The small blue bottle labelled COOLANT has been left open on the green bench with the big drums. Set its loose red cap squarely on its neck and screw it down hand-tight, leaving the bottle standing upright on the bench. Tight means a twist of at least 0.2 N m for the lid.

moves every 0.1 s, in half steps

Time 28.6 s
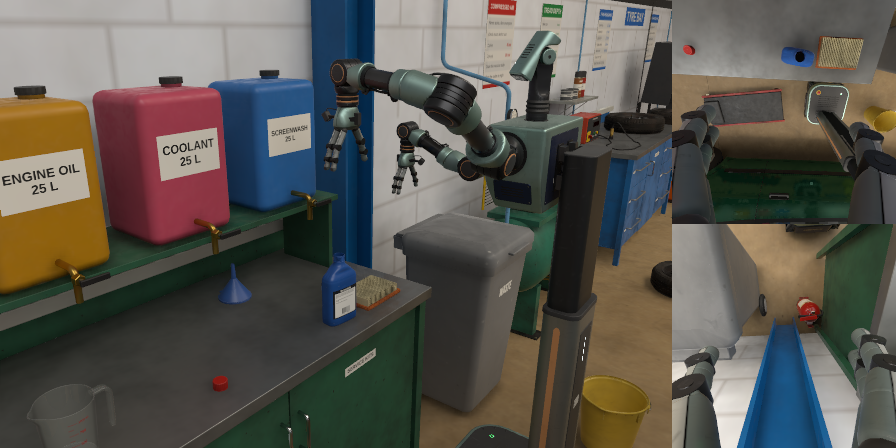C519 R572652815500600500437500423126t500425646i512574647m488574647e630621767 L510585630500600500563500577126t500575645i512426647m488426647e569539577

R504498499 L504498501t500499500i500501500m500501500
L498498494501492502500t500491500i500509500m500509500
R501498498 L490500486499478504500t500488500i500512500m500512500
R499498496 L477504475498458507500t500489500i500511500m500511500
R498498494 L463506463497438511500t500492500i500511500m500511500
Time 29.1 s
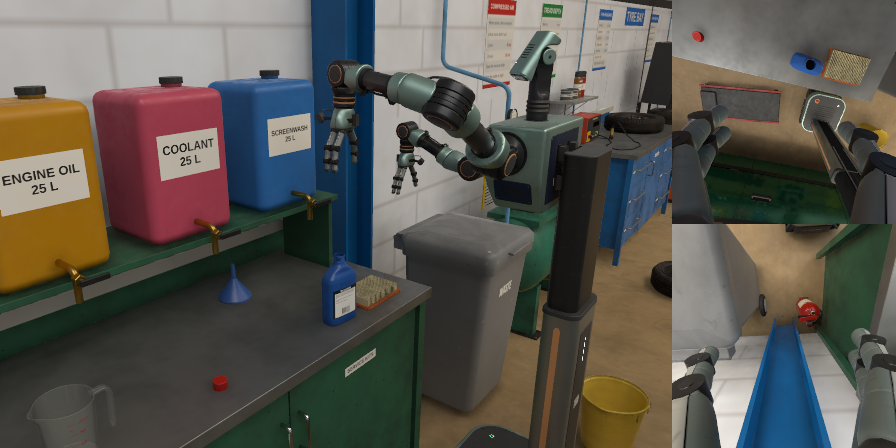C519 R571652814500600500437500423126t500425646i512574647m488574647e630620767 L506585626497600499544503590106t500562646i512439647m488439647e568541576

R498498492 L454508453500424515500t500494500i500511500m500511500
R498498492 L448510448502414516500t500494500i500511500m500511500
R498498492 L446512447503410518500t500494500i500504500m500504500
R498498492 L446514447503410520500t500493500i500504500m500504500
R498500494 L446514447508410521500t500499500i500501500m500501500
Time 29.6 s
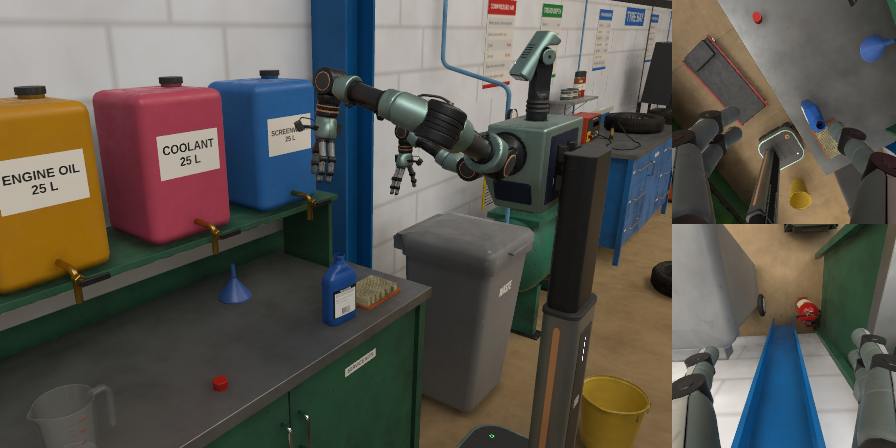C519 R570652812500600500437500423126t500425646i512574647m488574647e629620766 L489589611484598494463500593085t500553646i512450647m488450647e564552573

R498500494 L446514449510412522500t500494501i500509500m500509500
R498498492 L446516449512414522500t500499500i500502500m500502500
R498498492 L446516449515414523500t500497500i500502500m500502500
R498498492 L446518449517412524500t500485498i500509499m500509499
R498498492 L448518448520414526500t500498499i500498500m500498500
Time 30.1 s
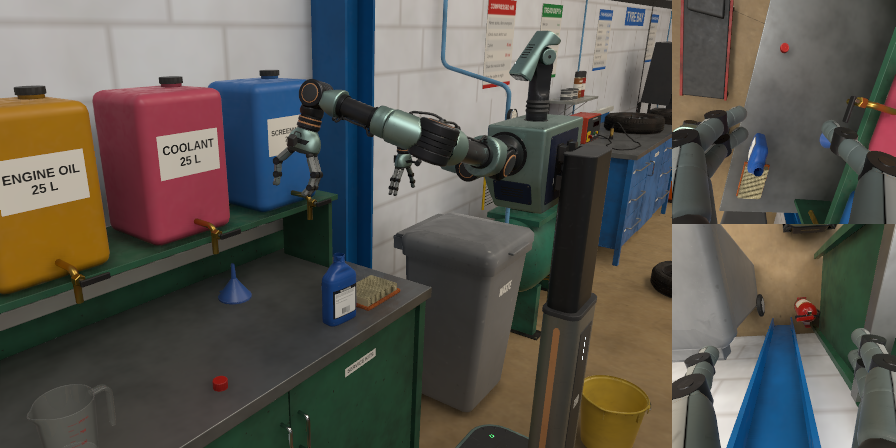C519 R568652810500600500437500423126t500425646i512574647m488574647e628620764 L473594597471595489409476535068t500543646i512458647m488458647e560561571

R498498492 L448520448522414527500i500496500m500496500
R498498492 L446522449524414527500
R498498492 L448524448526416528500t500503500
R498498492 L449522450529418529500
R498498492 L449522452531420531500
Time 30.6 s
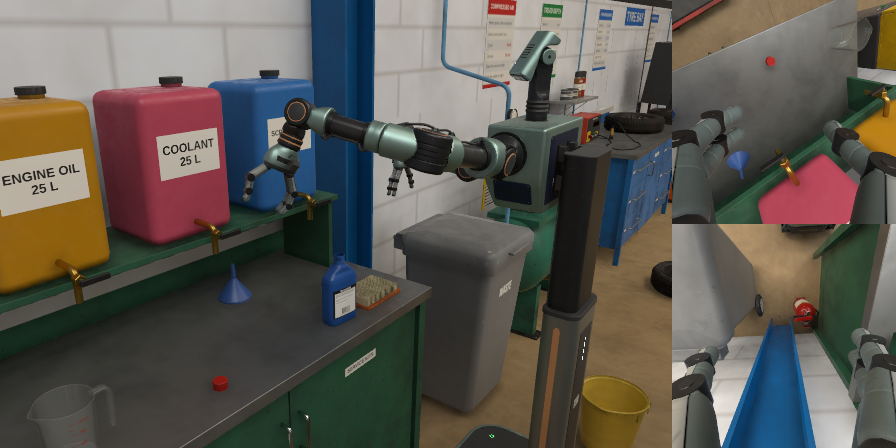C519 R566652808500600500437500423126t500425646i512574647m488574647e627620763 L457601583458589484423456454079t500549645i512452647m488452647e557567572

R498498492 L451522449533422530500
R498498492 L448526448536420532500
R498498492 L449524452538424531500
R498498494 L450524454540426532500
R498500494 L449526452543426534500
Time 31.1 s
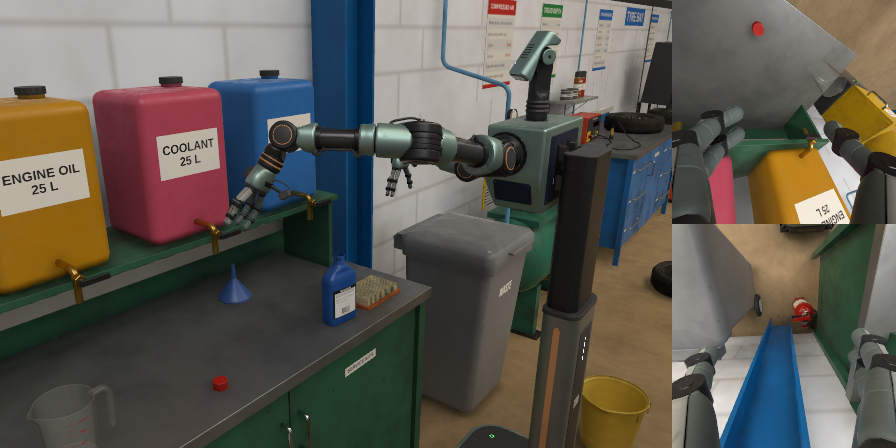C519 R565652806500600500437500423126t500425646i512574647m488574647e626620762 L441609569446582479490470405079t500549645i512452647m488452647e553563577

R498498494 L452524455540432532500
R501498496 L458520462537442529500
R501498498 L469514471530454525500
L483508482519472517500
R503498497 L493502491511486509500
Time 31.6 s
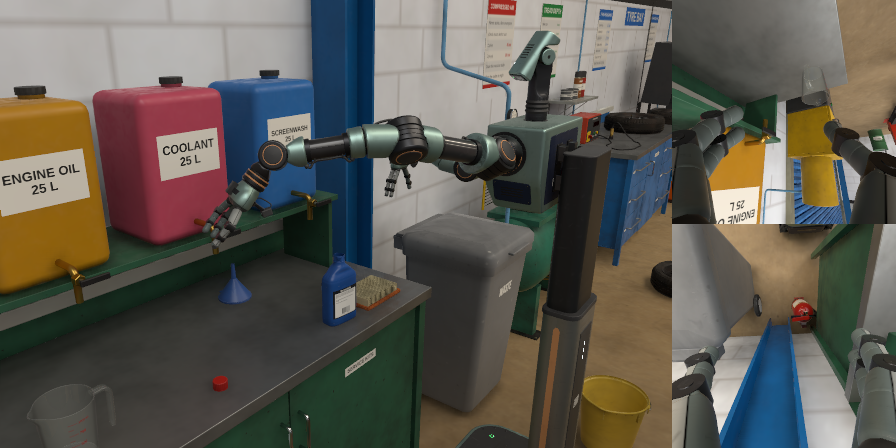C519 R564652805500600500437500423126t500425646i512574647m488574647e625620761 L430614560439576476535499406079t500549645i512452647m488452647e546563587

hold
hold
R504498501 L507496502500500500500
hold
hold
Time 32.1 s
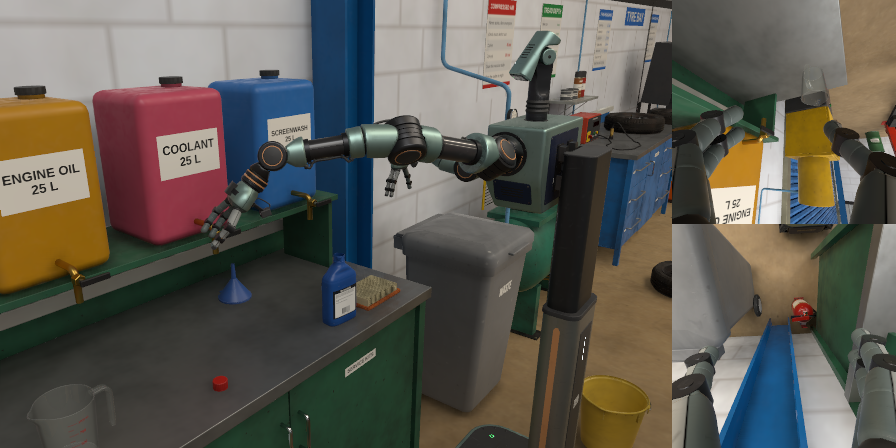C519 R564652805500600500437500423126t500425646i512574647m488574647e625620761 L430614560439576476536500407079t500549645i512452647m488452647e545563588

hold
hold
hold
R506498500
R508496500
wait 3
R504500499 L508498500
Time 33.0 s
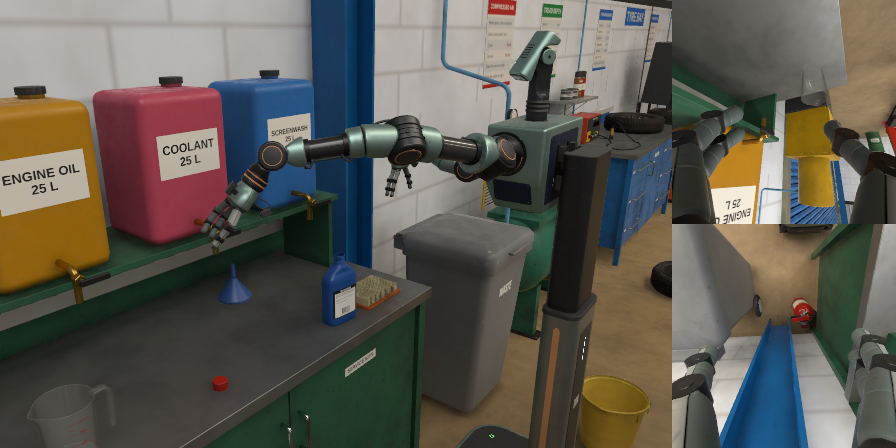C519 R564652805500600500437500423126t500425646i512574647m488574647e626620761 L430614560439576476536500407079t500549645i512452647m488452647e545563588

R504504499e498502501 L508504500e500506500
R504512499e498510501 L507510502e499514502
R504520499e498518501 L507518502e497522503
R502526501e498524501 L507524502e499530502
R502532501e499530502 L506530500e499536502
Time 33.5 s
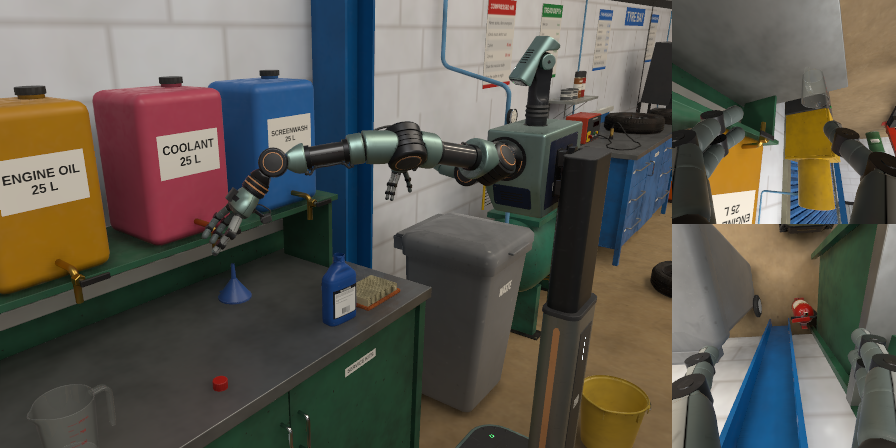C519 R564657805500600500437500423126t500425646i512574647m488574647e626625761 L430619560439576476536500407079t500549645i512452647m488452647e545568587

R504538501e498536501 L506536500e497540503
R504544499e500540500 L506542500e497542503
R504550499e500542500 L506550500e497546503
R504542499e498538501 L507542502e497542503
R504540501e498538501 L507538502e499542502
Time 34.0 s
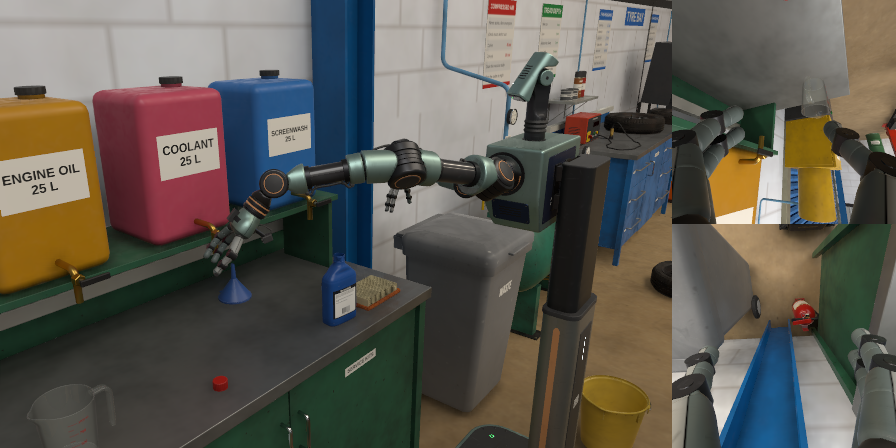C519 R564668805500600500437500423126t500425646i512574647m488574647e626637761 L430631560439576476536500407079t500549645i512452647m488452647e545580587

R504540501e498538501 L506538500e499542502
R504538501e498536501 L506536500e497542503
R502536499e498536501 L506534500e497540503
R502540499e498538501 L507538502e499542502
R504540499e498538501 L506540500e499542502
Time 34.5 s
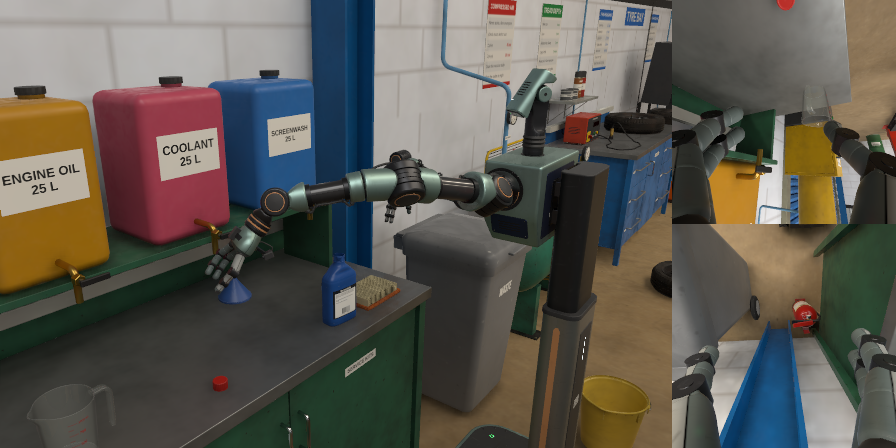C519 R564681805500600500437500423126t500425646i512574647m488574647e626648761 L430643560439576476536500407079t500549645i512452647m488452647e545591587

R504538499e498538501 L506538500e497542503
R504540501e498538501 L506538500e497542503
R504540501e498538501 L507536502e499542502
R504540501e498538501 L507538502e499542502
R504538499e498538501 L506538500e497542503
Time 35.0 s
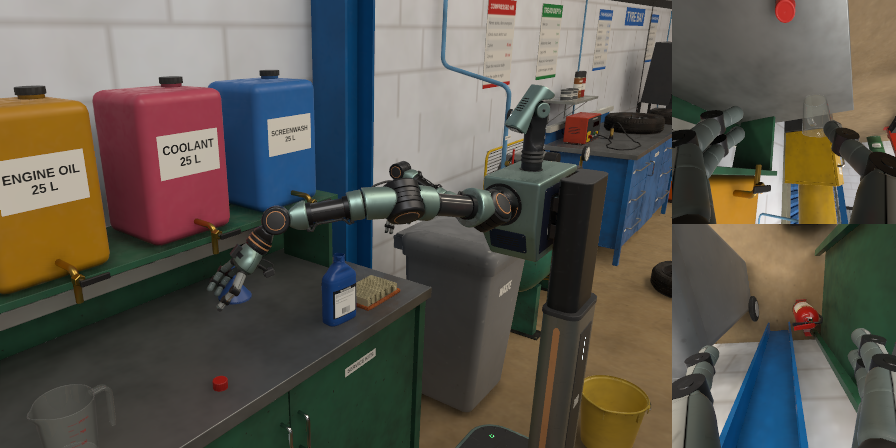C519 R565692805500600500437500423126t500425646i512574647m488574647e626660761 L430654560439576476536500407079t500549645i512452647m488452647e545603587

R502538499e498536501 L504536501e497540505
R502538499e498536501 L504534501e497540505
R502540499e498538501 L506538500e499542502
R504538499e498538501 L506538500e499542502
R504538501e498538501 L506536500e499542502
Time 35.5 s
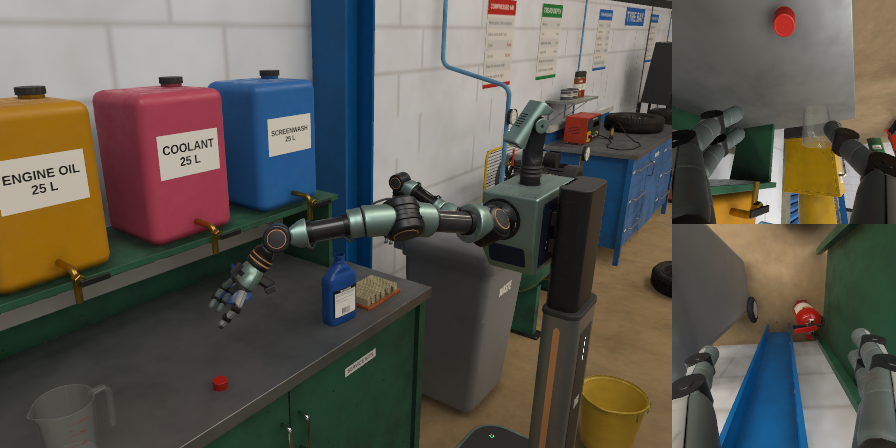C519 R564703805500600500437500423126t500425646i512574647m488574647e626671761 L430666560439576476536500407079t500549645i512452647m488452647e545614587

R504540501e498538501 L505538503e499542502
R504542501e498540501 L507540502e499542502
R502538499e498538501 L506536500e499540502
R502538499e498536501 L506536500e499540502
R504540499e498538501 L504538501e497542503
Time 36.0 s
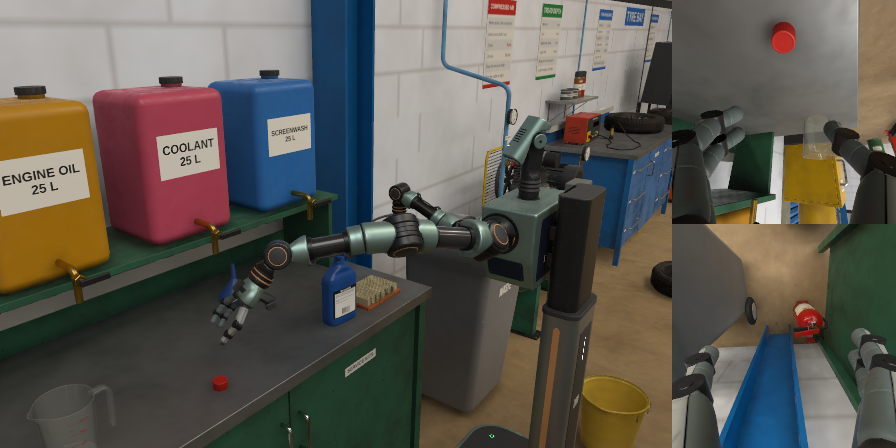C519 R564713805500600500437500423126t500425646i512574647m488574647e626682761 L430676560439576476536500407079t500549645i512452647m488452647e545625587

R504538499e498538501 L504538501e497542503
R502538501e498538501 L504536501e499540502
R502538501e498536501 L506536500e499540502
R504540499e498538501 L506538500e499540502
R504538499e498538501 L507536502e499540502
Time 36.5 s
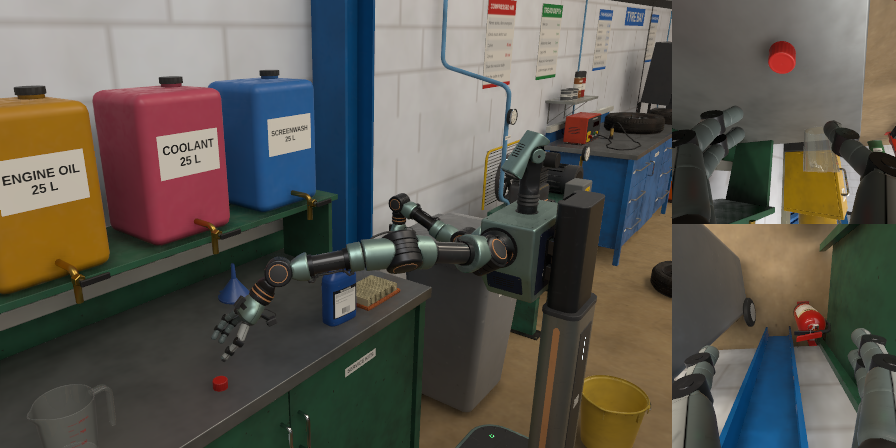C519 R565726805500600500437500423126t500425646i512574647m488574647e626693761 L430688560439576476536500407079t500549645i512452647m488452647e545636587

R502536499e498538501 L505536503e499540502
R502538501e498538501 L504536501e499542502
R502538499e498538501 L504536501e499542502
R504536499e498538501 L506534500e499542502
R504528499e497534503 L504526501e499538504
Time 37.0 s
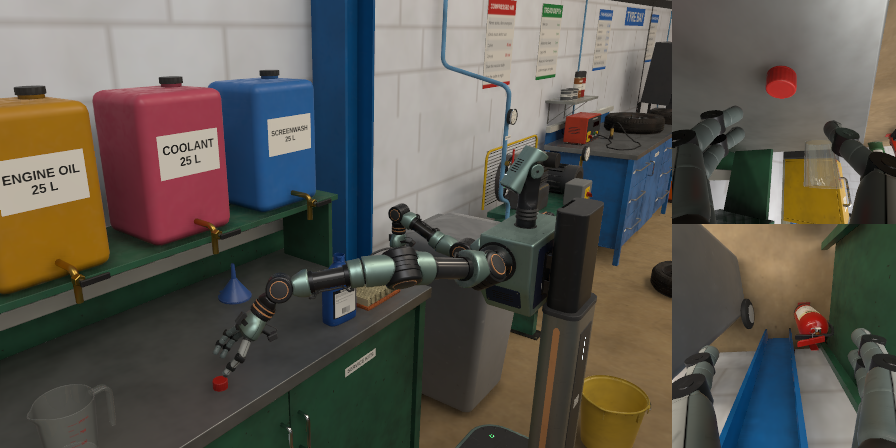C519 R564737805500600500437500423126t500425646i512574647m488574647e626705761 L430699560439576476536500407079t500549645i512452647m488452647e545648587

R502522501e499526502 L504520501e499530504
R502514501e498514501 L506514500e499518502
R502508499e500506500 L506506500e499508502
R504504499
hold
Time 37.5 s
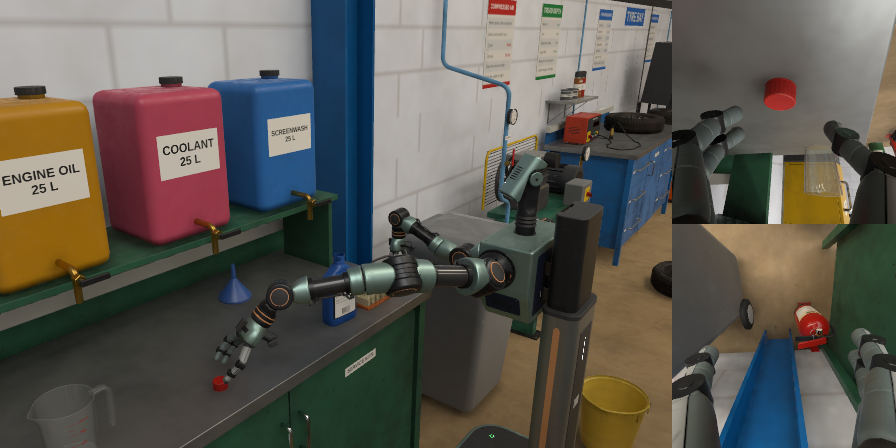C519 R565740805500600500437500423126t500425646i512574647m488574647e625709761 L431703560439576476536500407079t500549645i512452647m488452647e545652588

hold
L501516502t500496500i500503500m500503500
L495534504501500498500t500487500i500511500m500511500
L492538502501500496500i500512500m500512500
L494532500501500498500t500489500i500512500m500512500
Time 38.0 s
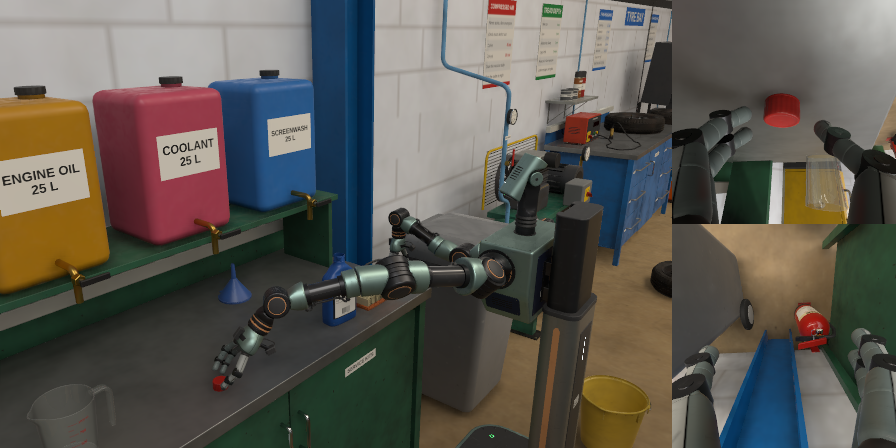C519 R564741805500600500437500423126t500425646i512574647m488574647e626709761 L429710560441577477536500407058t500537646i512462647m488462647e541655592

L498522499t500489500i500512500m500512500
L502510499500500500500t500488500i500512500m500512500
L504504501t500488500i500512500m500512500
L504504499499500498500t500495500i500512500m500511500
Lt500499500i500506500m500501500
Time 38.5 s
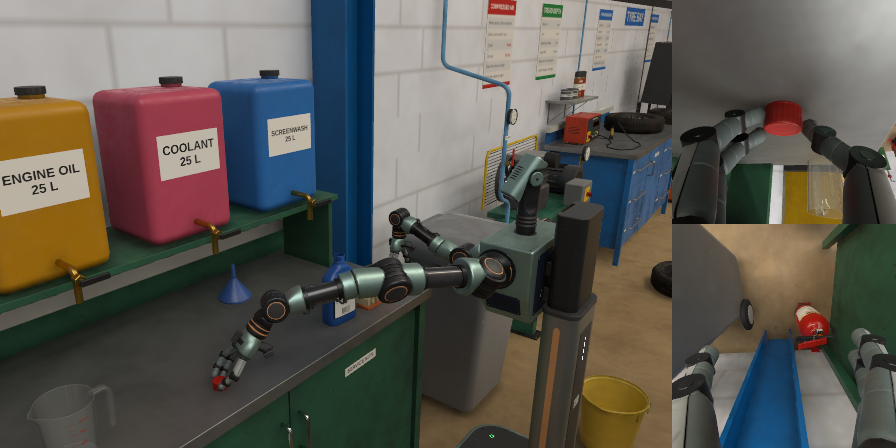C519 R565741805500600500437500423126t500425646i512574647m488574647e626709761 L428712560441577477536500407034t500526646i512474647m488475647e538660596

Lt500487495i500508497m500508497
Lt500473489i500516494m500517493
Lt500465483i500524491m500525490
L508502500t500468484i500525491
L513494511499504498500t500469485
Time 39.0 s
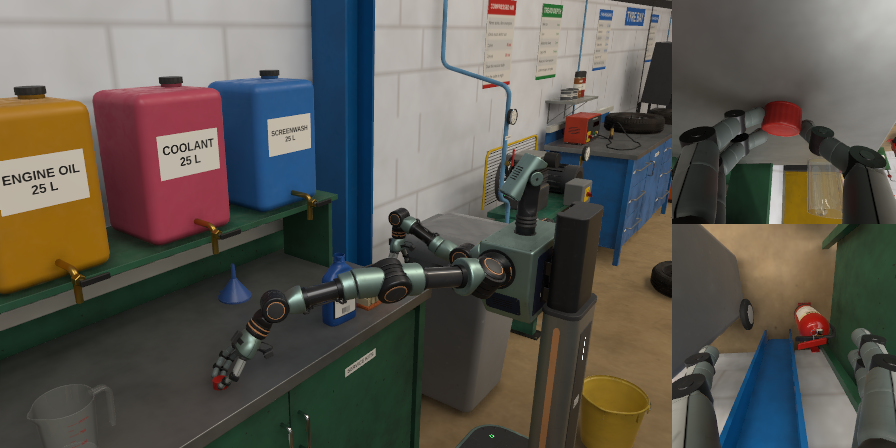C519 R565741805500600500437500423126t500425646i512574647m488574647e625709761 L428712560441577477536500407030t500522644i512474647m488476646e538659596

L519484524501508496500i500526490
L525468539501512496500
L530458548500514494500t500475488m500516494
L533452551501514496500t500481492i500524492m500511496
L536448556501516496500t500482493i500523492
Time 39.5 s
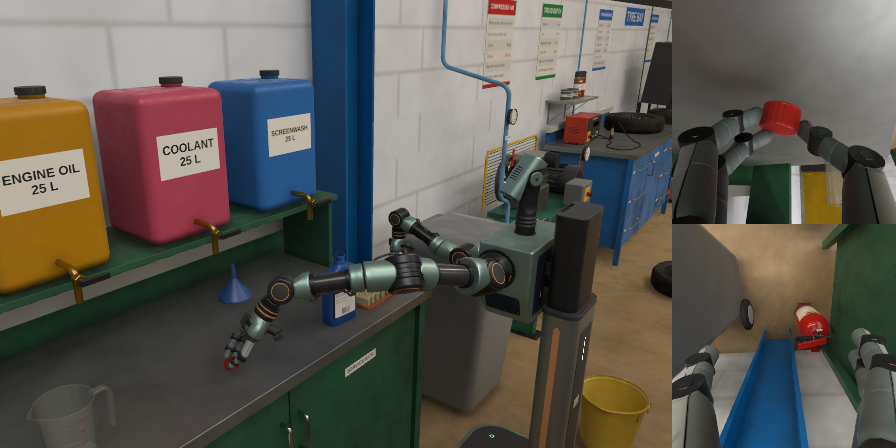C519 R565741805500600500437500423126t500425646i512574647m488574647e626709761 L434703572442580485525499403026t500520644i512472647m488481645e546650586

R502498499 L539444560501520496500t500480492i500524492m500512496
L547438566501522496500t500475489i500528489m500515494
L553432572501524496500t500472487i500530488m500518493
L558430575501526496500
L563432576501526496500
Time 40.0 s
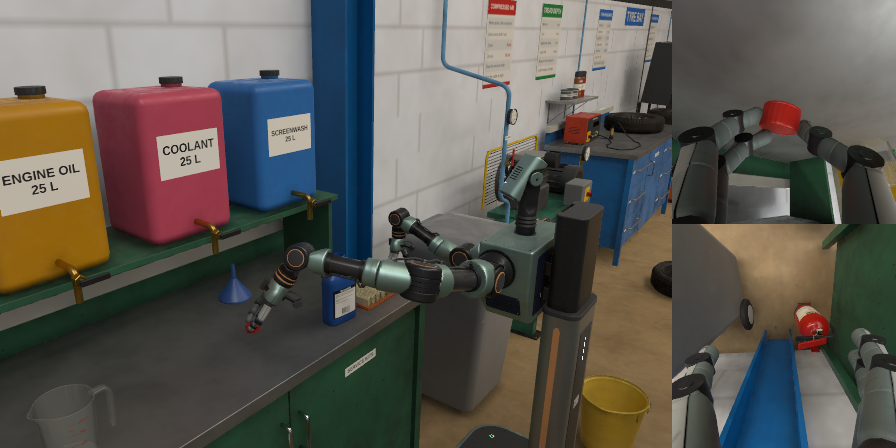C519 R565740805500600500437500423126t500425646i512574647m488574647e626709761 L447686591443582498503499400026t500520644i512472647m488481645e556650575

L567434577501528496500t500473487
L568436572501526498500
L572438573503526497500
L574442571503528497500
L578442572502528499500
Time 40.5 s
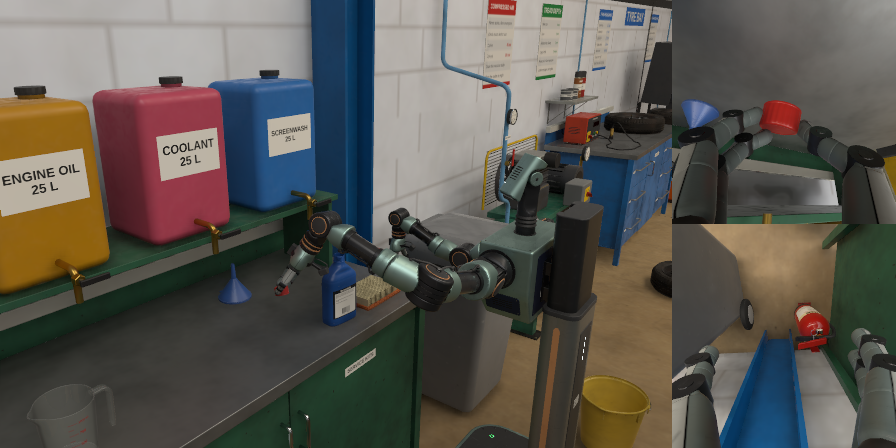C519 R564740805500600500437500423126t500425646i512574647m488574647e625709761 L465669611445583512478500403026t500520644i512472647m488481645e561652570

L578444572502526501500
L581448573504528501500
L584452572504528501500
L583456568503526503500
L588456571503528503500
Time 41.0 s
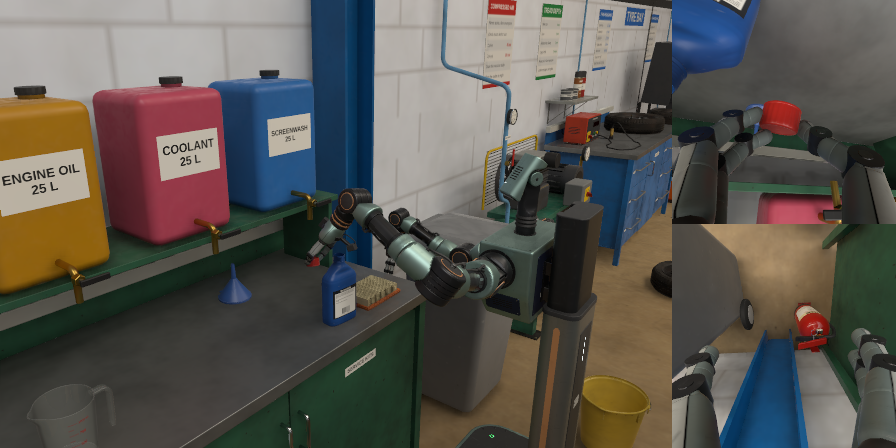C519 R564740805500600500437500423126t500425646i512574647m488574647e625709761 L486655631448581527455500411026t500520644i512472647m488481645e567647567

L588460569503528503500
L582466564505524503500
L571472555505520503500i500531487
L555480543503518503500
L542486532503514503500
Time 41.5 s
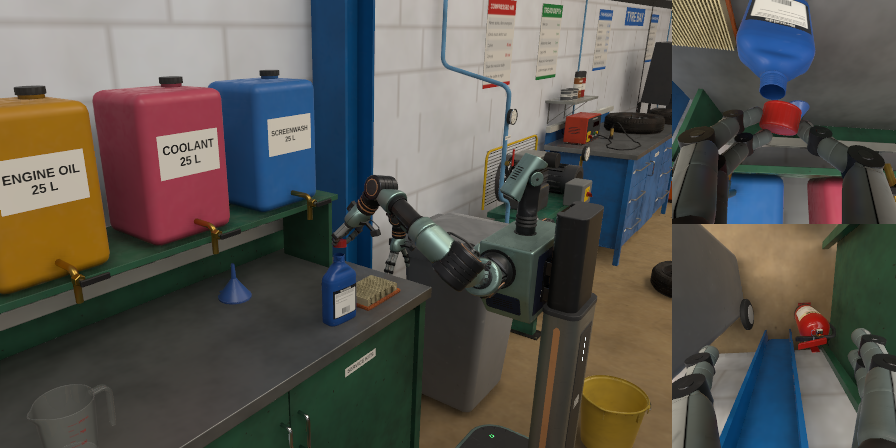C519 R565740805500600500437500423126t500425646i512574647m488574647e625709761 L505648646451578538439500421026t500520644i512472647m488481645e577637566

L529490521502508501500t500475489i500529488m500516494
L515494510502504499500t500481493i500525491m500511497
L507496504t500482493i500524491m500510497
Lt500480492i500520494m500513495
hold
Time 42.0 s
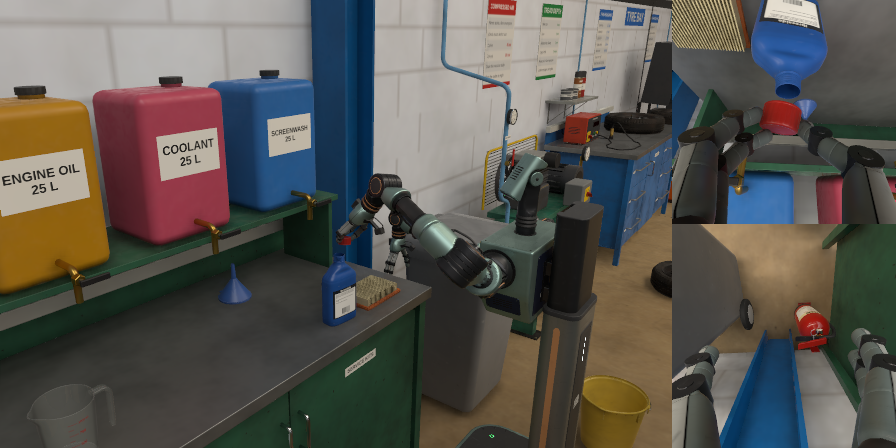C519 R564740805500600500437500423126t500425646i512574647m488574647e625709761 L507647648452578540437501423027t500520644i512472647m488481646e579635566

hold
L504498501
hold
L507496502
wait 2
L504498499
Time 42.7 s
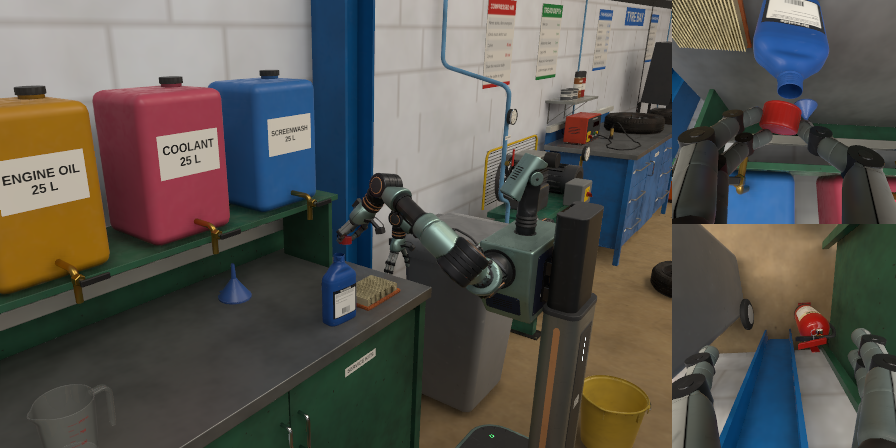C519 R565740805500600500437500423126t500425646i512574647m488574647e625709761 L508647648452578540437501423026t500520644i512472647m488481646e580634566

hold
hold
L498502501502490501500
L492508502506478500500
L490516503513468501500
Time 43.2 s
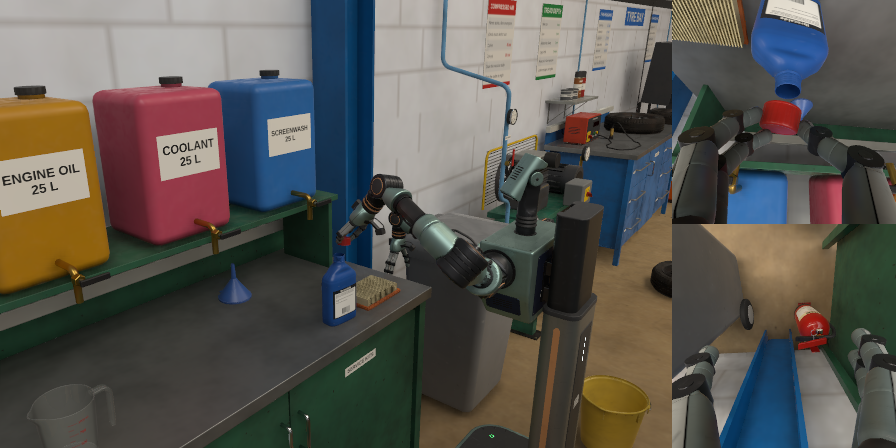C519 R565740805500600500437500423126t500425646i512574647m488574647e625709761 L506648648448577538443502418026t500520644i512472647m488481646e579634566

L488524503517460501500
L492528500517460501500
L498526501515464502500
L502518501513472503500
L504510501509484502500
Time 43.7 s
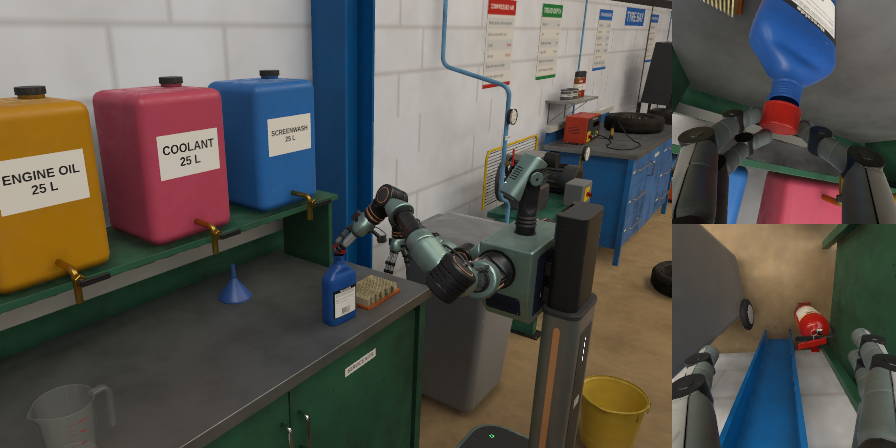C519 R564740805500600500437500423126t500425646i512574647m488574647e625709761 L504654648437571530471514405026t500520644i512472647m488481646e572645565

L504506499504492501500
hold
hold
hold
L502500501500498500500
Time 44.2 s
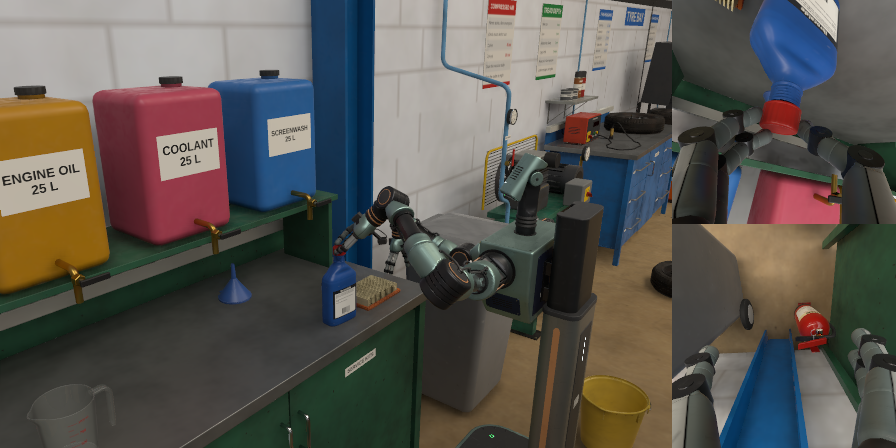C519 R565740805500600500437500423126t500425646i512574647m488574647e625709761 L504656648435570529476517404027t500520644i512472647m488481646e570648565

L502504501500494500500
L504504501500490500500
L504504501500486500500
L504502501500482500500
L504502501500482500500
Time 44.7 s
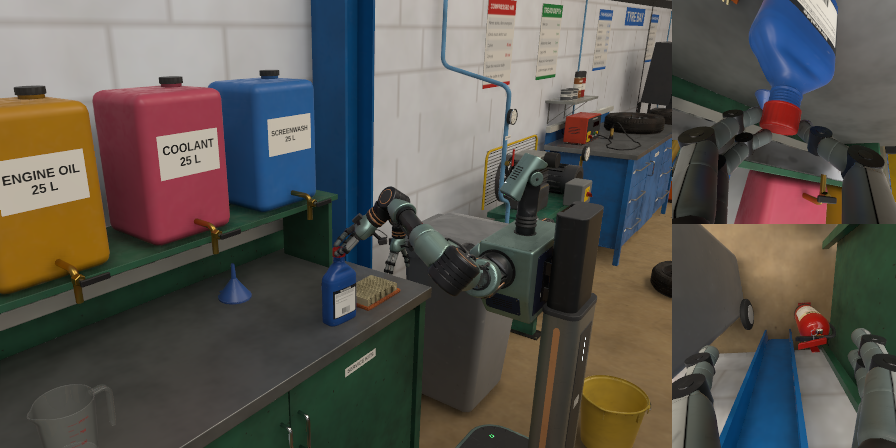C519 R565740805500600500437500423126t500425646i512574647m488574647e625709761 L504657648432570521487517402027t500520644i512472647m488481646e575637566

L505502503500484500500
L505504503500488500500
L504504501500490500500
L504504499501490502500
L504502499
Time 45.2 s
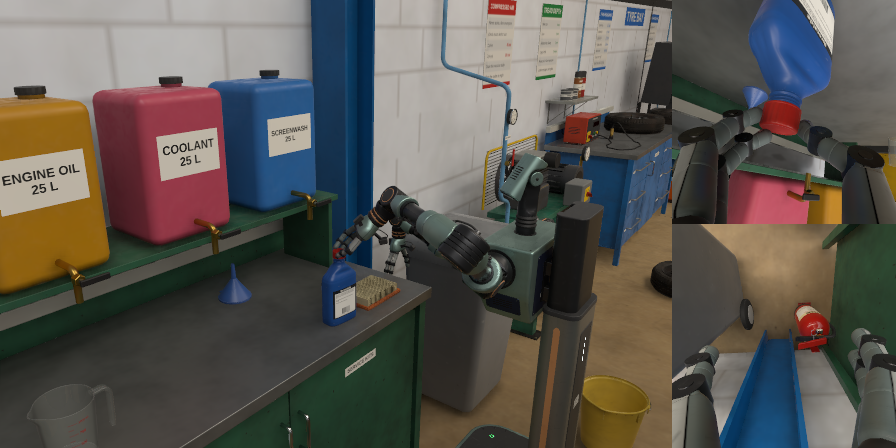C519 R565741805500600500437500423126t500425646i512574647m488574647e625709761 L504658649430570513498517401027t500520644i512472647m488481646e581627571

hold
hold
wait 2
L502498499
hold
hold
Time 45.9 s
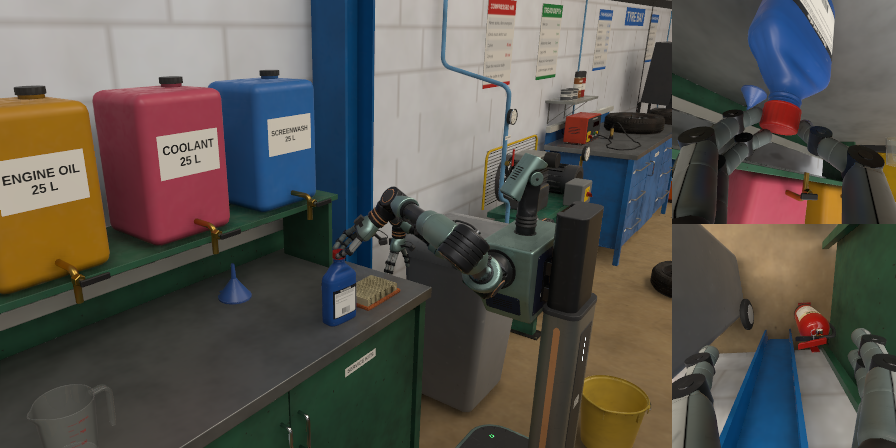C519 R565740805500600500437500423126t500425646i512574647m488574647e625709761 L504659649430570512499517401027t500520644i512472647m488481646e581627571

L504504499t500485494i500516495m500510496
L504508499t500495498i500505499m500503499
L504506499t500501500i500499500m500499500
Lt500502500i500498500m500498500
Lt500503500i500498500m500497500
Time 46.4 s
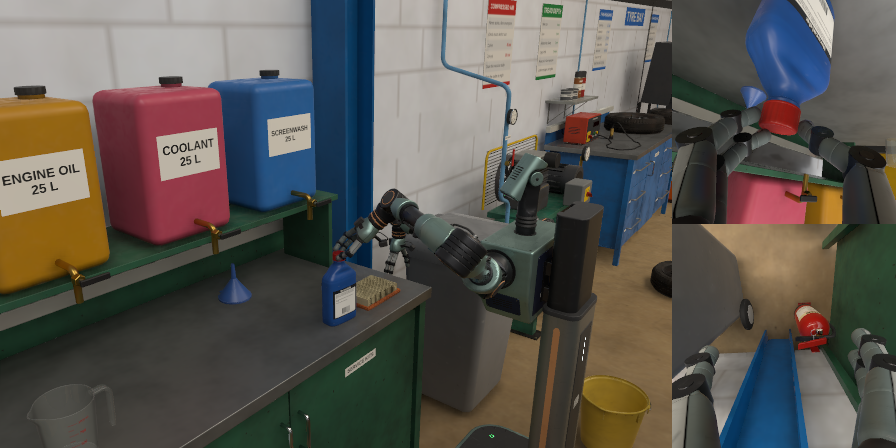C519 R565740805500600500437500423126t500425646i512574647m488574647e625709761 L504660648430570512499517401030t500522644i512470647m488480646e579629570

L502500499499500498500t500504500i500497500m500495500
L502500499500498492500t500512501i500491500m500485501
L502498499501498483500t500511501i500493499m500483501
L502498501503496472500t500509501m500483501
L499498502502494462500i500500499
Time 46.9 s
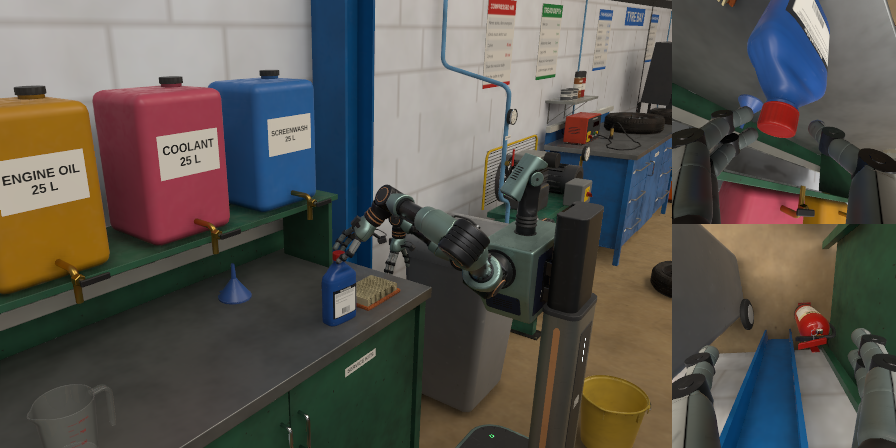C519 R565740805500600500437500423126t500425646i512574647m488574647e625709761 L504661648436576512502517402052t500533645i512462647m488466646e581623574

L497496503502492456500i500503500m500499500
L497496503502490454500m500504500
L497496503501490452500
L499496502501490452500
L499498504500490456500
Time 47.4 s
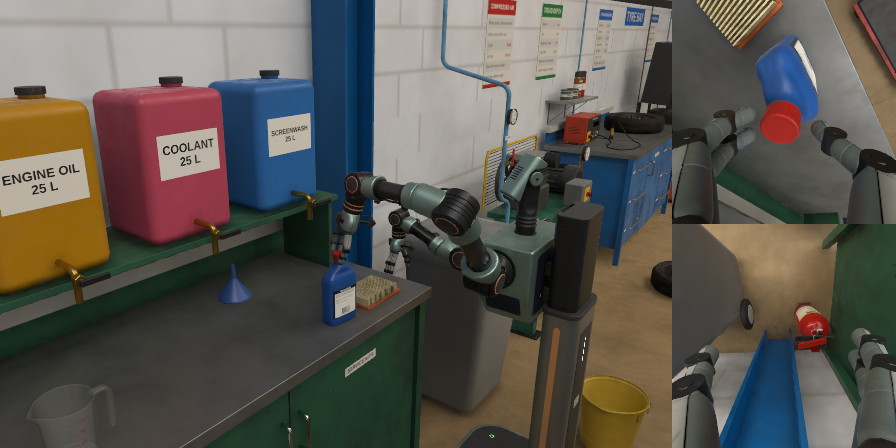C519 R565741805500600500437500423126t500425646i512574647m488574647e625709761 L503661649477597509519514403054t500536645i512465647m488464647e578610592

L499498504499492461500m500501500
L501498502499494473500
L502498499500496485500
L504498499500498494500
hold
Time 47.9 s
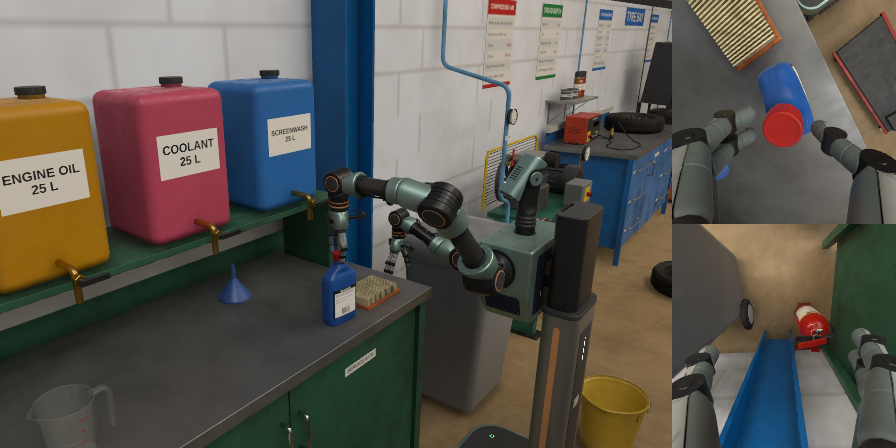C519 R564740805500600500437500423126t500425646i512574647m488574647e625709761 L503661650499600508527508404054t500536645i512465647m488465647e571608602

hold
hold
hold
Lt500496500i500504500m500504500
Lt500488500i500512500m500512500
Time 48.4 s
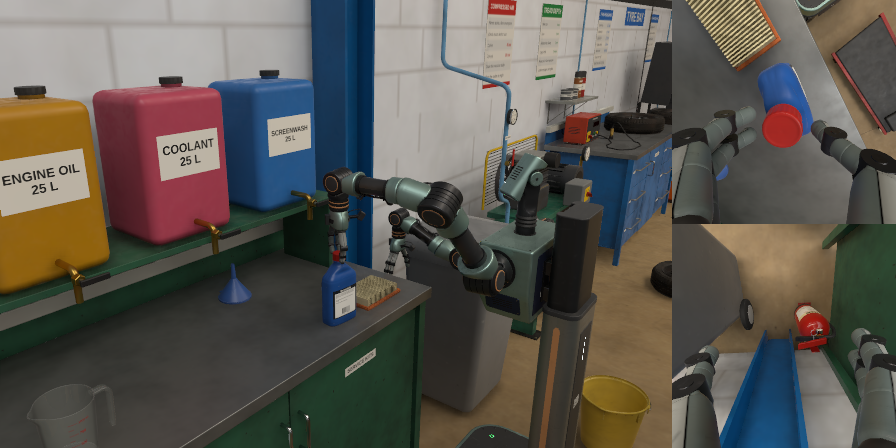C519 R565741805500600500437500423126t500425646i512574647m488574647e625709761 L503661650499600508527508404052t500535645i512465647m488465647e571608602

Lt500488500i500512500m500512500
Lt500488500i500512500m500512500
Lt500496499i500503499m500503499
Lt500485494i500511496m500510496
Lt500474488i500520493m500519493
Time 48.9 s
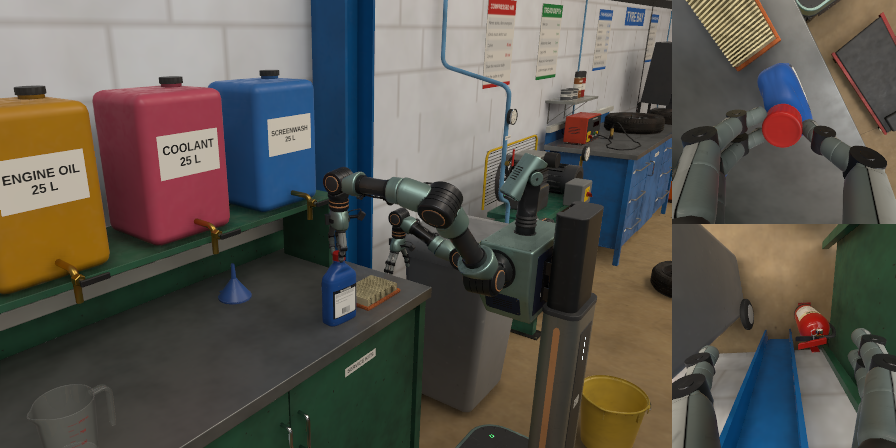C519 R565740805500600500437500423126t500425646i512574647m488574647e625709761 L503661650499600508527508404033t500525646i512475647m488476647e571608602

Lt500469485i500524491m500523491
hold
Lt500470485i500526490m500525490
Lm500525491
Lt500470486
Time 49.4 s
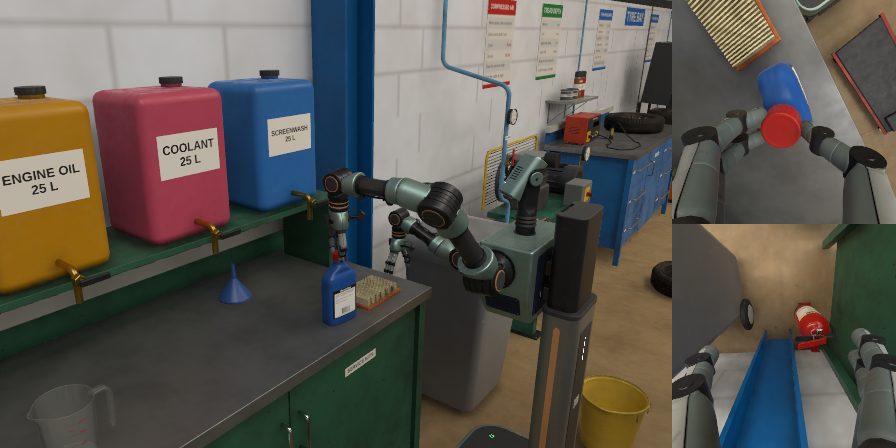C519 R564740805500600500437500423126t500425646i512574647m488574647e625709761 L503661649499600508527508404029t500523644i512476646m488476646e571608602

hold
L502502501
L502510501500504500500
L502512499499520502500
L500514500499540502500
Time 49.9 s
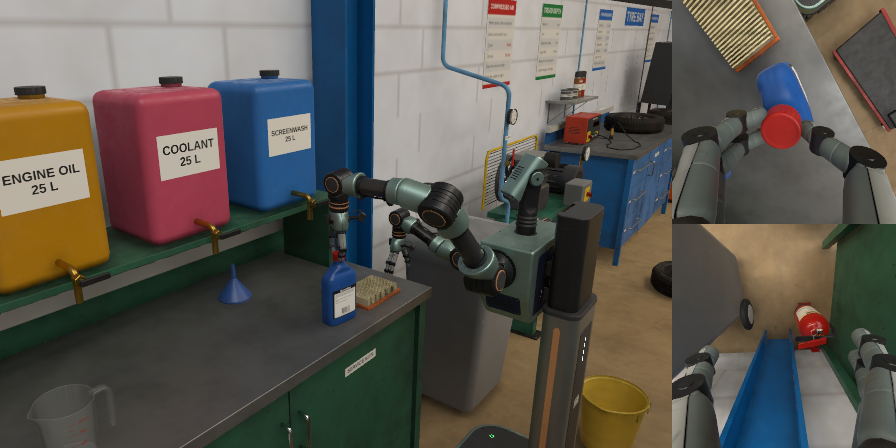C519 R565740805500600500437500423126t500425646i512574647m488574647e625709761 L503661649499600508524508403029t500523644i512476646m488476646e571609601

L501514502499568504500
L500514500498594507500
L500514500498604507500
L499514502498608507500
L499514502498608507500
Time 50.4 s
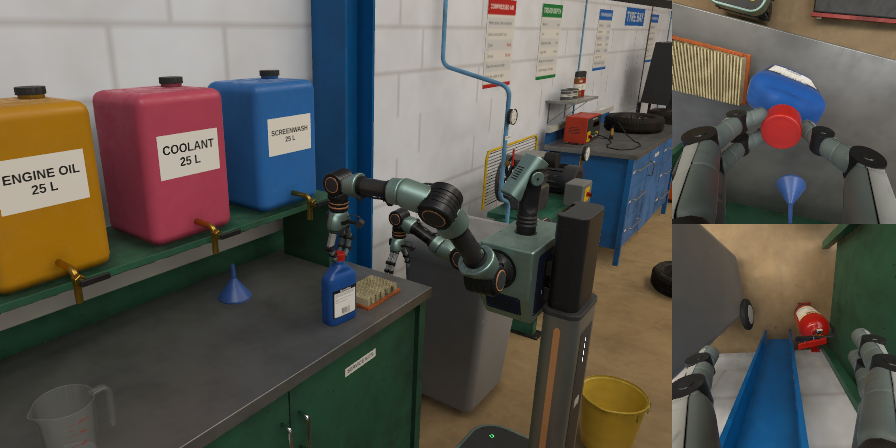C519 R565740805500600500437500423126t500425646i512574647m488574647e625709761 L503662650499600509442506418029t500523644i512476646m488477646e570609602

L501514502498606507500
L501514502498606509500
L501514502498608509500
L501514502496608509500
L501514502496606509500t500469485i500524492
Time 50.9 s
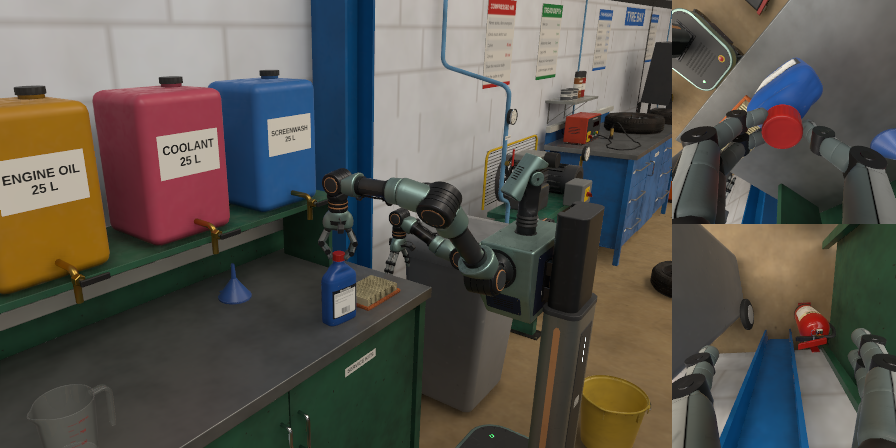C519 R565740805500600500437500423126t500425646i512574647m488574647e625709761 L503662650500600508400499503029t500523645i512477645m488477645e570609603

L501514502498606509500
L500514500500608508500
L500514500501608510500
L501514502501608510500i500522493m500522493
L501516502501606510500
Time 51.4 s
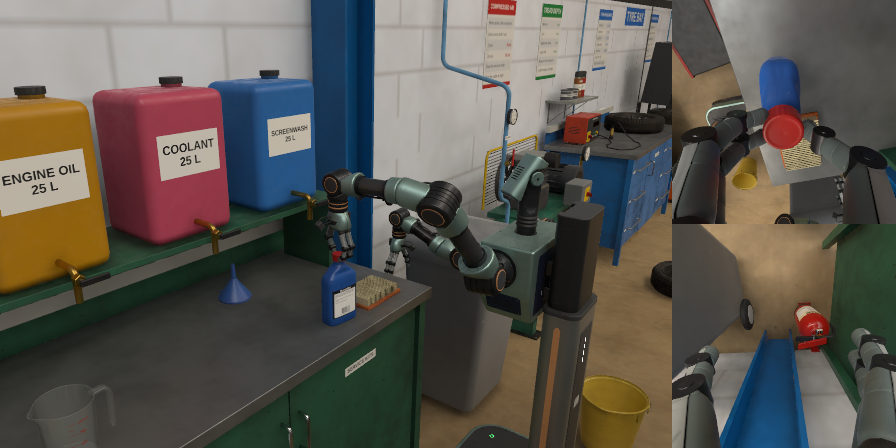C519 R565740805500600500437500423126t500425646i512574647m488574647e625709761 L503662650500600507439494579029t500524645i512478644m488478645e570608603

L501518502501608510500
L501522502501606510500
L501524502502608508500
L500526500502608506500
L500526500502608506500
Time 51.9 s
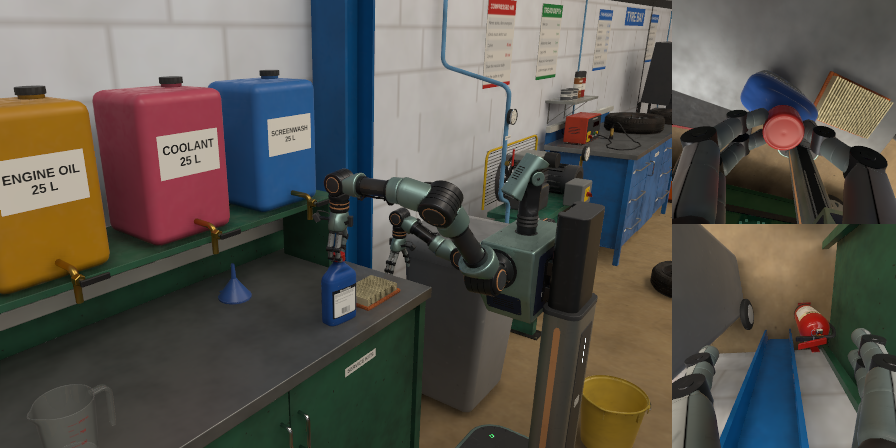C519 R565740805500600500437500423126t500425646i512574647m488574647e625709761 L503663650498600507542495590029t500524645i512478644m488478644e570608603

L500526500502608506500
L500526500501604504500
L500526500499588502500
L500526500499574502500
L500526500500550500500
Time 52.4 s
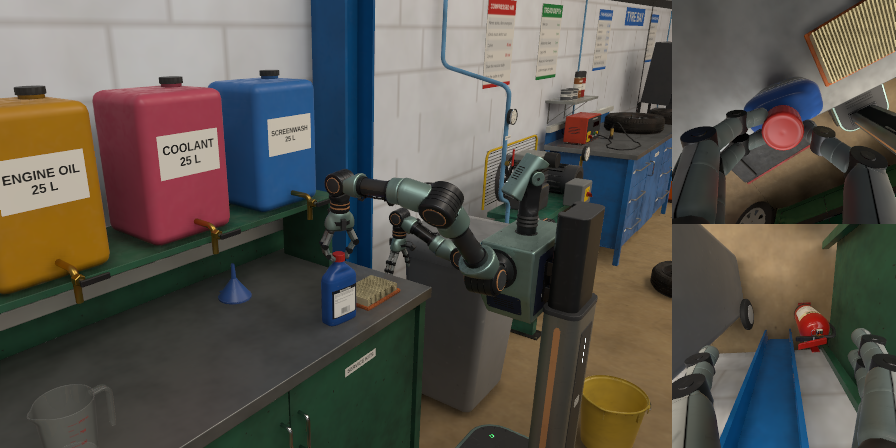C519 R565740805500600500437500423126t500425646i512574647m488574647e625709761 L503663650498600507596500528029t500524645i512477645m488478645e570609602

L500526500499532498500
L499526498499518498500i500524492m500523492
hold
hold
L502508499501498496500t500483494i500513497m500512497
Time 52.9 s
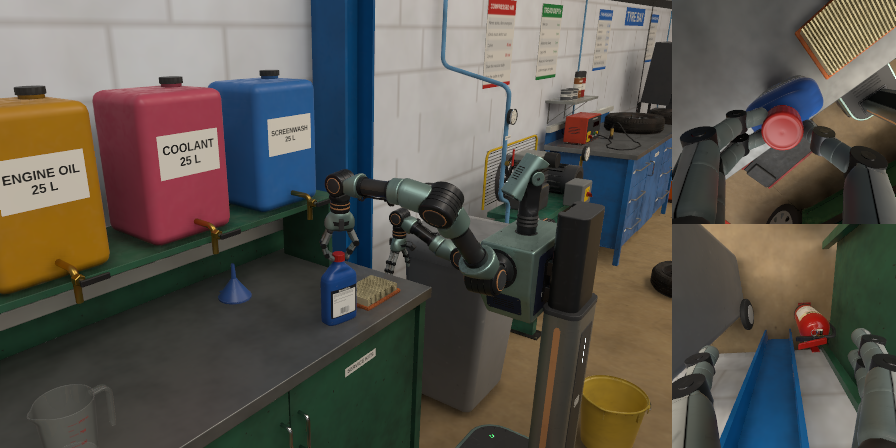C519 R565740805500600500437500423126t500425646i512574647m488574647e625709761 L503663650497600508599501515029t500523645i512477645m488478645e570609601

L504494499501494496500t500500501i500501500m500501500
L504492499499496498500t500502500i500499500m500499500
L506490498t500502499i500497500m500498500
L507480496504500499500t500502499i500496500m500497500
L508466492508500500500t500507499i500492500m500492500
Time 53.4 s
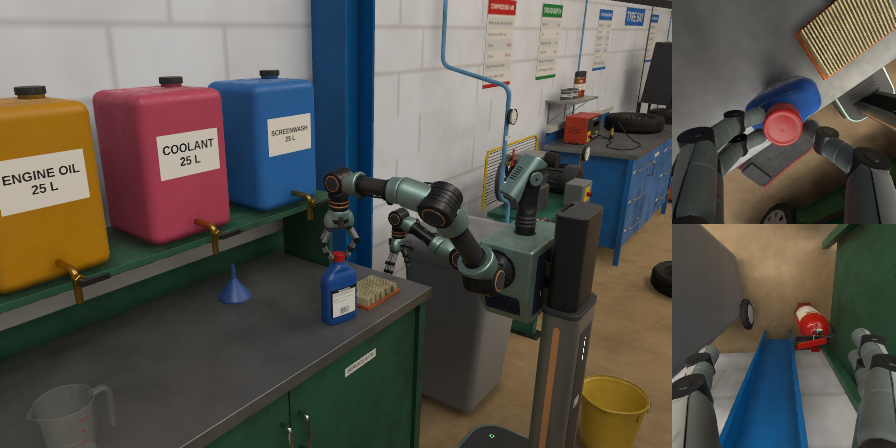C519 R564740805500600500437500423126t500425646i512574647m488574647e625709761 L503660650499600509598499518036t500527645i512473646m488475645e571608602

L513450480511500501500t500516501i500481501m500482501
L519438466513500503500t500517501i500481501m500482501
L527440449511500501500i500488501
L534446435i500496500
L534462435
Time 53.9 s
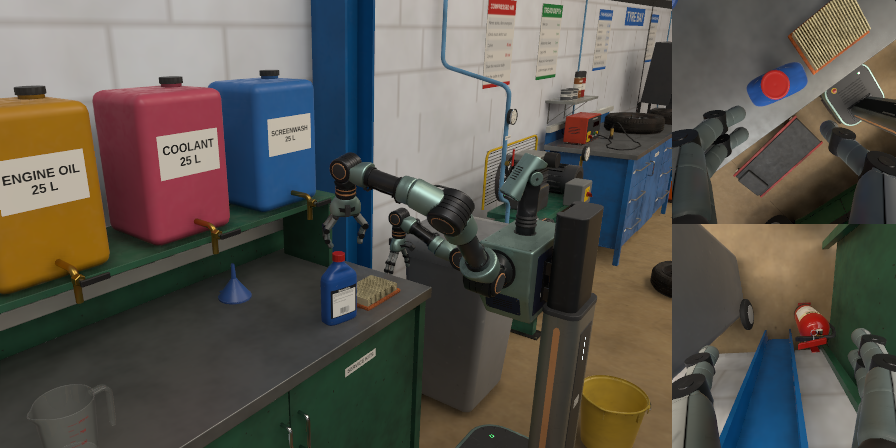C519 R565740805500600500437500423126t500425646i512574647m488574647e625709761 L509646639498598518598498518073t500545646i512455647m488456646e577611591

L531476441500500500500
L523488456m500499500
L515494473
L509498489
hold
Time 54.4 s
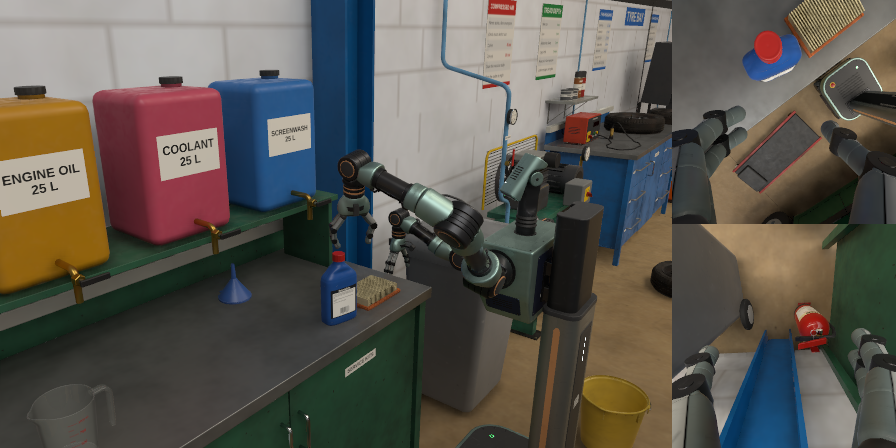C519 R564740805500600500437500423126t500425646i512574647m488574647e625709761 L513643629498598518598498518074t500546646i512455647m488455646e579616582

hold
hold
hold
hold
hold
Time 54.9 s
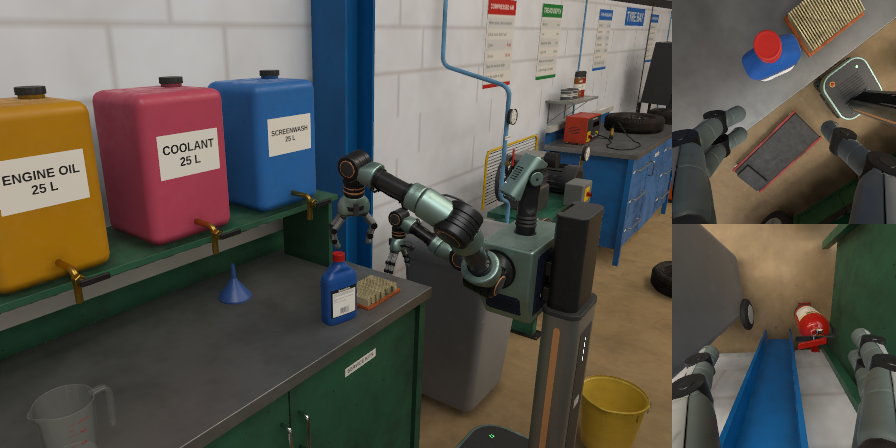C519 R565740805500600500437500423126t500425646i512574647m488574647e625709761 L513643629498598518598498518074t500546646i512455647m488455646e579616583

hold
hold
hold
hold
hold
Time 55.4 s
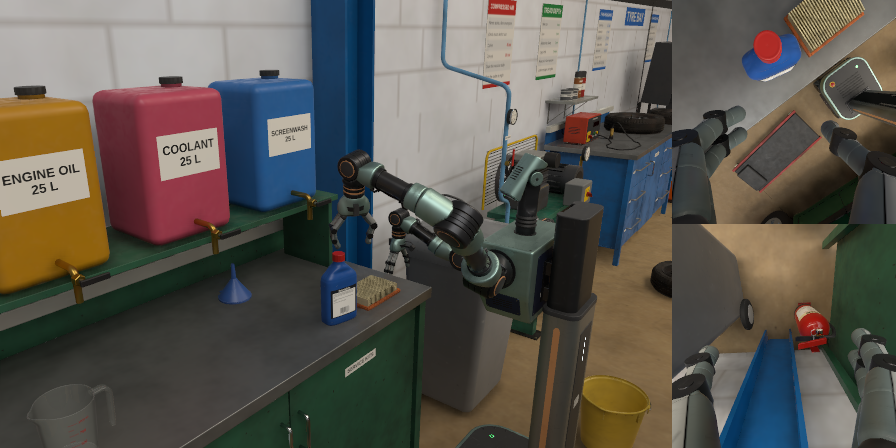C519 R565740805500600500437500423126t500425646i512574647m488574647e625709761 L513643629498598518598498518074t500546646i512455647m488455646e579615583

done
